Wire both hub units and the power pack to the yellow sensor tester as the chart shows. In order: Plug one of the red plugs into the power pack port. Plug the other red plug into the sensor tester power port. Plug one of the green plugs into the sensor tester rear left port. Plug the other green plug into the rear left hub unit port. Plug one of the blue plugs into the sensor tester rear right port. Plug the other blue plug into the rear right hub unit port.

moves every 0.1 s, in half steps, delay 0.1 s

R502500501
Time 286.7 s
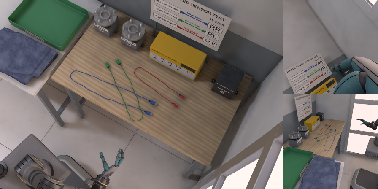C568 R468895335491497600594468508081t513490603i518589604m503590605e414838287

Rm500499500
Ri498500500m500484499
Ri496500500m500463488
Ri496500500m501452468
Ri497500500m502463463
Rm502483472
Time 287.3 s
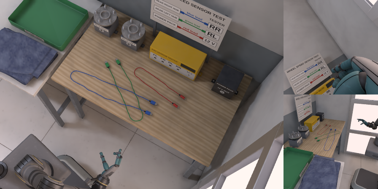C568 R468895335491497600594468508063t513490603i514589604m504541579e414838287

hold
Rm500498494
Rm500499495
B502498501
B508494503
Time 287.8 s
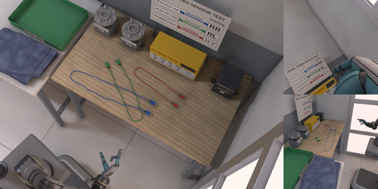C568 R468895335491497600594467508061t513489603i513589604m505536563e415838287

B515488506
B523481509
B531475512
B538471515
B543467518
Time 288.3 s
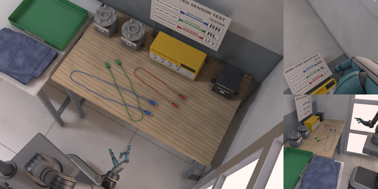C568 R484895341487497599594467511061t513489603i513589604m505536562e432838292

B547463519
B551460520
B553458522
B555457522
B555457522
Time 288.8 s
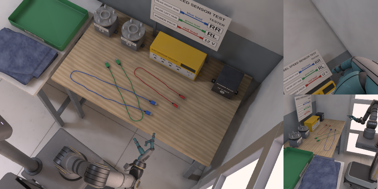C568 R515895357479497598593468518061t513489603i513589604m505536562e467838303

B554458522
B551460521
B548463519
B543466517
B538470515
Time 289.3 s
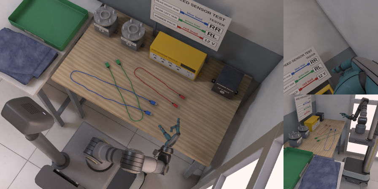C568 R544895374472497596591468525061t513489603i513589604m505536562e500838316

B531475513
B524481510
B517487507
B509493504
hold
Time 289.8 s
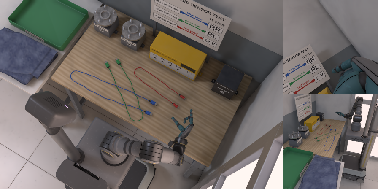C568 R556895382469497595590468528061t513489603i513589604m505536562e514838323

hold
hold
hold
hold
R503504508496498501500t500505501i500495501
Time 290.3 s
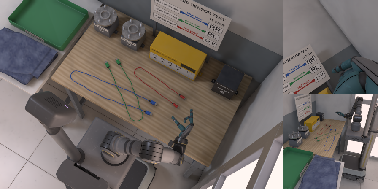C568 R556895382469497595590468528061t513489603i513589604m505536562e514838323

R507510517490494500500t500509500i499490499
R519526536474486499500t500512495i500488494
R530542557458478496500t500513489i500487487
R541556582442470493500t500512487i500489488
R546566596433466490500t500511490i500490492
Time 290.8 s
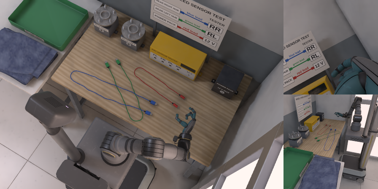C568 R560903391457519588585475547034t513506595i513570594m505536562e517838329

R546572603430464482500t501511495i501490497
R547574604431464477500i501497500
R545578601434466471500t500505499i501493499m500500499
R540580592441470471500t500499500i500498500m500501500
R531572572457478475500t500501500i500497500
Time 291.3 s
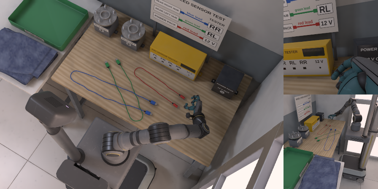C568 R570922413444566550564495577019t514517590i514560591m505536562e524845347

R518558549471484481500m500500501
R508538524484492489500t500503500
R503524510t500508498i501491497m500500499
R501510502t500501500i500501500m499500500
Ri500502500m499500500
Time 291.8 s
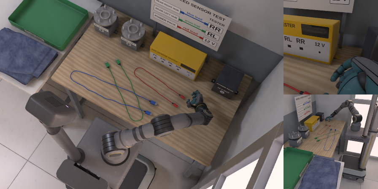C568 R573931419447577537558500582012t514522590i515555590m505537562e526850354

Rm500500501
R500500500
hold
R498502501
R494508505500502500500
R486518511502504499500
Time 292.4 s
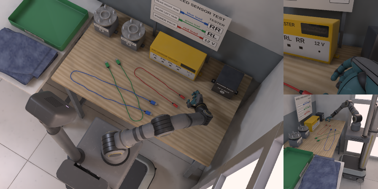C568 R572932419448577537558500581017t514519590i514560591m505537563e527850354

R476530518502506499500
R467538522503508498500
R463542525503510498500
R465542523502510499500
R471534519
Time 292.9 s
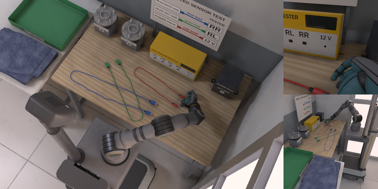C568 R565940424451576542563498577017t514519590i514560591m505537563e527851354

R479526515499504498500
R487516509
R492512506
hold
hold
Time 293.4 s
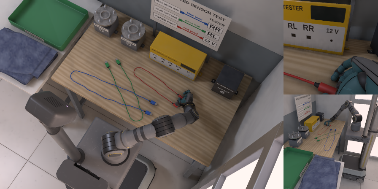C568 R562944426452577543565498576017t514519590i514560591m505537563e528852354

hold
R500504503
R500506503
Rt499500501
hold
hold
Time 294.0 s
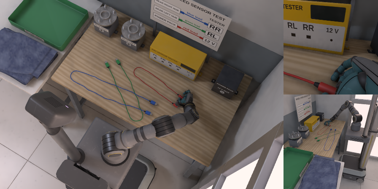C568 R563944426452577542565498576017t515519590i514560591m505537563e528852354

R503498498t498500501
R508490491
R519476481
R527462475
R530456473
R530456473t501500500
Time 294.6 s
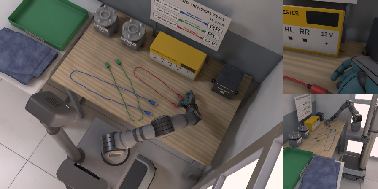C568 R567939422453577543565498576017t513519591i514560591m505537563e526850353

R525464477
R517474483
R510486490
hold
hold
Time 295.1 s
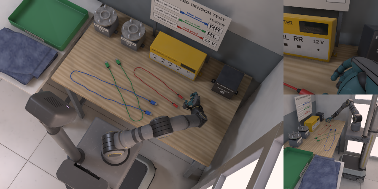C568 R570933418452577543565498576017t514519591i514560591m505537563e525848352

hold
R492506506
R484516512501502502500
R473526520503504500500
R467534527
R464536529500504500500
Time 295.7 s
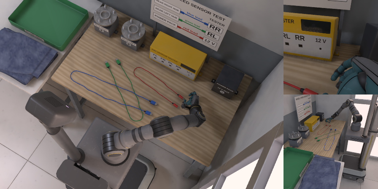C568 R567937421453576544566497575017t514519591i514560591m505537563e526849352

R466536528500504500500
R469530523500504500500
R479522515
R488514511
R493510508
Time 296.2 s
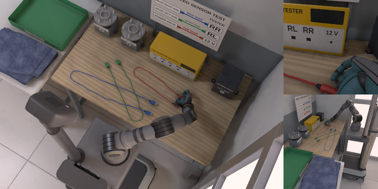C568 R561943426454576545568497574017t514519591i514560591m505537563e527851352

hold
hold
Rt499500500
hold
hold
R498504501
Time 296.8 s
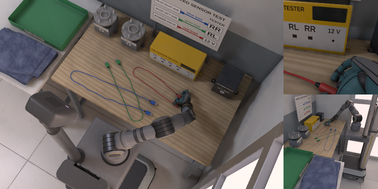C568 R560944427454576545568497574017t515519590i514560591m505537563e527851352

R500506500
hold
Rt498499501
Rm500500499
Rt497499501
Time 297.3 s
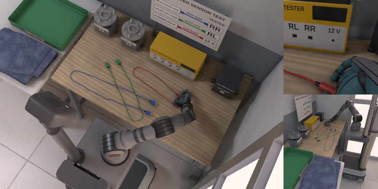C568 R560944427454576545568497574016t515519590i514560591m505537563e527851352

hold
Rm500499500
Rt496499501
R502500499
R505494494t496498502
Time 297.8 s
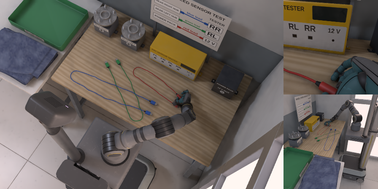C568 R560944427454576545567497574016t515519590i514560591m505536562e527851353

R513484483
R521470475
R525460469t501500500m500501500
R525454467t502501499
R521460472
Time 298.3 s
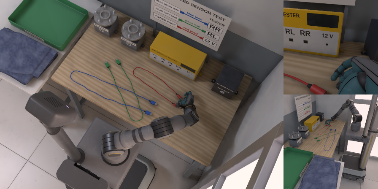C568 R564938421454576545568497574018t512518591i514560591m505537562e525847350

R518468477
R512480486
hold
hold
R500500500
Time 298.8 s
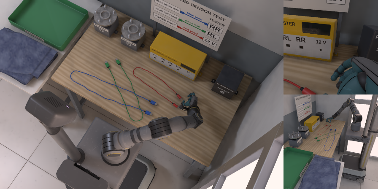C568 R567933418454576545568497574017t513519591i514560591m505537562e524845349

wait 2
R495506506500504500500
R488516514500508500500
R478526524500512500500
R471534529500516500500
R470536530499518498500
R471536529497516500500
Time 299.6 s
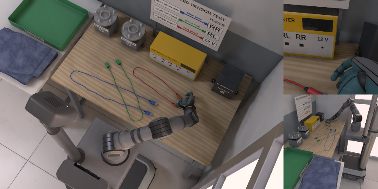C568 R563938422458576549574497568017t513519591i514560591m505537562e524846349

R476530525498512501500
R481524519
R489514513
R495508506
R498504504
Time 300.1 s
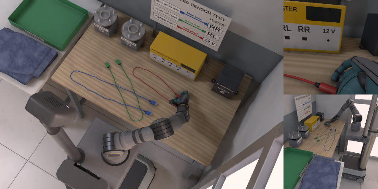C568 R558944427461577551578498563017t514519591i514560591m505537562e526848350

hold
hold
hold
R503494498
R507486490
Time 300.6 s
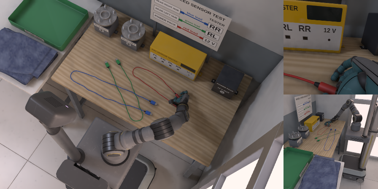C568 R558944427461577551578498563017t514519590i514560591m505537562e526848350

R515472479
R520462470
R525458467
R523458468
R520464473
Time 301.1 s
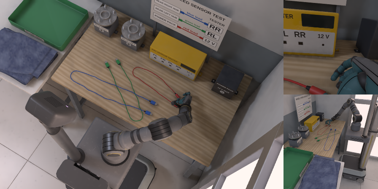C568 R562937421461577551578498563017t514519591i514560591m505537562e522843347

R513474481
R507486490
R504494495
hold
hold
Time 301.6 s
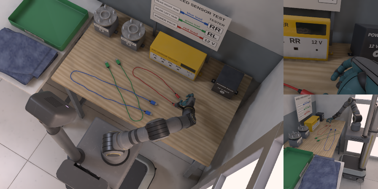C568 R564933418461576551578498563017t514519591i514560591m505537562e520841347

hold
R494508509499502498500
R487516517
R479528525500504500500
R474536532500506500500
R472540536500506500500
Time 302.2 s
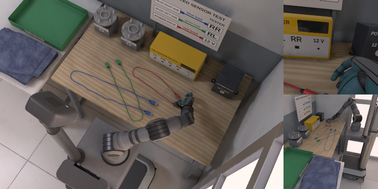C568 R562936421462577552579497561017t514519591i514560591m505537562e522843347

R472538536
R476532528500504500500
R483524520
R491516512
R496510508
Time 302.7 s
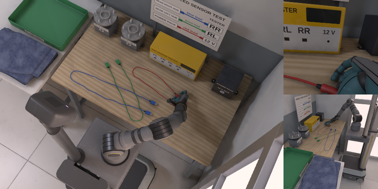C568 R557944428464577553581497559017t514519591i514560591m505537562e525847350

R498504504
hold
hold
R500502503
hold
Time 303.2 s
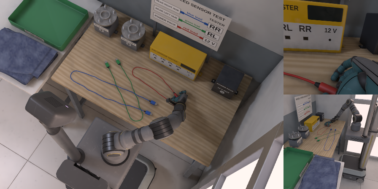C568 R556944428464577553581497558017t514519590i514560591m505537562e525847350

Rm500499501
R500504503
R500506503
hold
hold
Rt499499502
Rt498499502
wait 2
R502498496
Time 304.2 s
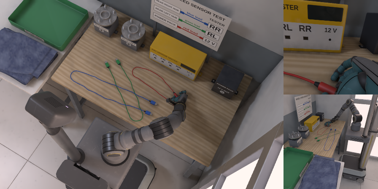C568 R556944428464577553581497558016t515519590i514560591m505536563e525847350

R506490488t497499502
R513476478
R517464470t498499500
R519456466t501500499
R519458466
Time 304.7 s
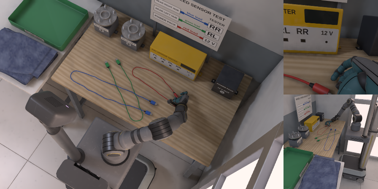C568 R558940424464577553581497558017t512518592i514560591m505536563e522843347

R516464471
R512474479
R506486488
R504494495
hold
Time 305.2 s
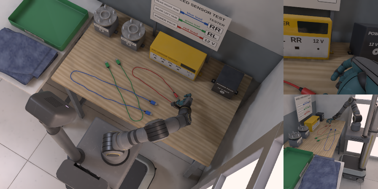C568 R561933419464577553581497558017t514519591i514560591m505536563e519839346

hold
hold
R496508508500502500500
R490516517500504500500e509510496
R481526529500508500500
R476532535500512500500
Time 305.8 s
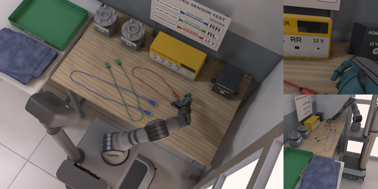C568 R560935420465577554582497557017t514519591i514560591m505536563e521841345

R473536537500512500500
R475536536500510500500
R481530529500508500500
R485524521
R492516513
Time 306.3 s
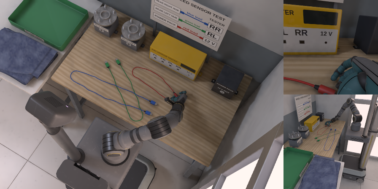C568 R555943428470577557586497550017t514519591i514560591m505536563e523844352

R494510509m500501500
hold
hold
hold
hold
R504496495
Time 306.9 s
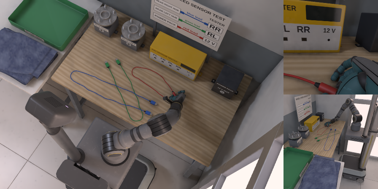C568 R554944429470577557587497550017t514519590i514560591m505537563e523845353

R506488488t499500500
R512474476
R516462468e487476462
R518456464e484474457
R518456464e482474461
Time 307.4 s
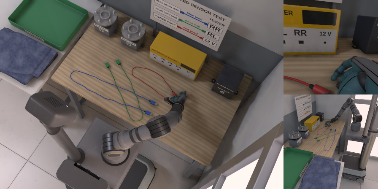C568 R556939425470577557587497550017t513519591i514560591m505537563e521841347

R513464471e481480471
R511474477e486484481
R506486488e492492489
hold
hold
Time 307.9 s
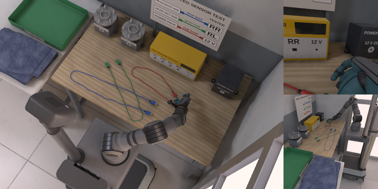C568 R559933419470577557587497550017t513519591i514560591m505537563e518838343

hold
hold
R498508507500502500500
R494516512500504500500
R487528519500506500500
R482534523500508500500
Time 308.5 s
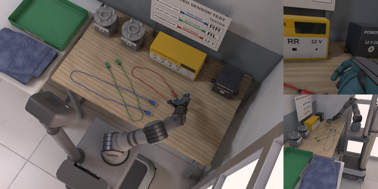C568 R558935421471577557587497549017t513519591i514560591m505537563e519839345

R480538527500510500500
R482538526500510500500
R487532522
R490524517499504498500
R494516512
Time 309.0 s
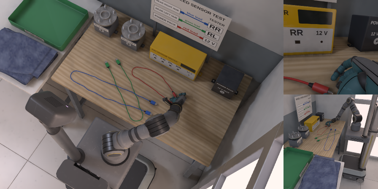C568 R555943426474576559590497543017t513519590i514560591m505537563e521842353

R496508508
hold
hold
hold
R498500501t501504501i500496501
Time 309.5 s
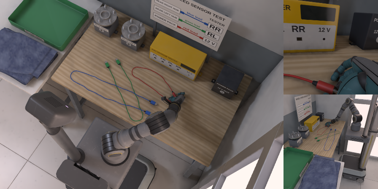C568 R554944427475577559590497543016t514519590i514560591m505537563e521843355

R497498502
Ri500495500
Rt500503500i501495500
Ri501495500
Ri501495500
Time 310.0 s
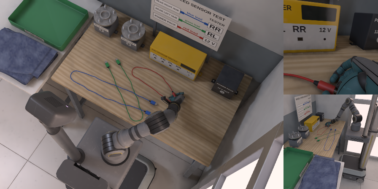C568 R553944428475577559590497543009t515524591i515554592m505537563e521843355

Rt500502500i500495500
Rt500503500i500495500
R504492499501496502500t500502500i500495500
R506486495501492502500t500502498i501497498
R511484492500484500500t501509495i502491494m500500498e513506461
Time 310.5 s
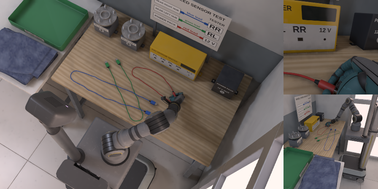C568 R554943428474577559590497544005t514525591i515549593m505537563e521842353

R514486489500478500500t502516491i503486489m500500497
R521488485500470500500t502517491i503485490
R526490481500464500500t502518491i503483489m500500497
R531492477500460500500i503483489
R531496475500456500500m500500497
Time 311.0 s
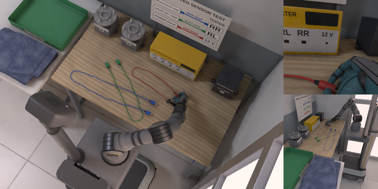C568 R558940424462577552579497562003t514527590i516548592m505537559e525847343

R528500474500452500500
R528500474500450500500
R529502476498452501500m500500498
R529504476498454501500
R528506477499456498500
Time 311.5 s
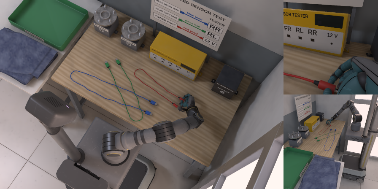C568 R564940418446576535551497586003t514527590i516548592m505537556e530855349

R526508478499460498500t503517490i504483487m500500498
R523510481500466500500
R518510484500470500500
R514512489500478500500
R508510494500486500500
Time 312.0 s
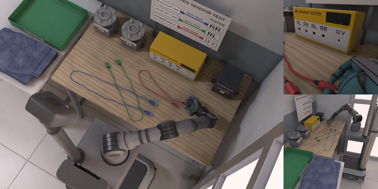C568 R570942413438577517524497597003t515527590i515548592m505537554e534868353

R503508498
hold
hold
hold
hold
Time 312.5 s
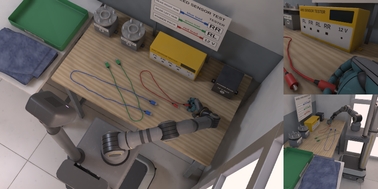C568 R570943412437577515520497598003t515527590i515548592m505537554e535870354

hold
Rt501509496i502490494
Rt499500500i500499500
Rt500499500i500501500
Rt500498500i500502500
Rt501498499i500502499
Rt500497500i500502500
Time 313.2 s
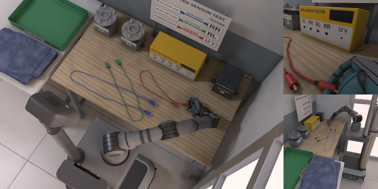C568 R570943412438577515520497598006t515525590i515550592m505537554e535870354

Rt499492500i498510499m500499503
Rt499493501i499510499m500500505
Rt499496500i499507499m500499506
Rm500500505
Rt500501500m500500504
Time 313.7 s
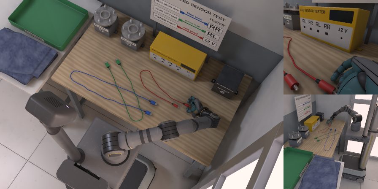C568 R570943412438577515520497598017t514518591i514560591m505536560e535870354

hold
hold
R500500500500498500500
R500496500
R500492500
R503480500
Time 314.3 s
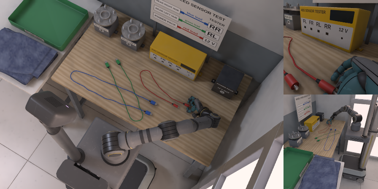C568 R570943412437577514519497598017t514519591i514560591m505536562e535870354

R503468500
R506456501
R507452500
R509458498
R506470498
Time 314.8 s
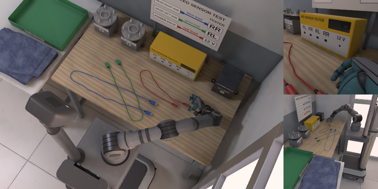C568 R572934412438577514519497598017t514519591i514560591m505536562e533865353

R504482499
hold
hold
hold
R496496508500504500500
R492492516498508501500
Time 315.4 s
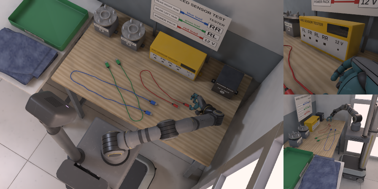C568 R572932412437577514519497598017t514519591i514560591m505536562e533864353

R481478541497518502500
R470468564495532506500
R460460584492548509500
R454462589489558508500
R453468582487566509500
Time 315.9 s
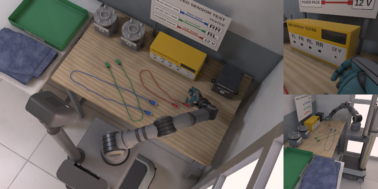C568 R566926425439575526541502591017t514519591i514560591m505536562e526850356

R455478568484572509500
R464488546484576509500
R474496529485578506500
R487502509486578505500
R498504497485578503500
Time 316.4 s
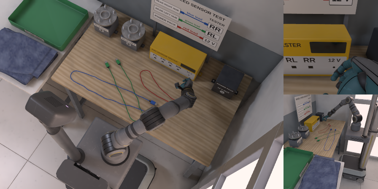C568 R558922438456576549584515552017t514519591i514560591m505536562e512835358

R508504487487580502500
R515504479490580500500e467480509
R523504473493580498500e482490506
R527502470495580496500
R530500470496580495500
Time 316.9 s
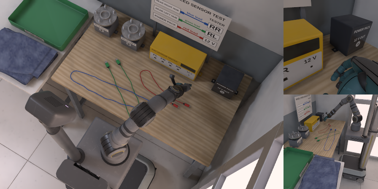C568 R562923434491579560598519490017t514519591i514560591m505536562e504830361

R530498470496578495500
R529498469498580494500
R526498471498580494500
R521498475500580493500
R515502477499580496500
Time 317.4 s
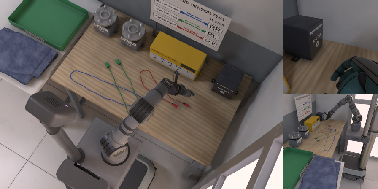C568 R570923427531580552573515433017t514519591i514560591m505536562e505834368

R506506478499580496500
R496512481498580497500
R484516482494580499500
R475522483493580500500
R464526485490578503500
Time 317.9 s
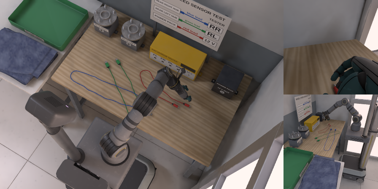C568 R570925421557579521519512402017t514519591i514560591m505536562e509845379

R458530486487576502500
R454530489486568505500
R458528491486558505500
R470520493489540506500
R482512496492524503500
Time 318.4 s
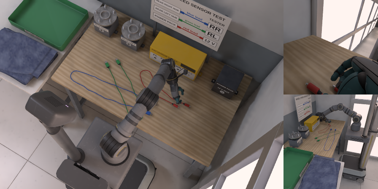C568 R560932417556581481465502406017t514519591i514560591m505536562e511861389

R493504498497512502500
hold
R500500500
hold
hold
R508508497
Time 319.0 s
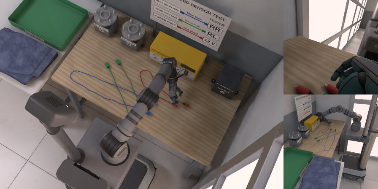C568 R559933417553581475457500410017t514519591i514560591m505536562e512863390

R516516491
R527526485498498501500
R534532482
R537536480497500500500
R536534481497500500500
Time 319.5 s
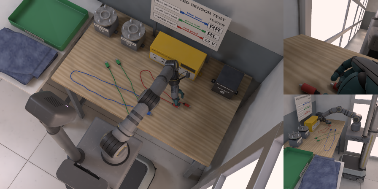C568 R564938414553581474458499409017t514519591i514560591m505536562e514868390

R529528486
R522522489
R514514492
R509508496
hold
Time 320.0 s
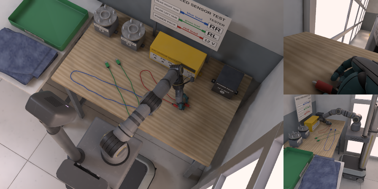C568 R569943411553581473458498409017t514519591i514560591m505536562e516873390

hold
R500500500
hold
hold
hold
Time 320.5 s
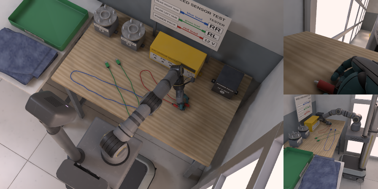C568 R569944411553581474458498409017t514519591i514560591m505536562e516874390

Rt501505500i501495500
hold
hold
R501500502i500495500
Rt500502500i500495500
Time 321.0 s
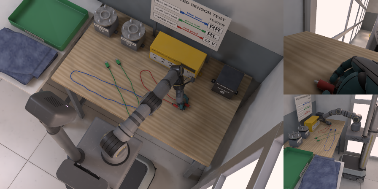C568 R569944411553581474458498409009t515524591i515554591m505536562e516874390

hold
Rt500503500i501495500
Rt500503500i500495500
Rt500498499
Rt500502498i500497498
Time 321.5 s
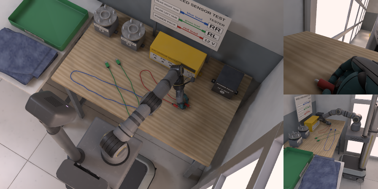C568 R569944412553581474458498409005t515525591i515549592m505536562e516874390

Rt501510495i502491494m500500498
Rt502517491i503487490m500500497
Rt502517491i503486490
Rt502518491i503485490m500500497
Ri503484490
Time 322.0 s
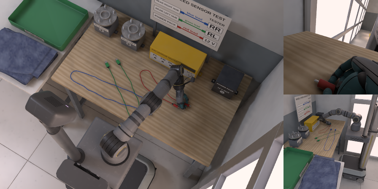C568 R569944412553581474458498409003t514527590i516548591m505537559e516874390

Rm500500497
Ri503484489
hold
R502498499m500500498
R502494499
R502486499
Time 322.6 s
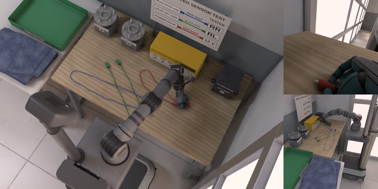C568 R570944412553581474458498409002t514527590i516548592m505537555e516874390

R499476498m500501498
R499466498
R500456500
R500452500
R500452500
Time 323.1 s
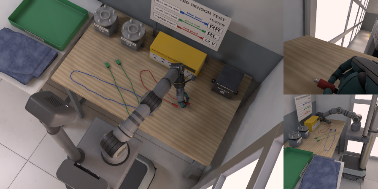C568 R569936412553581474458498409003t514527590i516548592m505538553e515868389

R500460500
R500470500
R500482500
hold
R502496499
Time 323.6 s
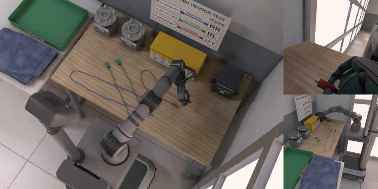C568 R569930412553581474458498409003t514527590i516548592m505538553e515865388

hold
hold
R500500500
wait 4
R506498498500496500500
R515498497501490502500t504520488i504481485
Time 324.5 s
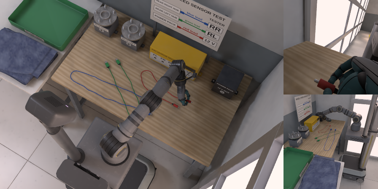C568 R570929412553581474459498409003t514527590i516548592m505538553e515865388

R536498491502474503500
R555498487502458506500t504522487i505479484
R574498483502442506500
R584496483503432508500
R587496483502426509500
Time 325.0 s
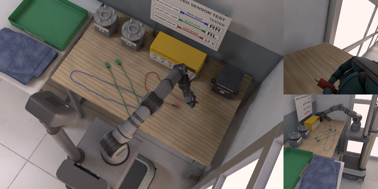C568 R583929409555583494492498400003t515527590i515547592m505538553e517857382

R583496484500424510500
R576496489499422508500
R570496491499422508500
R565498494499422508500
R562502496498424507500
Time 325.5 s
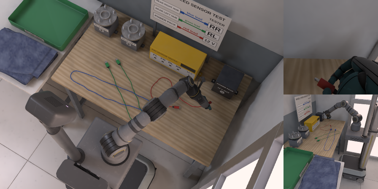C568 R600929408543587524551499414003t515527590i515547592m505538553e519848370

R556508506496430505500
R552514516496436505500
R543520525496452505500
R535522527498470501500
R523520525500486500500
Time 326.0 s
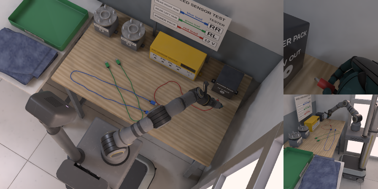C568 R610933412525590536583499444003t515527590i515547592m505538553e524852364

R513514518t503521488i505481485
R507508510t503517492i504484489m500501499
Rt502512494i503488492m500501498
R501500502t501510495i502489493m500500499
hold
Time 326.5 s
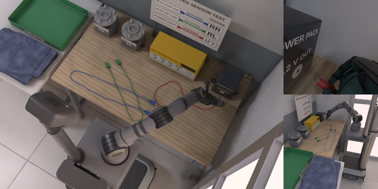C568 R612935414524590537584499446003t515527591i516547592m505538552e526855365

hold
hold
hold
hold
hold
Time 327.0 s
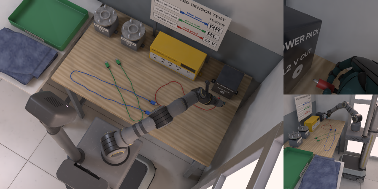C568 R612935414524590537584499446003t514527591i518547592m505538552e526855365

hold
R502498503498502501500t503511495m500500501
R503498508497504502500
R507500512494506502500
R508500514492508503500
R510500517492510503500
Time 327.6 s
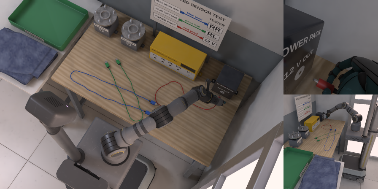C568 R613935416524591533582499443003t515527591i518547592m505538553e526858367

R510500517492510506500
R510500517494508505500
R509500516494506502500i500488492
R507500512
R506498511
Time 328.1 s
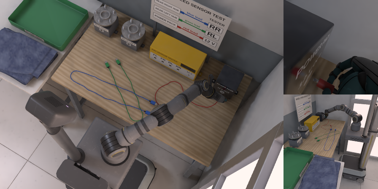C568 R615935420524593527579498439003t516527591i515547592m505538553e527866372

R506498508t502511495i502490493
R505498506
R503500508
R503500508i500488492
R503498508501502502500t502513494i499487491
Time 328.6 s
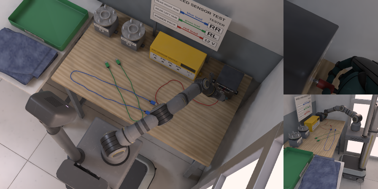C568 R616935421524593527579498438004t515526591i519547592m505538553e527868373

R503500508501506502500t503515493i500485490
R504500509501508502500t504518491i502485489
R504500509500508500500t505520489i503483487
R505498506505504496500t505522488i504482486
R504500505511502492500t506523486i505480484
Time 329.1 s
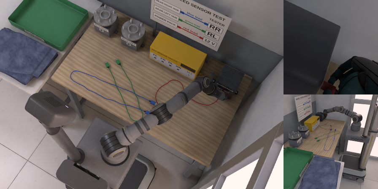C568 R616935423525593527576499435003t514527591i516547592m505538553e527871375

R505498504513500488500
R504498502515502487500
R504498502515502487500
R504498502516500488500
R504498502515500487500
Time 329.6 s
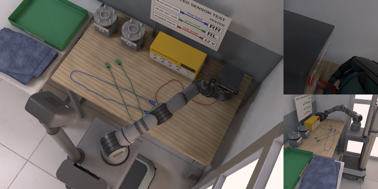C568 R617935423534587537576499435003t514527591i515547592m505538553e527865373

R504496502513500488500
R502496503510500493500
hold
hold
hold
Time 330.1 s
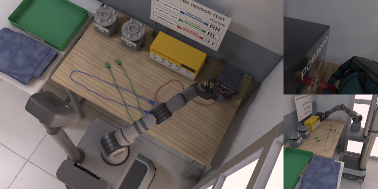C568 R617935423537582542576499435003t514527591i515547592m505538553e526862372

R505492504502504499500
R508490507502506499500
R508488511501510502500
R509490516501514502500
R510492520502516503500
R508494521504516502500
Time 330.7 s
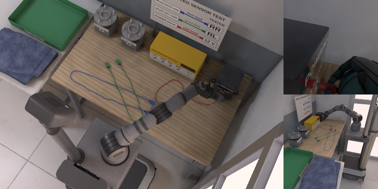C568 R617934424540583540571500430003t511527591i515547592m505538553e526866374

R507498517t507523485
hold
R504496509500496497500
R501496504500492497500
R500496500499488498500
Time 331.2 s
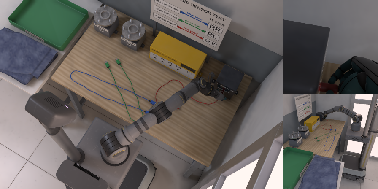C568 R618934425541583539568501427002t509528590i515547592m505538553e526867375

R499496498499490498500
hold
hold
hold
R499496498500498500500
R499496498500496500500
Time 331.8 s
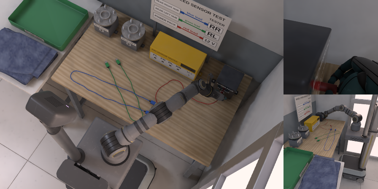C568 R618934424539582541572500430002t511527591i515547592m505538553e526865374

hold
R499496498
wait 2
Rt503512493i502489493
Rt499500500i500499500
R499496498t500499500i500501500
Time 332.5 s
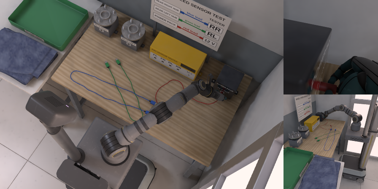C568 R618934424539583541573500432003t511527591i516547592m505538553e526864373

Rt500498500i499502500
Rt500498499i499502499
Rt500497499i499502499
Rt501493499i498509499m500499504
Rt503496500i499508500m500500505
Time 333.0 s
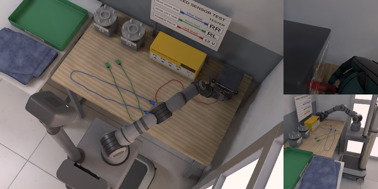C568 R618934424539582541573500432010t511522590i515552592m505538553e526864373

Rt503499500i499506500m500500505
Rm500500505
Rt501502500m500499504
Rt501501500m500499504
hold
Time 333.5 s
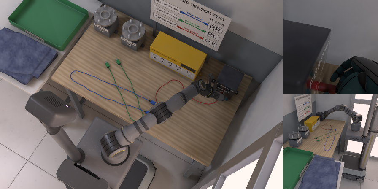C568 R618934424539582541573500432013t514521591i514558592m505536562e526864373

hold
R499494498
R497486492
R493474488
R489462481
R476456478500502500500
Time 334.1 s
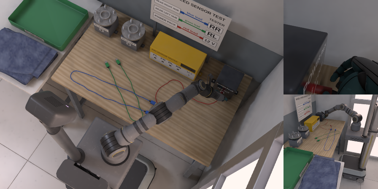C568 R617930422539582541573500432013t514521591i514558592m505536562e525860371

R458456474502508499500
R431466477502520499500
R402480478502532499500
R376494480500540500500
R361504480499544498500
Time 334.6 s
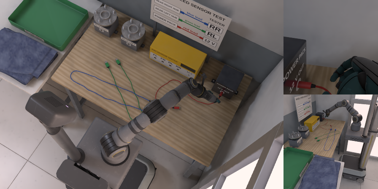C568 R600923416546581535560500420013t514521591i514558592m505536562e516845370

R354506481500548497500
R353508482500550497500
R354508484500550497500
R354512484499550498500
R358516483499548498500
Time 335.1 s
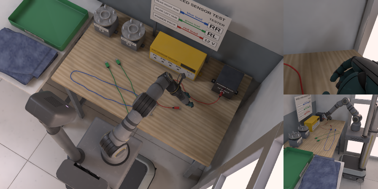C568 R567925411559579516526500404013t514521591i514558592m505536562e505838375

R367522484500546500500
R391526486500538500500
R421530491500528500500
R454528494498516501500
R479522498
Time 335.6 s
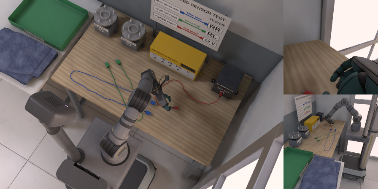C568 R544931408562579500500500400013t514521591i514558592m505536562e502840380

R493514500
hold
R502502499500500500500
R502500499
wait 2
R509506498t500497500i500502500
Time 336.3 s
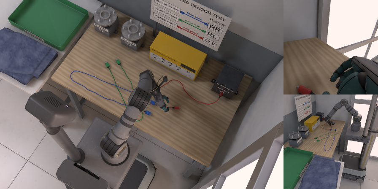C568 R543933408561579500499500400013t514521591i514558592m505536562e502841381

R519514499
R530526497497502500500t500498500
R536534498
R539538499497502500500
R538536497497500500500
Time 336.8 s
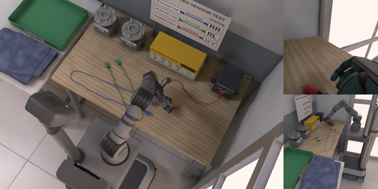C568 R549939407561579497498498400016t514519591i514560592m505536562e506846384

R532530496
R523522498
R516514498500500500500
R510508500
hold
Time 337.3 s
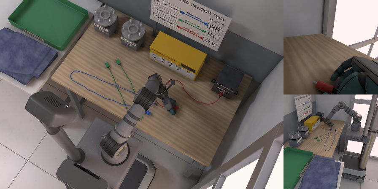C568 R555944407562579497498497400016t514519591i514560592m505536562e508851385

hold
hold
hold
Rt500503500i500497500
Rt500505500i500495500
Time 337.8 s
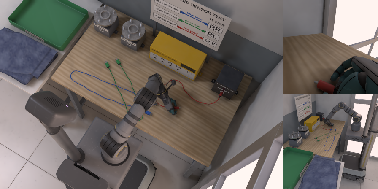C568 R555944407562579497498497400016t514520591i514559592m505536562e508851385

R501500502
Ri501495500
Ri501495500
Rt501502500i501495500
Rt500502500i500495500
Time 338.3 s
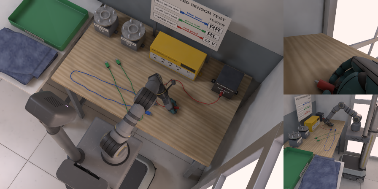C568 R555944407562579497498497400007t514524591i515551592m505536562e509851385

Rt500503500i500495500
Rt500498500i501495500
Rt500505497i501494496m500500499
Rt501512493i502489492m500500497
Rt502519490i503486489
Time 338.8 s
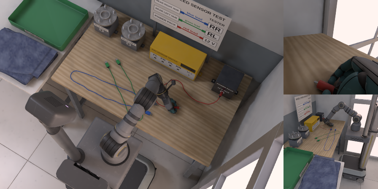C568 R555944407562579497498497400004t514526590i517547591m505536561e509851385

Rm500500497
Rt504518490i500484489m500500497
Rt504516492i502485491
Rt503512495i502489494m500500497
Rt502508497i502492496
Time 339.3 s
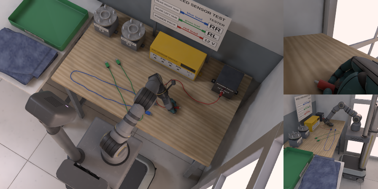C568 R555944407562579497498497400003t514527590i515548592m506536557e509851385

Rm500500497
R500498500
R500496500i501492495m500500498
R502490499
R502482499t501509496i500491494m500501499
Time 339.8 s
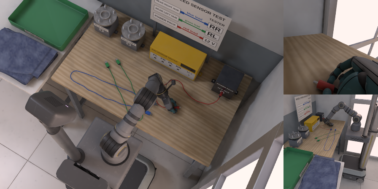C568 R555943407562579497498497400003t515527590i517548592m506537554e508851385

R502472499t502510496
R500462500i501490494m500501499
R500452500t502510495
R500450500
R502454499
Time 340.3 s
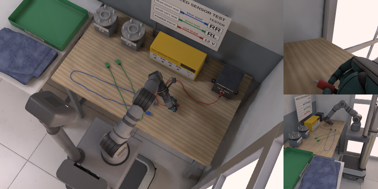C568 R555934407562579497498497400003t515527590i515548592m506538552e506845382

R502466499
R500476500
hold
hold
hold
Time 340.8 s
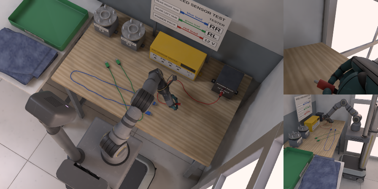C568 R555929407562579497498497400003t515527590i515548592m506538552e505843380

R502498503500496500500t501512495i502489493
R506498511500488500500t502513494i503488492
R510498527500470503500t502514494i502487492
R516498543501452504500
R523496558502434506500
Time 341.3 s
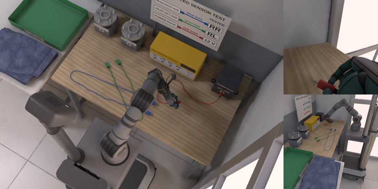C568 R556929412560580507515497401003t515527590i516548592m506538552e504841380

R527496567502424506500t502512494i502488492
R529496573499420506500t502514493i503486491
R531500576498418507500t502516492i503484489
R536506583498420507500t503518490i503482487
R539514586499426506500t503520488i505481485
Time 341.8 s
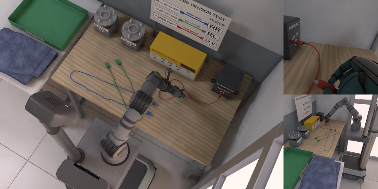C568 R562929430541583538570499428003t515527591i515548592m506538552e504838376

R538520579500444503500t503522486i505479483
R533524565498462501500
R526520545500480500500
R519516529t504522486
R509510513t504520488i505480485
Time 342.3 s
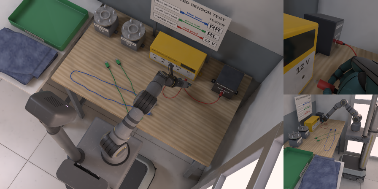C568 R569934444527584547587499451003t515527591i515548592m506538552e508844379

R504504505t503516491i504483488
Rt502512494i503487491m500501499
Rt501510495i502489493
hold
hold
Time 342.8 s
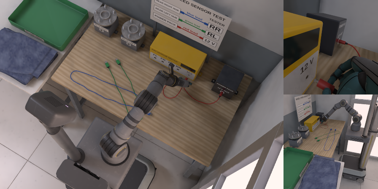C568 R569934445527583548587499451004t515527591i518547593m506539552e509845380

hold
hold
hold
R501500502497502502500t503511495i499488492m500499501
R501498502495506504500
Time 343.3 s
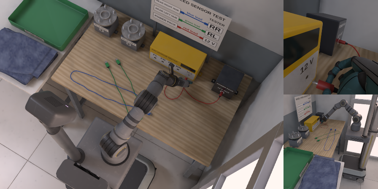C568 R569934445527584547587499451004t514527591i518547593m506538552e509845380

R502498503492512506500
R502498503488516507500i502489493
R502498506486520508500
R504500505483522507500
R504500505484522509500
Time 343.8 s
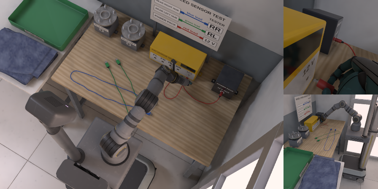C568 R570934446528589535580499440003t516526591i516547592m506538552e510850383

R501500504484520509500
R501498504488516507500
R502498503491512504500
R504500505
R505500506
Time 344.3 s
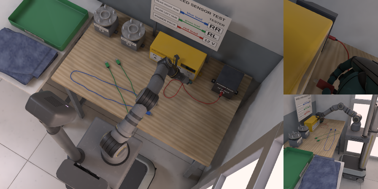C568 R570935446527593524572497431003t516526591i516547592m506538552e511856387

R505500506
R505498506
R503498508
R503500508
R503500508500502500500
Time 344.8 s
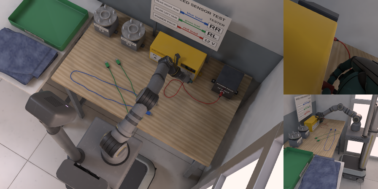C568 R571935448527593524572496431003t516527591i516547592m506538552e511858388

R506498508501506502500t502512494i502488492
R504498509501508502500t502515493i502486490
R504500509503508500500t503517491i503484488
R506502508506504495500t504519490i504483487
R506500508510502490500t504521488i505481485
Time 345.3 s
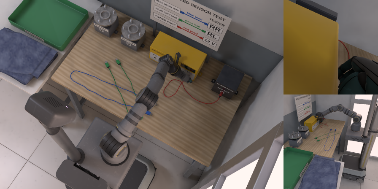C568 R571935449528593524569498427003t514527590i515547592m506538552e511860389

R506500505512500486500t505522487i505479483
R506500505512500486500
R505500506512498486500
R505500506513498488500
R505500506513498488500
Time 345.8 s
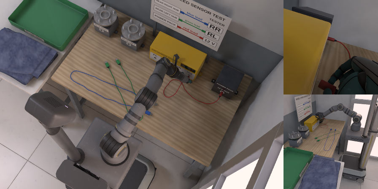C568 R571935449538587532569497427003t514527590i515548592m506538552e509857388

R505498506513500488500
hold
hold
R505498506502498499500
hold
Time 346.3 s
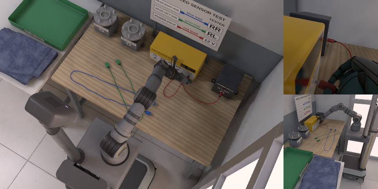C568 R571934449542583537568498427003t514527590i515548593m506538552e508855388

hold
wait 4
R504498505
R500498500500498497500
R498498494500496497500
R495498486499494498500
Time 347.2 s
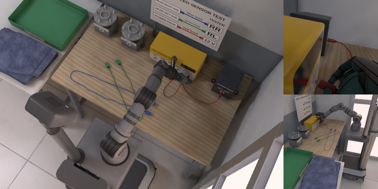C568 R571934449543582538569497428003t515527591i515547592m506538552e508854388

R493500480500494500500
R491500477500494500500t503519490i505482486
R491498482t502514493i503486489m500501499
R495498486t502510495i503489492
hold
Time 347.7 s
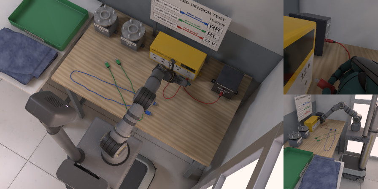C568 R569934445541582539572497431003t516527591i515547592m506538552e507850385

hold
R500500500
hold
hold
R501500502498496501500t501511496m500499501
R501498502495492504500
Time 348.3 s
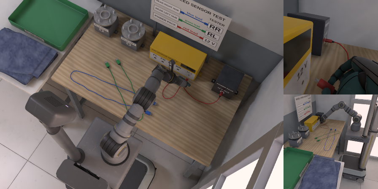C568 R569934444541582539572497431004t516526591i515547592m506539552e507850385

R504498502493486508500
R505498504492480509500
R505498504490476510500
R505498504489474513500
R506500505489474513500
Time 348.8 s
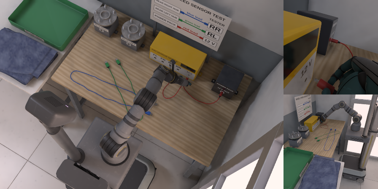C568 R569934445531587539581497442003t516526591i515547592m506538552e509848382

R506500505491476512500
R506498505493482508500
R505498506495488506500
R505498506
R505500506
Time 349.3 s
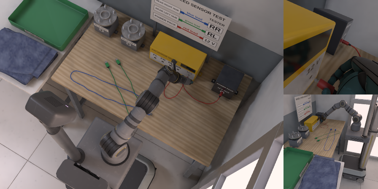C568 R570935447518591537589500455003t516526591i515547592m506538552e511848380

R505500506500498500500
R505500506
R503500508
R503500508
R503498508500504500500
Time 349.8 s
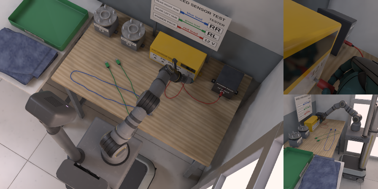C568 R571935448518591537590500456003t516526591i515547592m506538552e512849381

R503498508501506502500
R503500508501508502500t501513494i503487491
R503500508503508500500t501516492i503485489
R503500508506506498500t502518491i504484488
R504500505512504493500t503520489i505482485
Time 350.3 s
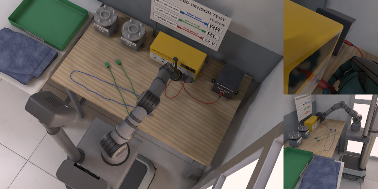C568 R572935449519591537587501451003t515527591i516547592m506538552e512851382

R502500503516500491500t504522487i505480483
R501500504517500490500
R501500504517500490500
R500498503516500491500
R501498502511500494500
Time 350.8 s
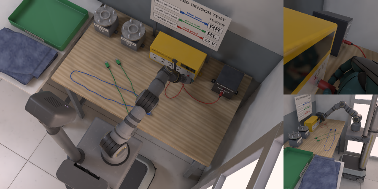C568 R572935450526584547587501451003t514527591i515547592m506538552e510849382

hold
R501498504502500499500
hold
hold
R502494506502502499500
R502492509501506502500
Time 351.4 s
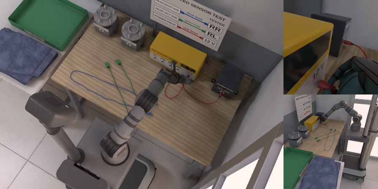C568 R572935450527582550587501451003t514527591i515547592m506538552e509848382

R502492513501510502500
R503496518501512502500
R504498519501514502500
R504498519502514503500
R504498519502510503500
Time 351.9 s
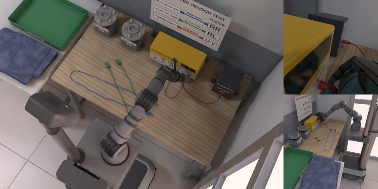C568 R572934451530583548582503443003t513527590i515548592m506538552e510851384

R505498516t505522486i505479483
R504498512502496499500
R503498508500490497500
R501498504500488497500
R501498502499490498500
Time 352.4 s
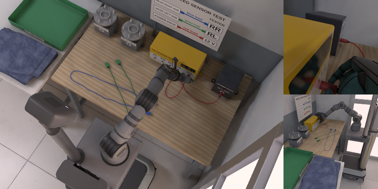C568 R572934451530582548582503443002t512528590i515548593m506538552e510850384

R501498502499494498500
R500498503
hold
hold
R500496500500494500500
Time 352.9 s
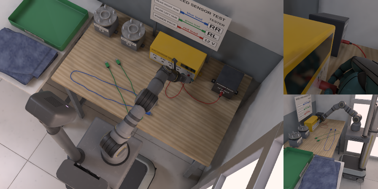C568 R572934451529582549584502446002t513528590i515548593m506538552e510850383

R499496496499490498500
hold
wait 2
Rt503517490i504483488
Rt501506497i501493497
Rt500499500i500501500
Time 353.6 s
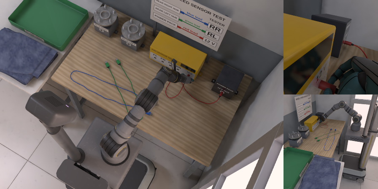C568 R572934451528582550586501449003t514528591i515548593m506538552e509849383

R499498498
Rt500498500i500502500
Rt500498500i500502500
Rt500494500i499507499m500500502
Rt500494499i499509498m500499505
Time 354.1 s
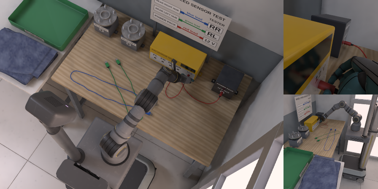C568 R572934451528582550586501450008t513524591i515552593m506538553e509848382

Rt500497500i499506499m500498506
Rt501500500m500499506
Ri500499500m500500505
Ri500499500
hold
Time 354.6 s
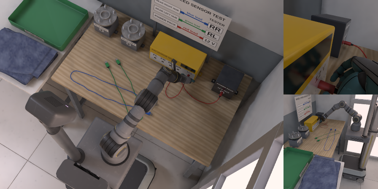C568 R572934451528582550586501450013t514522591i514557592m506536561e509848382

Rm500500501
R499498498
R496490495
R494478489
R491464482
R488454477
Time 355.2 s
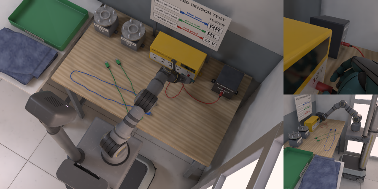C568 R571931449528582550586501450012t514522591i514557592m506536562e508845381

R488452477
R490456480
R493472488500500500500
hold
hold
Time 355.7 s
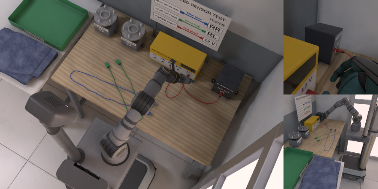C568 R569922445528582550586501450012t514522591i514557592m506536562e505839376

hold
B500501500
B498508500
B494521500
B489536499
B486547499
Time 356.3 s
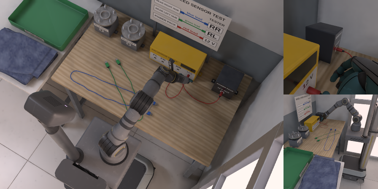C568 R564923446527582550586502450012t514522591i514557592m506536562e497839378

B484554499
B484555499
B485552499
B487544500
B490532500
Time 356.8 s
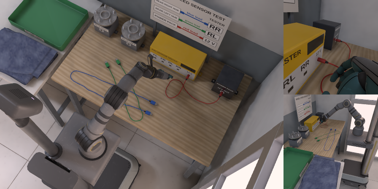C568 R535922453528582550586501449012t514522591i514557592m506536562e469839384

B495517500
hold
hold
hold
hold
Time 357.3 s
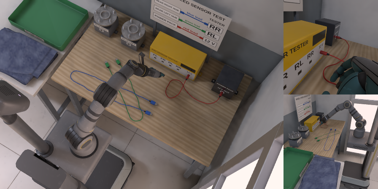C568 R529923454528582550586501449012t514522591i514557592m506536562e465839385

hold
hold
R500500500
R497500502500496500500
R488500507500490500500
R469502515502476499500
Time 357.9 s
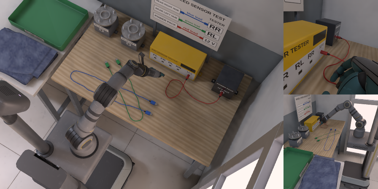C568 R528923455527582550587501452012t514522591i514557592m506536562e465839385

R449504525503462498500
R429506533505448496500
R419506535504442499500
R417508532504442499500
R419508528506446501500
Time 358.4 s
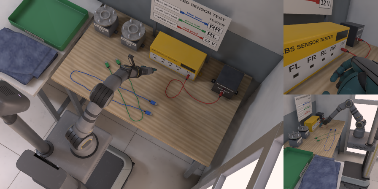C568 R512924462507580559599500488012t514522591i514557592m506536562e461834383

R421508524504448502500
R422506523504450502500
R420506520504450499500
R419512518504450499500
R419518515504450502500
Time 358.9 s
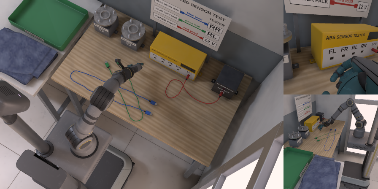C568 R492926467483578560596500528012t514522591i514557592m506536562e463833378

R424524514504454502500
R440526510504464502500
R460524507503476500500
R481520502
R493514500
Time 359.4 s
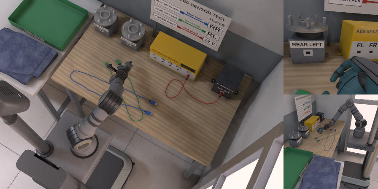C568 R479931469467577555586500551012t514522591i514557592m506536562e471838377

R500508500
hold
hold
hold
R498508507500498500500t500497500i500503500e511512502
R492516513
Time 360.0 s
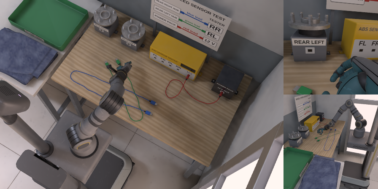C568 R479933470467577555586500552013t514521591i514557592m506536562e472840377

R486526525502498499500
R481532532
R481536534503500498500
R482536533
R483530528502498499500
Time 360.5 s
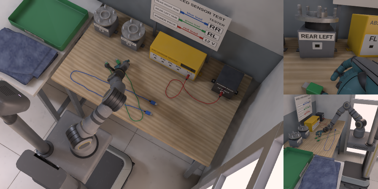C568 R475940476467576556585498553017t514519591i514560592m506536562e474847384

R488522521
R492512513
R496508508
hold
hold
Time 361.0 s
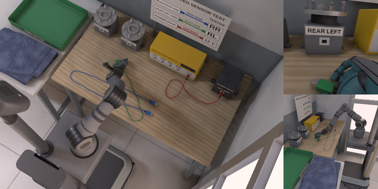C568 R473944480467576555585498553017t514519591i514560592m506536562e475850388

hold
R499498498t500503500i500497500
R496498498t500505500i500495500
Ri500495500
Ri501495500
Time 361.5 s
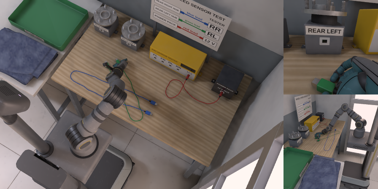C568 R472944479467576555585498553011t514523591i514556592m506536562e474850388

Rt500502500i501495500
Ri501495500
Rt500498500i500497500
Rt500506497i501493496m500500499
R502496499t502515492i503486491m500500498
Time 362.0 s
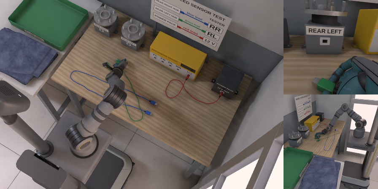C568 R472943479467576555585498553008t514523591i515551592m506536562e474850388

R502490499t503522488i504482487m500500497
R502480499
R500472500t503523487i505480486m500500497
R500462500
R500452500m500500497
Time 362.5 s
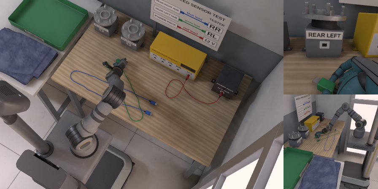C568 R473939479467576555585498553006t515525591i515551592m506536558e472846386

R500450500
R500454500
R500466500i505479485m500500498
R502476499
R502488499
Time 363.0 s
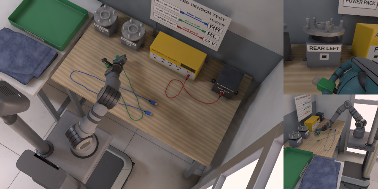C568 R472930479467576555585498553006t515525591i515551592m506536555e468840383

Rm500501498
hold
hold
R506498498502504499500
R515498494500508497500
R540498483499516498500
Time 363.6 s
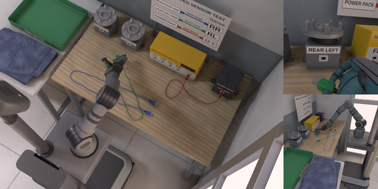C568 R474929479469576556586497551007t515525591i515551592m506537553e467839383

R564498472499526498500
R591498462500540500500
R607498453499548498500
R616498448499552498500
R619496449499552498500e499498498
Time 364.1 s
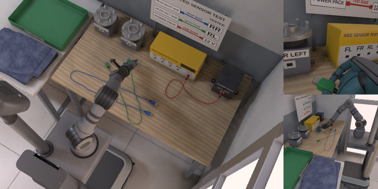C568 R494929470487577562597497524007t515525591i515551592m506537553e466837382

R620496451499554498500e504504502
R620498451497554500500
R621500452497554500500
R622504459497552500500
R617510470498548497500
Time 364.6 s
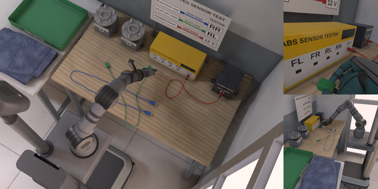C568 R523928459514578561598497481007t515525591i515551592m506537553e467839383

R607518483499542498500
R584522500499532498500
R560522510499520498500
R535518517499510498500
R518512514
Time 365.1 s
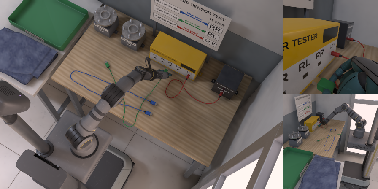C568 R542933459528578555591495459007t515525591i515551592m506537553e473850389

R507506510
hold
hold
hold
R502500503
R505500506501498502500
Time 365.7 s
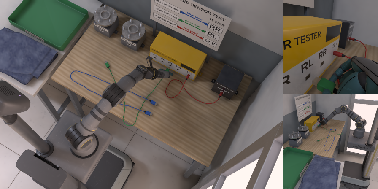C568 R543934460529578555591495459007t515525591i515551592m506537553e473852390

R506500511
R507498510
R504500509
R506498508502500499500
R505498506
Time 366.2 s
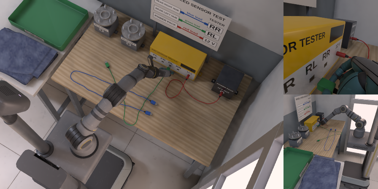C568 R544934463528578556591496460007t515525591i515551592m506537553e474853391

R505498506
R503500508
R503500508
R503500508500502500500
R504500509501506502500
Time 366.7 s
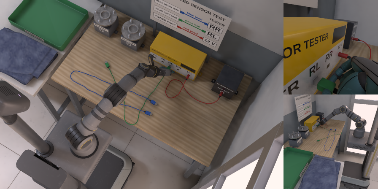C568 R545934464529578556591496459006t515525591i515551592m506537553e474855392

R504500512501510502500
R504500512501510502500
R503500510501510502500
R503500510501508502500
hold
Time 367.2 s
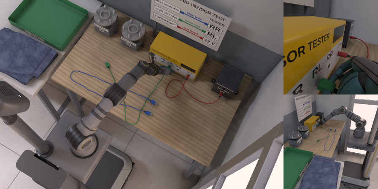C568 R545934465532578554588497452006t515525591i515551592m506537553e474857394

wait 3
R502500506
hold
R503500508500502500500
R506498511501504502500
R506498515501510502500
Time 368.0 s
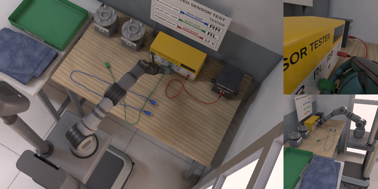C568 R546934466533578554587498450006t515525591i515551592m506537553e474858394

R506498518501514504500
R507500520500516503500
R504500519501516504500
R503502518t503522487i505478484
hold
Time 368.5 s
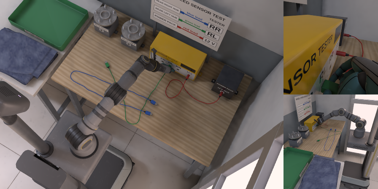C568 R547934467537578550581500441006t513526591i515552592m506538553e474863397

R502502509502494499500
R499502506500488497500
R498502501500486497500
R496500498499488498500
hold
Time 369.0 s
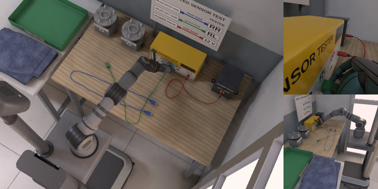C568 R547934467534578553584499446006t514526591i515552592m506538553e475860395

R497500500
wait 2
Rt501512494i502487493
Rt499500500i500499500
Rt500499500i500501500
Rt500498500i500502500
Rt500497500i500502500
Rt500497500i500502500
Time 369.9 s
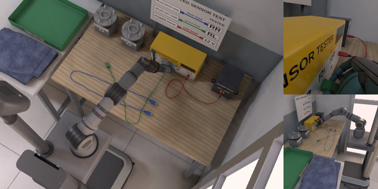C568 R546934467534578553585499447009t514524591i515554593m506537553e475860395

Rt500497500i500504499m500499504
Ri499504499m500499506
Rt501500500i500502499m500499505
Rm500500503
Ri500499500m500500504
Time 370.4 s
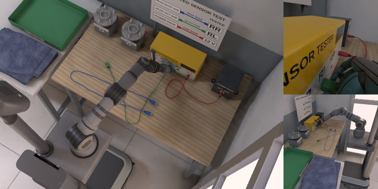C568 R546934467534578553585499447013t514522591i515558592m506536558e474860395

Rm499500505
Rm499500505
Rm499501506
R502498499m500502506
R499490496
R497478490500498500500
R491466484
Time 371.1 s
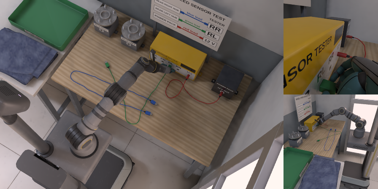C568 R546932466534578553585499448013t515522591i514557592m505537566e474858394

R477456480500496500500m500500499
R462456479500492500500m500499497
R437464482500482500500
R409478488500470500500
R385492496498460501500m500500498
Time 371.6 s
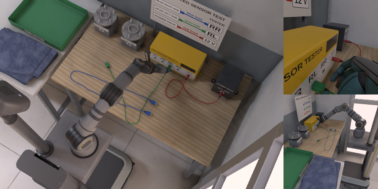C568 R534924462528578557590498457012t515522591i514557592m505537564e469844388

R371500501500454503500m500500499e463444467
R367506502500452503500
R367506502501450502500
R365508503501450502500
R365506506500450503500
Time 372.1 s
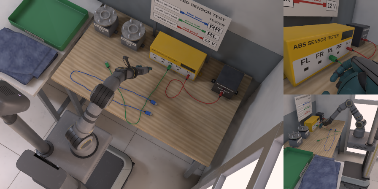C568 R503924463505578563600499494012t515522591i514557592m505537563e460833381

R366508505498450501500
R366508505498450501500
R371512504501452502500
R379520505500456503500
R404524504500464503500e512510506
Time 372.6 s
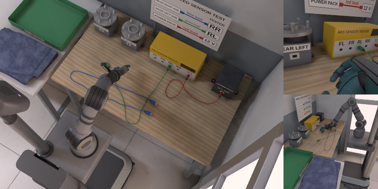C568 R472927464480578560595500532012t515522591i514557592m505537563e456830379

R434526505500476503500
R464524502500486500500
R486520501
R496512501
hold
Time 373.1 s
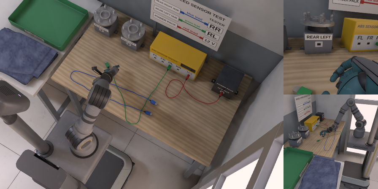C568 R462932464473578557590500543012t515522591i514557592m505537563e459833381

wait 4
R503500500
hold
hold
R502498499
hold
hold
R498506507t499497500i499502500
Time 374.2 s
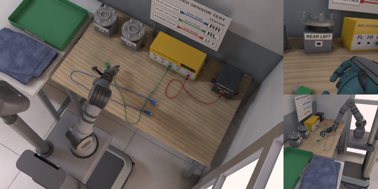C568 R462932464473578557590500543012t515522591i514557592m505537563e460833381

R494516515
R489528526502500499500i500502500
R485534531
R483536535503498498500
R483534535
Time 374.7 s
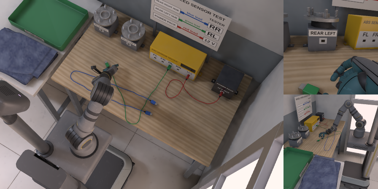C568 R459938470474578557590499543016t514519591i514559592m505537563e462839388

R486530528
R490522520
R495514514
hold
R500504503
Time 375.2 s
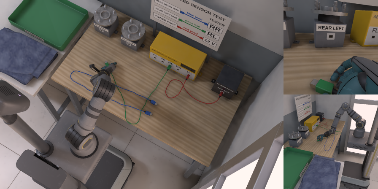C568 R457943474474577558590498544016t514519591i514559592m505537563e463844394

hold
R500500500
hold
hold
hold
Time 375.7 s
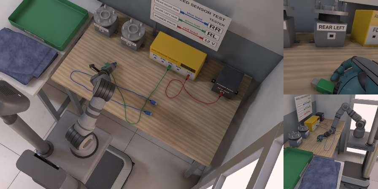C568 R457944475474577558590498544016t514519591i514559592m505537563e463844394

Rt501505500i501495500
R500498500
Ri501495500
Ri500495500
Rt500502500i500495500
Ri500495500
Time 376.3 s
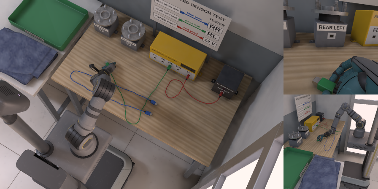C568 R457943475474577558590498544008t515524591i515553592m505537563e463844394

Rt500502498i501496498m500500499
Rt501511494i502489493m500500498
R500496500t502519489i504483487m500500497
R500490500t502520489i504482487
R499482498t503522488i505479486m500500497
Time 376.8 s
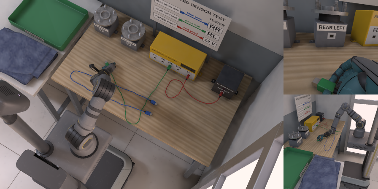C568 R457943475474577558590498544007t514525590i515551591m505537560e462844394

R502472499t503522487
R502460499m500500497
R502452499i505479485
R500450500
R500454500m500500498
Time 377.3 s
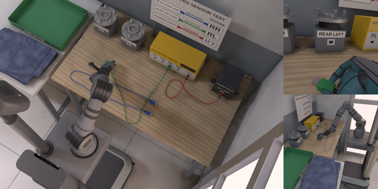C568 R457935474474577558590498544006t515525591i515551592m505537557e459837389

R500466500
R502476499
Ri505479484m500500498
hold
hold
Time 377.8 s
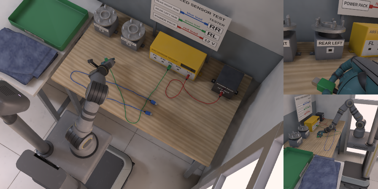C568 R457929474474577558590498544006t515525591i515551592m505537554e456834386

Rm500501499 B500501500
B503508500
B507521500
B512535500
R496502505499500498500 B516546500
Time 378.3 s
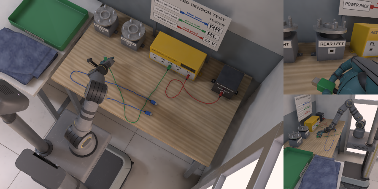C568 R453929478474577558590498544007t515525591i515551592m505538553e451834392

R498500504 B519553500
B519554499
B517549499
B514541500
B510529500
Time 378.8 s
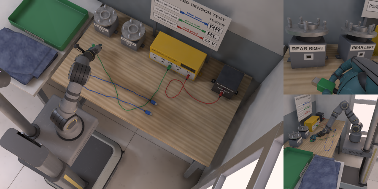C568 R434929501474578557590498543007t515525591i515551592m505538553e432834414

B505514500
hold
hold
hold
hold
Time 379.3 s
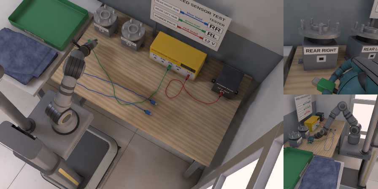C568 R431929504474578558590498543007t515525591i515551592m505538553e430834416

hold
hold
R508498497500504500500
R518498494500510500500
R544498482500524500500
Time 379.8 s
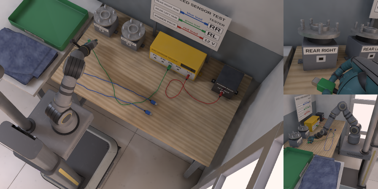C568 R432929504476578558591498541007t515525591i515551592m505538553e430834416

R571498472500538500500
R599496461499554498500
R615496457499564498500
R624498455499570498500
R626502458499572498500
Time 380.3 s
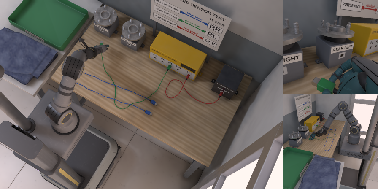C568 R455928496502578563600497501007t515525591i515551592m505538553e429833416

R624510470498568497500
R620516483498560497500e537542530
R596522498499546498500
R570524510500530500500
R539520516500516500500
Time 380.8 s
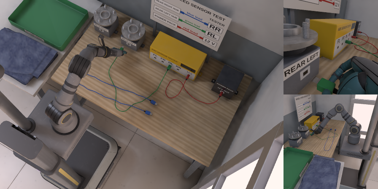C568 R480932493528578555591496459007t515525591i515551592m505538553e436842422

R522514516
R508508511
hold
Rt502522486i505478483
hold
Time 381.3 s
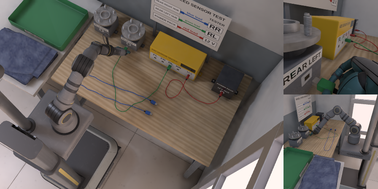C568 R483934495530578554590496457007t515525591i515551592m505538553e437845424

hold
hold
R504498502
R505498506
R507498510501500502500
R507500510
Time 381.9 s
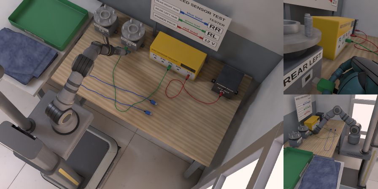C568 R483934496530578555590496457007t515525591i515551592m505538553e437845424

R506500508
R506500508
R505500506
R505500506
R505498506
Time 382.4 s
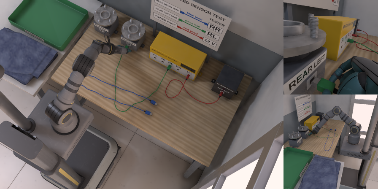C568 R484934498529578555590497457007t515525591i515551592m505538553e438847425

R503498508500502500500
R503498508500504500500
R504500509501506502500
R506500511501510502500
R504500512501510502500
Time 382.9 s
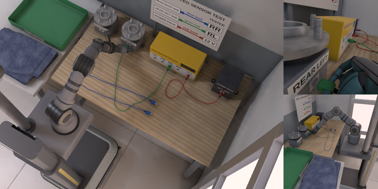C568 R485934499530578554589497454007t514525591i515551592m505538553e438848426

R503500510501510502500
R503498510501508502500
hold
R503502508
hold
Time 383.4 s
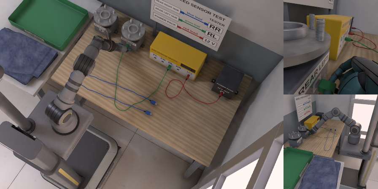C568 R485934500533578553586498448006t513525591i515551592m505538553e438850428

hold
R504500509500502500500
R504500512501504502500
R505500516501510502500
R506500521502514503500
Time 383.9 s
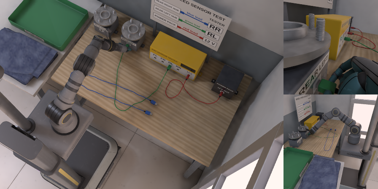C568 R485934501534578552584499446006t512526591i515551592m505538553e438851428

R506500525501516504500
R507502522501514504500t506522487
R503500518501510502500
hold
R500502507500496500500
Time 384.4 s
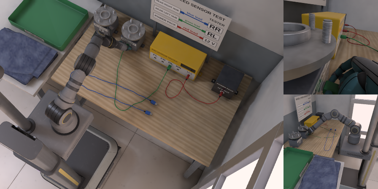C568 R487934503538579549578501437006t511526591i515552593m505538553e438855431

R498502501499488498500
R498502497499486498500
R496500495499488498500
R496500495
R496500495500496500500
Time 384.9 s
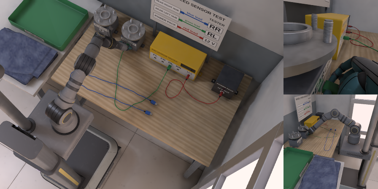C568 R486934503535579551583500444006t514526591i515551593m505538553e438852429

hold
hold
hold
Rt502512494i502487492
R496500495t500500499i500499500
R495500494t500499500i500501500
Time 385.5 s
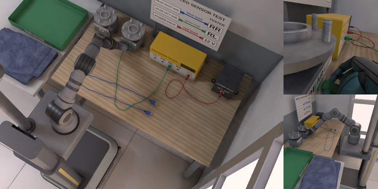C568 R486934502535579551583499445007t515525591i515551593m505538553e438852429

Rt500498500i500502500
R495498494t500497500i500502500
R498498494t499497500i500502500
R497500490502498499500t499497500i499505499m500499504
R496500485502494499500t499499500m500500505
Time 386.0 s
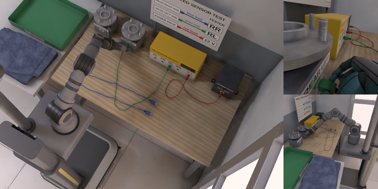C568 R485934501534578552583500445012t514521591i515555593m505537553e438851428

R493500480502492499500i499502499m500500505
R492500479502492499500i500500499m500500505
R490500480502494499500m500500504
R489500486500494500500m500499504
R488498494500496500500
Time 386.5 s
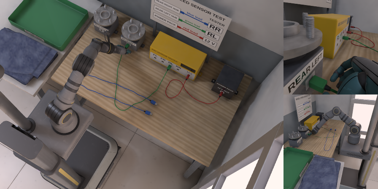C568 R483934497532577554587499450013t514521591i514557591m505537561e437847426

R488496501
R490496507
R493496508
R499498508
R503498510
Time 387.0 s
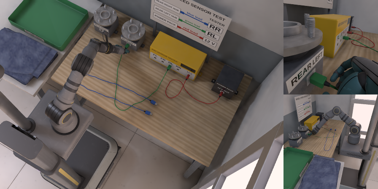C568 R481933498532577555587499450013t514521591i514557591m505536562e437846426

R507500512
R505498514
R506498515
R507498520
R508500521i500499501
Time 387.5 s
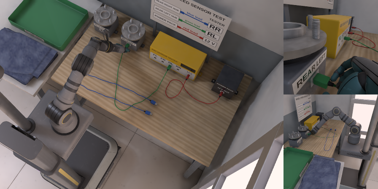C568 R482933500532578554586499450013t514521591i514558590m505536562e437848427

R508500524i500499502
R512500526
R513500528i500498503
hold
R510498527
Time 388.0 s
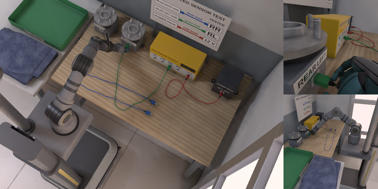C568 R482934500533578554586499448013t514521591i514558590m505536562e437849428

R509498528i500498504
R508498527
R504498519
R502498506i500497504
R500500497
R499502488i500496503
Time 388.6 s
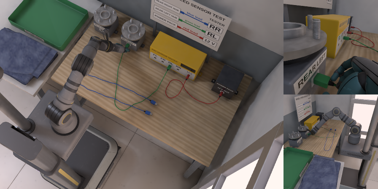C568 R481933499533577554586499449013t514521591i514558592m505536562e437847427

R497502490
Ri500498500
hold
R502500499i500499498
Ri500500498
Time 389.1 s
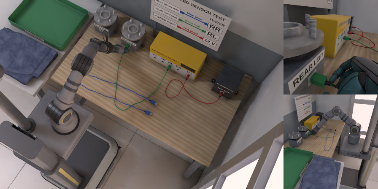C568 R481933498532577555587499450012t514521591i514556594m505536562e436846426

Ri500500498
Ri500501498
hold
Ri500501499
Ri500501500
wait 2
R500500500
R499494498
R495488494
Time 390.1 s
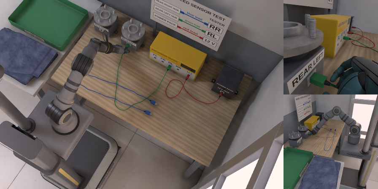C568 R481933498532577555587499450013t514521591i514557591m505536562e436846426

R495474486
R491464482500502500500
R494456469500508500500
R500456453500518500500
R514466432498534501500
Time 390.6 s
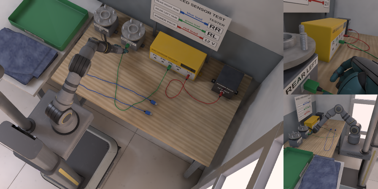C568 R480925492534577553584499446013t514521591i514557591m505536562e434839421

R530480413498552501500
R543494401497566502500
R551502392497576502500
R556506388498580504500
R558508387500580503500
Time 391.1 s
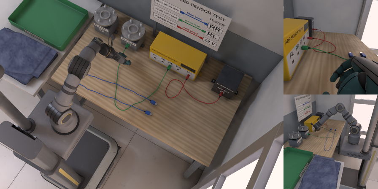C568 R490923469554579529548500412013t514521591i514557592m505536562e436839418

R558508387500580503500
R559506389498580504500
R559508389498580504500
R559510389500580503500
R559514391500576503500
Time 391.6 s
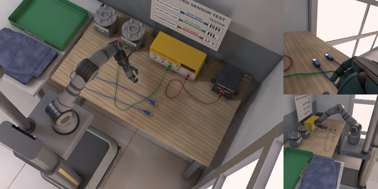C568 R503925442559580491485500401013t514521591i514557592m505536562e445845417

R556520398500572503500
R546526418500558503500
R531528442500542500500
R518524467500522500500
R508518484500510500500
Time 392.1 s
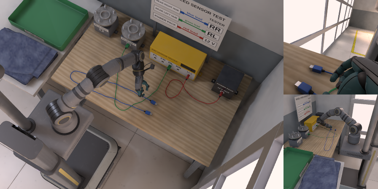C568 R513931424549581468446500416013t514521591i514557592m505536562e455855414

R502512496
hold
hold
hold
hold
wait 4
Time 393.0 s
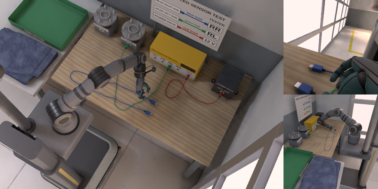C568 R513933423549581468445500416013t514521591i514557592m505536562e455856414

R506506495t500498500i499503500
R512514489
R521526482497502500500
R528534477i500501500
R531538474497502502500
R529536476
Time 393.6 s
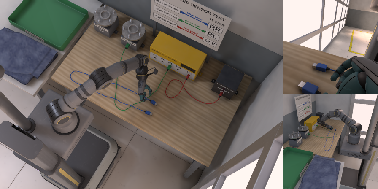C568 R517938420548581466444498417016t514520591i514560592m505536562e458862414

R523528480498500501500
R516522485
R511514492
R508508494
hold
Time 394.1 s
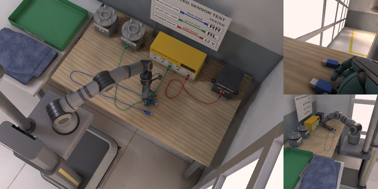C568 R521943416547581465444497417016t514520591i514560592m505536562e460867414

hold
R500500500
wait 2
Rt501505500i501495500
hold
Ri501495500
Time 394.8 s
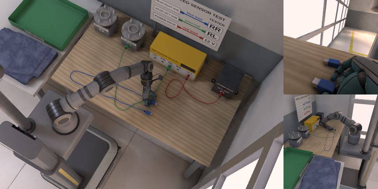C568 R522944416548581465444497417011t514523591i515556592m505536562e460867414

Ri500495500
Ri500495500
Rt500501499i500495500
Rt500502498i501496498
Rt501511494i502489493m500500498
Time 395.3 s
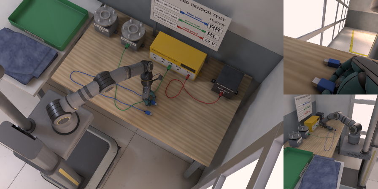C568 R522944416548581465444497417007t515524591i515551592m505536562e460867414

Rt502519490i504483488m500500497
Rt502521489i504482488
Rt503522488i505480487m500500497
Rt503522487m500500497
Ri505480486
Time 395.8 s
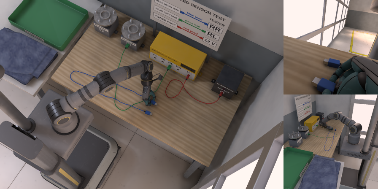C568 R522944416548581465444497417006t515525591i515551592m505536558e460867414

Rm500500497
hold
hold
R501498502m500500498
R501494502
R500486500
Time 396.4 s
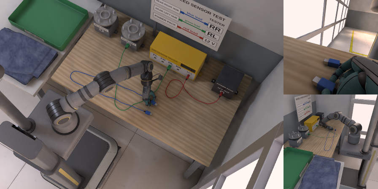C568 R522943416548581465444497417006t516525591i515551592m505536555e460867414

R500476500
R500466500t501522486m500501499
R500456500
R500450500
R500450500
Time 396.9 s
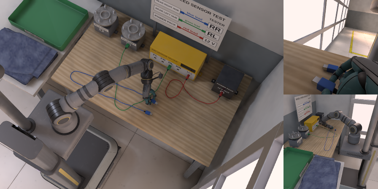C568 R522936416548581465444497417006t516525591i515551592m505537553e459862413

R500460500
R500472500
R500482500
hold
hold
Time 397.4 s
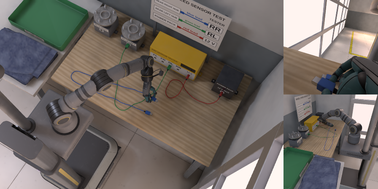C568 R522929416548581465444497417006t516525591i515551592m505537553e458858412

hold
R502500503500498500500
R505500506500490500500i505479485m500501500
R514498515500474500500
R522498523500458500500
R531498532498442501500
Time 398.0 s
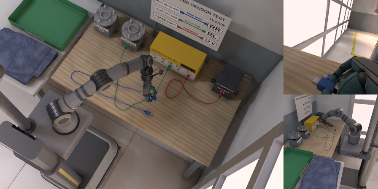C568 R524929418551581470453497412007t516525591i515551592m505538553e457856412

R536498538498432501500
R541496542498426501500
R542496543500424500500
R542496543500422500500
R544498542500422500500
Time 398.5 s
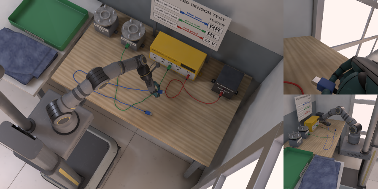C568 R533929428558581500506496400007t516525591i515551592m505538553e453849410

R544498542500422500500
R547498543500422500500
R548498544500422500500
R549502549500424500500
R552508553499428498500
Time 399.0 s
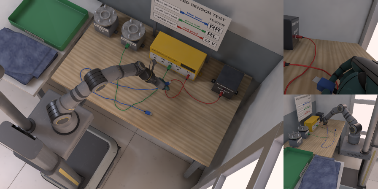C568 R543928439547582534563495423007t516525591i515551592m505538553e453845405

R553516558499436498500e532536486
R548520554500452500500
R537522547500470500500
R526518535502486499500
R517514522
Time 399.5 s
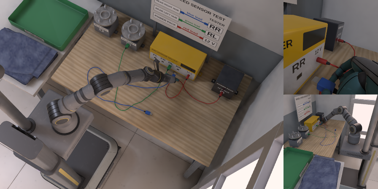C568 R552933452530582548589495454007t516525591i515551592m505538553e460854404

R508508511
hold
hold
hold
R504498502500498500500
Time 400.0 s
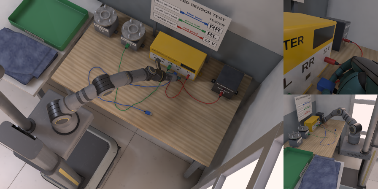C568 R554934454530582549589495455007t516525591i515551592m505538553e460856405

R505498504
R506498508
R506498508498498501500
R506498508
R505498506
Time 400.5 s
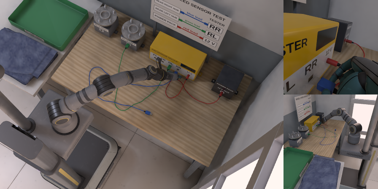C568 R555934455529582549590495456007t516525591i515551592m505538553e461858405

R503498508
R503498508
R505500506
R505500506
R503500508501504502500
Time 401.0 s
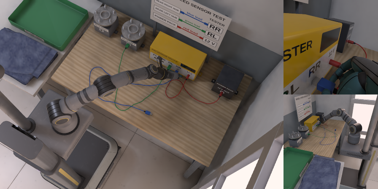C568 R556934457529582549590495456007t515525591i515551592m505538553e462859405

R503498510501508502500
R504500512501510502500t501522486i505479484
R502500513501510502500
R501500512501508502500
R500500510501506502500
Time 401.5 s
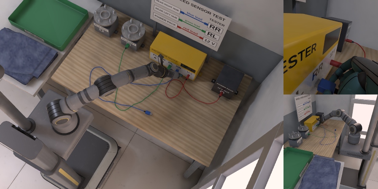C568 R557934458531582548586496450007t513525591i515551592m505538553e462862406

R500500510501504502500
hold
hold
hold
R500500507t502512494i503487493
R499500506t501500500i500499500
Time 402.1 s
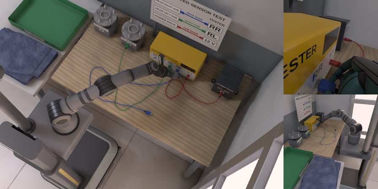C568 R557934458532582547585497448007t513526591i515551592m505538553e462862407

R498500504t500499500i498501500
R497500502t500497501i495502500
R497500500t500497500i498502499
R498500497t500497500i499503500
R495500494t500495500i498505499m500499503
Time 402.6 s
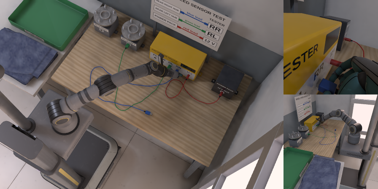C568 R556934459531582548586497448010t513523591i515554592m505538553e462861407

R494500489503498500500t501496500i499503500m500498506
R494500485504496502500m500498506
R491500482504496502500t502498500m500500506
R491500484t501501500
R489500488503498500500
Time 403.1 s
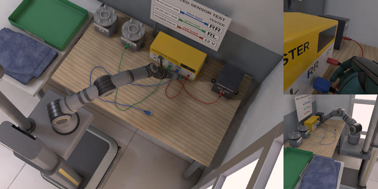C568 R555934456530581550587499450015t514520591i514557592m505536560e461858405

R489496496t500502500m500500502
R488496501
R490496507
R493496508
R500498510
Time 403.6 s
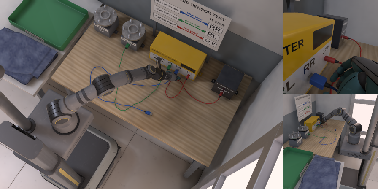C568 R552934455529581551587500451013t514521591i514557592m505537563e460856405

R501498512
R502500513
R503498518
R504500522i500499500
R505500526
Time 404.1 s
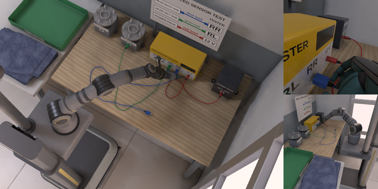C568 R553933457530581551586500450014t514521591i514558592m505537563e461857405

R504502529
R505500534
R506500528i500497500
R507500530
R506498531i500497501
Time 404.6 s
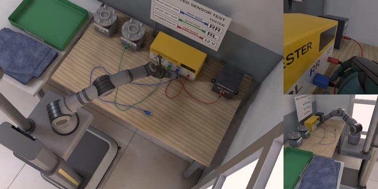C568 R554934458530581550586500448013t514522591i514558590m505537563e461859406

R504498532i500498502
R501496534i500498503
R500496533
R497496522i500498504
R496498511
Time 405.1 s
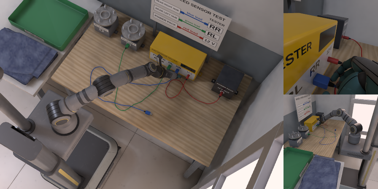C568 R554933458531581550585500448013t514522591i514558590m505537563e461859406

R494500499
R491502492
R493502490
hold
Ri500499499
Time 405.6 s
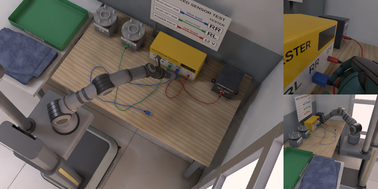C568 R552933457529581551587500450012t514522591i514556594m505537563e460856405

R500500500
Ri500500498
Ri500501499
Ri500501499
hold
hold
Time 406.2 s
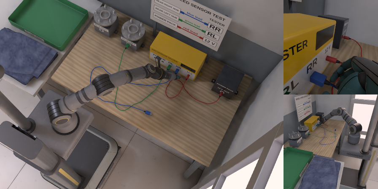C568 R552933456529581551587500451012t514522591i514557592m505537563e460856405

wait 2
R500498500
R498490497
R493480490
R490466483
R486458475500504500500
R479456466500512500500
R470460453500526500500
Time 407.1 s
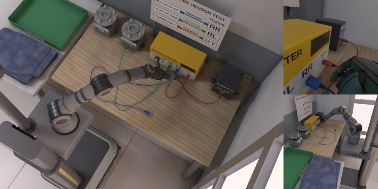C568 R550927453530581551586500449012t514522591i514557592m505537563e457849402

R458476437500546500500
R445490423498564501500
R434502415498576501500
R424506412498582501500
R417508412500584500500
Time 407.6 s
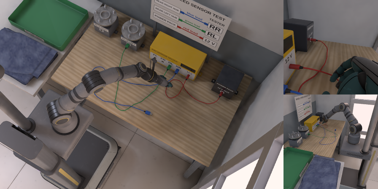C568 R539923436549581534557500418012t514522591i514557592m505537563e449840403

R410510413498584501500
R403510417498584501500
R399514421498584501500
R397518429498582501500
R403526437498574501500
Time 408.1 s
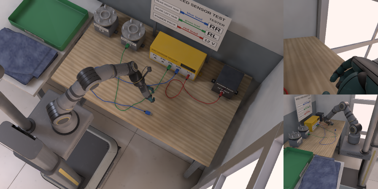C568 R518925415559580497495500400012t514522591i514557592m505537563e446837405

R425530453500558503500
R448530471500540503500
R475526486
R489520496498508501500
hold
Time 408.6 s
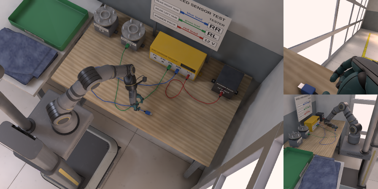C568 R505932406554581477461500408012t514522591i514557592m505537563e448840406

hold
R500500500
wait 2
R506506495t500497500i500503500
R513516490499502498500
R524526485498502497500
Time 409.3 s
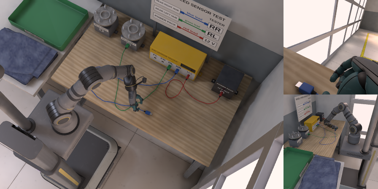C568 R505933406554581476460500408014t514521591i514558592m505537563e449841406

R528534481496502495500
R532536479494502495500
R530536480
R526530485498500497500
R520522490499500498500
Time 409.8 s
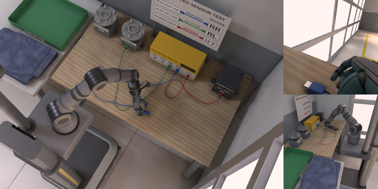C568 R512941401556578472459497409017t514519591i514560592m505537563e454848408

R514514492
R508508494
hold
hold
hold
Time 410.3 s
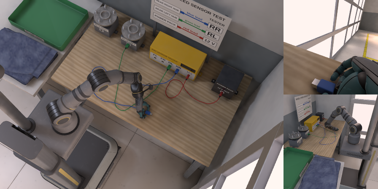C568 R514944400556578472459497409017t514519591i514560592m505537563e455850408

R501500502t500505500i500495500
R501500504
Ri500495500
Ri500495500
Rt500502500i500495500
Rt500497500i501495500
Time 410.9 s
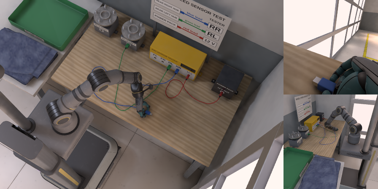C568 R514944400556578472459497409009t514524591i515553592m505537563e455851408

hold
Rt501507497i502493496m500500499
R500496500t502518492i503487491m500500497
R500490500t502520491i503484489
R500480500t501515493i503487491m500500497
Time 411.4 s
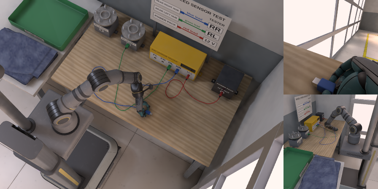C568 R514943400556578472459497409007t515524591i515550592m505537560e455850408

R500472500t501512495i503488494m500500497
R502460499t500510495i502489494
R502452499m500500497
R500450500t502510496
R500456500
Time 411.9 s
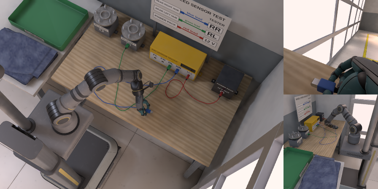C568 R514934400556578472459498409007t514525591i515551592m505537556e452845406

R501466502m500500498
R501476502
hold
Rm500501498
hold
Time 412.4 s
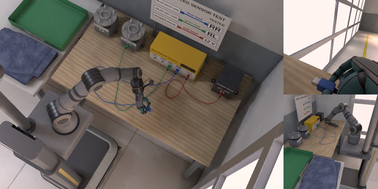C568 R514929400556578472459497409007t515524591i515551592m505538553e450842405

hold
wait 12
R495498506500498500500t500510495
R488498517500494500500
R471498542500484500500
R452500566500472500500
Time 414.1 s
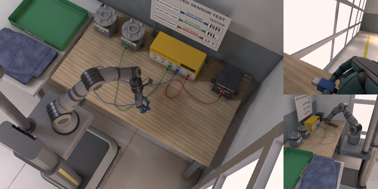C568 R512929404557578475462497407007t515525591i515551592m505538553e449841406

R435498591500462500500
R423498605500458503500t500511494i502488492
R418498614500456503500t500514493i503485491
R416498615500454503500t501516491i504484489
R417500617498452501500t501518490i504482488
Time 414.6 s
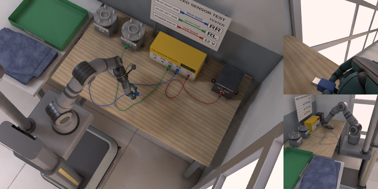C568 R495929428562578494495497400007t514525591i515551592m505538553e439836412

R419498615498452501500t502520488i504480485
R419500615498454501500t503522487i505478484
R419498613500454503500t502520488i504480485
R419498615500454503500t502516491i503483489m500500499
R419498615501452502500t501512494i502487492m500501498e477512530
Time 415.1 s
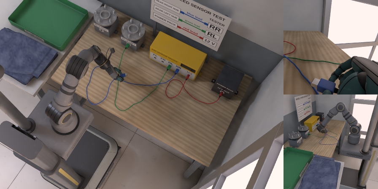C568 R476928455559579517532496405007t514525591i516551592m505538553e431837419

R419500615500452500500t501510495i502488493m500500499
R420500614500454500500t501511494i502487492
R422498616498454501500t502513493i502485491
R422498616498452501500t502511495i500488492
R423500617498452501500t502513494i501485491
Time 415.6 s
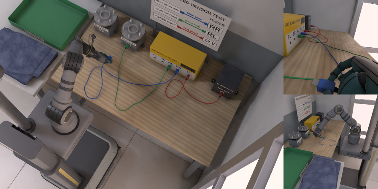C568 R456928483548580536565495424007t513525591i515551592m505538552e426841428

R424502619500452500500t503516492i504483489m500500501
R434508622501456502500t502518490i504482487
R445514621501458502500t503520488i505480485
R467522602500468500500t503522486i505478483
R485524581500478500500
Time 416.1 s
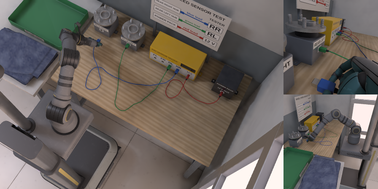C568 R441931511534580549586495450007t514525591i515551592m505538553e420851437

R501522552
R509516528
R508508511t503520488i504479485
Rt502516491i503483488m500500499
Rt501511494i502486492
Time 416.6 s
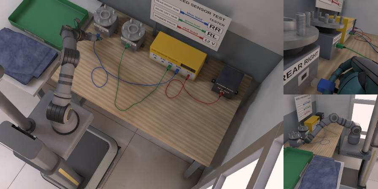C568 R441934518531580551588495454007t514525591i516551592m505538553e419857441

Rt501509495i502488493
hold
hold
hold
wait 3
R504500502501504502500
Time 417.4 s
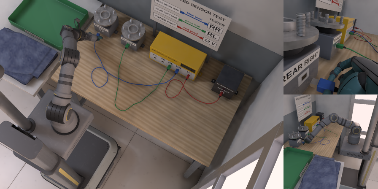C568 R441934518531580551588495454006t514525590i518551593m505538552e419857441

R504500505500510503500
R504500509499516506500
R504498509499520506500
R506498511501520504500t503509496m500500501
R506498511501516504500
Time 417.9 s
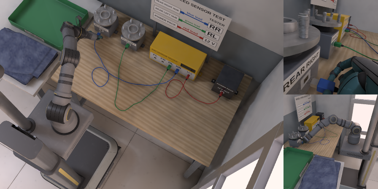C568 R442934520535581547582498443007t514525591i518551593m505538552e418862443

R506500511500510503500
R507498510
R506500505
R505498506
R505498506
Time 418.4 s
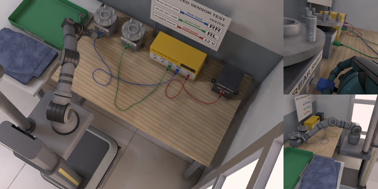C568 R443934522536582545580498440007t515525591i518550592m505538553e417866444

R506498508t502511495i500488492
R507500510501502502500t502513493i500485490
R508500511501506502500t503516492i501484489
R508500514501510502500t503518490i501482487
R507500512501510502500t504520489i502480485
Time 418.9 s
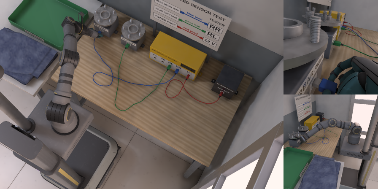C568 R444934523536582544578499437007t514525591i516551592m505538553e416870445

R508500511501510502500t504522487i504479484
R510498510503508500500
hold
hold
R514500505500500500500
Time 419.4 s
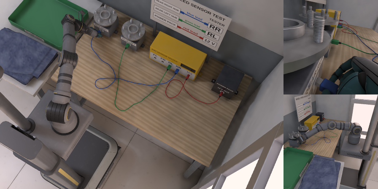C568 R443934524538582543574500433007t515525591i515551592m505538553e414873446

hold
hold
R511498502
R509498498500496500500
R506500491500494500500
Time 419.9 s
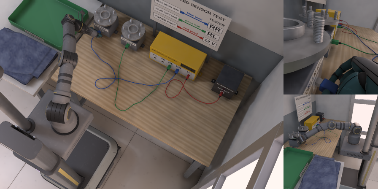C568 R443934524538582543575500434007t515525591i515550592m505538553e414872446

R501500484499492498500
R496500478499492498500
R491498474499492498500t501519489i504482488
R492498479500492500500t500515492i503486492m500500499
R494498485500494500500t500512494i502489494
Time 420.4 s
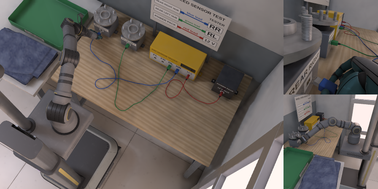C568 R442934520536582545579499439007t516524591i515550592m505538553e417864444

R498498491
Rt500510494
R500498497m500500501
hold
hold
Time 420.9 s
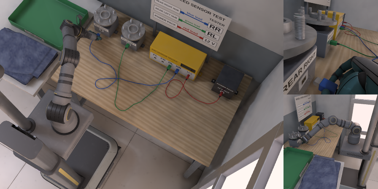C568 R442934519536582546580499440007t516524591i515550592m505538552e418863443

R501500502499496498500
R502500503499492498500
R505500504498486497500
R506498505496482495500
R508498507496478495500
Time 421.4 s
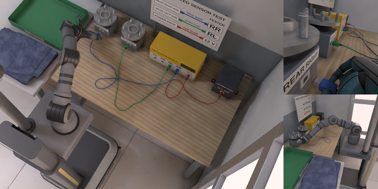C568 R442934520534582547584496446007t516524591i515550592m505538553e418862443

R506498508496478495500
R506498508498482497500
R506498508498488497500
R508498507499494498500t499510495
R508498507
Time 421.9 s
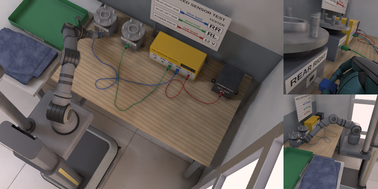C568 R443934522530582549590493457007t516524591i515550592m505538553e419860442

R505498506
R505498506
R505500506
R505500506
R505498506501502502500
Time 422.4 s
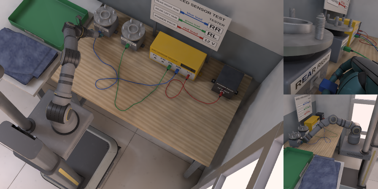C568 R444934523530582549590493457007t515525591i515551592m505538553e419862442

R504498509501506502500t500513494i503487492
R504500512501510502500t501515492i503484490
R505500514501510502500t503517491i504482488
R505500514501510502500t504518490i504480487
R506500511501508502500t505520488i504479484
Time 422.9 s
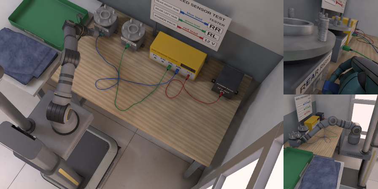C568 R444934525532582547587494451007t511525590i515551592m505538553e418865444

Rt506521487i504478483
Rt507521488i505478483
hold
hold
hold
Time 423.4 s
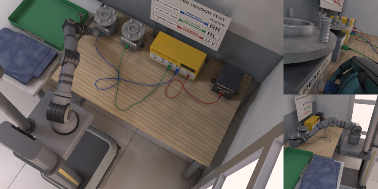C568 R444934525533582547586494450007t511525591i515551592m505538553e417866444

hold
hold
R502500503500498500500
R500500497500496500500
R497500490500494500500
R494500482500494500500
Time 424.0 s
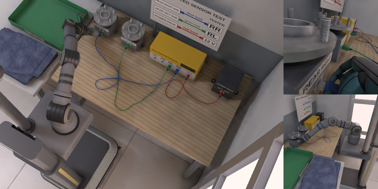C568 R444934525532582548587494451007t513525591i515551592m505538553e418864444

R490498477499492498500t504520487i505480485
R489498476499492498500t503517490i504483489m500500499
R492498479499492498500t501512493i503487492
R495498484t500510495i502489494
hold
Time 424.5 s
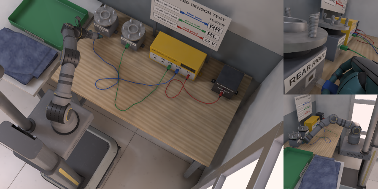C568 R442934520530582549590493457007t516525591i515551592m505538552e419858441

hold
hold
hold
hold
hold
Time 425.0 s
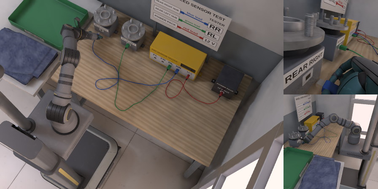C568 R442934520530582549590493457007t515524591i515550592m505538552e419858441

hold
R502498503498500501500
R505498506497502502500
R507498510494504505500
R508498511495504506500
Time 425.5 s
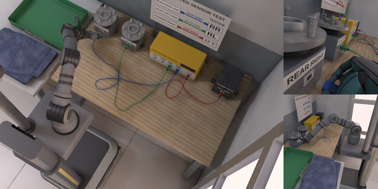C568 R442934521529583547590493456007t515524591i515550592m505538552e419860442

R508496514495504506500
R510496513495504504500
R508498511497502502500
R507498510
R506498508
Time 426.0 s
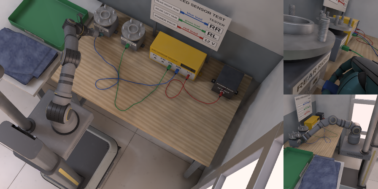C568 R444934523528586544589494454007t515524591i515550592m505538552e419863443

R505498506
R505498506
R505500506
R503500508500504500500t500511494i503488493m500500501
R504500509501506502500
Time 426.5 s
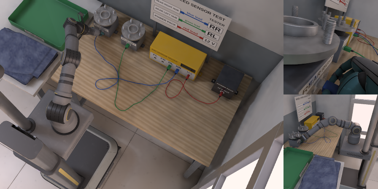C568 R445934525528586543588494454007t515525591i516551592m505538552e419865444

R503498510501510502500t501513493i502485491
R501498514501510502500t502515492i497484489
R501498514501508502500t504517491i497482488
R502502509503506500500t505519489i503479485
R502502506508504497500t504521487i504478483
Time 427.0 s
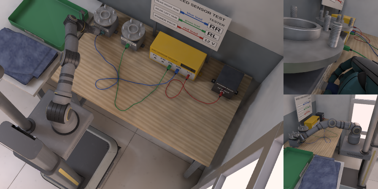C568 R446933527530585542585496447007t514525590i516551592m505538553e417870445

R501502504511502494500t504521487
R500500503508500494500
Ri505478484
hold
hold
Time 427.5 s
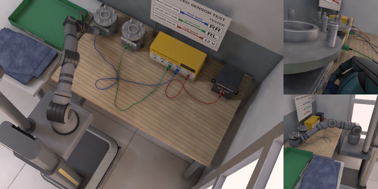C568 R446934527534582546584496446007t515525591i515551592m505538553e416870445

hold
R500500500t502517491i504482489
R499500498t500506498i501493497
R498500497t500499500i500501500
Rt500498500
R498500497t500498500i500502500
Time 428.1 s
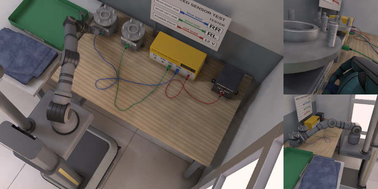C568 R445934527534582546584496446008t514525591i515552593m505538553e417869445

R496500495501500502500t500497500i500502500
R494500489506498501500t499496499i499505499m500500501
R493502480507494500500t500498500i499505499m500499505
R492502473509494498500m500498506
R490502470509494498500t500501500i500500499m500499506
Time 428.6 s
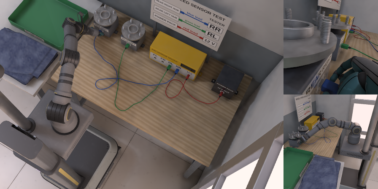C568 R444934525532581549586497448014t514521591i514558592m505537555e418864443

R488502474508496501500i500499500m500500505
R488500481506496501500
R487498492
R487494502m500500501
R489494506
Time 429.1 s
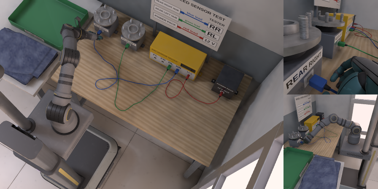C568 R441934521531578554587500451013t514521590i514557592m505537561e418859441

R495496506
R499498508
R503498510
R507500512
R509498516
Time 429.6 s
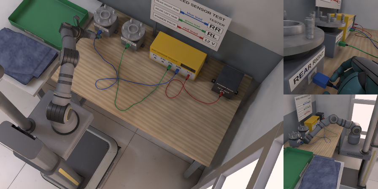C568 R439933522531578554587500451013t514522590i514558591m505536562e418860442

R512500519
R511500522
R514500525i500498501
R512500523
R515500524
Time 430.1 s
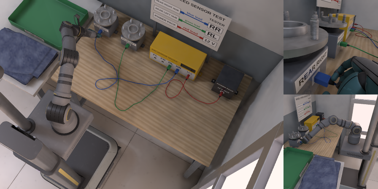C568 R440933524531578553586500450014t514522590i514559591m505536562e417863443

R516500525i500496501
Ri500495502
R515498526
R512498526i500494503
R511498524
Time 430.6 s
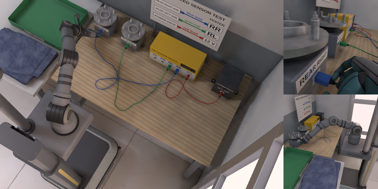C568 R440934524532579553586500449014t514521590i514560590m505536562e417864444

R509500516i501493503
R506500505
R502500493i501493502
R499502486i501494502
R498502487i501495501
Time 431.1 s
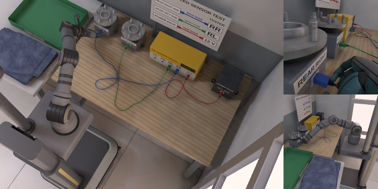C568 R440933523532578554586500450012t514521590i514556593m505536562e418860442

Ri500496499
Ri500498498
Ri500499498
hold
Ri500500498
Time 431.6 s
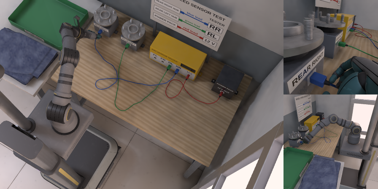C568 R440933522531578554587500451011t514522590i515554593m505536562e418859442

Rt500499500i500501498
Ri500502498
hold
Ri500502500
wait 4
R499490496
R494480489
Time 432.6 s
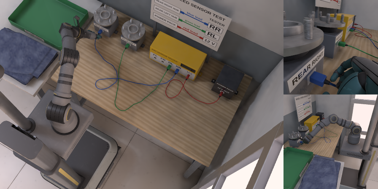C568 R440933522531578554587500451013t514521590i515557591m505536562e418859442

R490460480
R484442469
R478428457
R472422446
R469424441
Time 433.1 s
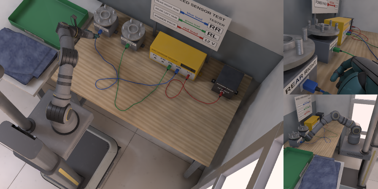C568 R436922515531578554587500451013t514521590i515557591m505536562e418847435

R467432440
R470444443
R472458449
R479472461
R486484475
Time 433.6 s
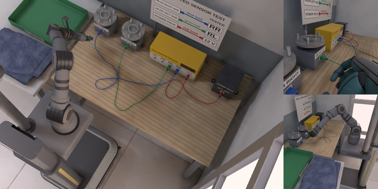C568 R429909502531578555587500451013t514521590i515557591m505536562e416835424

R495494486
hold
R502500499
hold
hold
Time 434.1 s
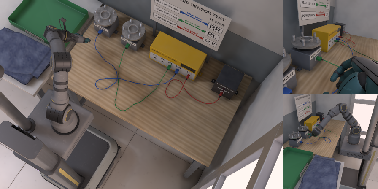C568 R427907500531578554587500451013t514521590i515557591m505536562e415834423

hold
hold
hold
hold
hold
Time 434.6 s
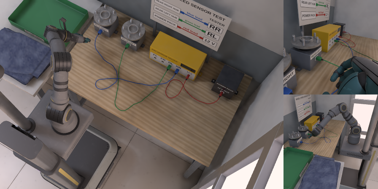C568 R427907500531578554587500451013t514521590i515557591m505536562e415834423

done
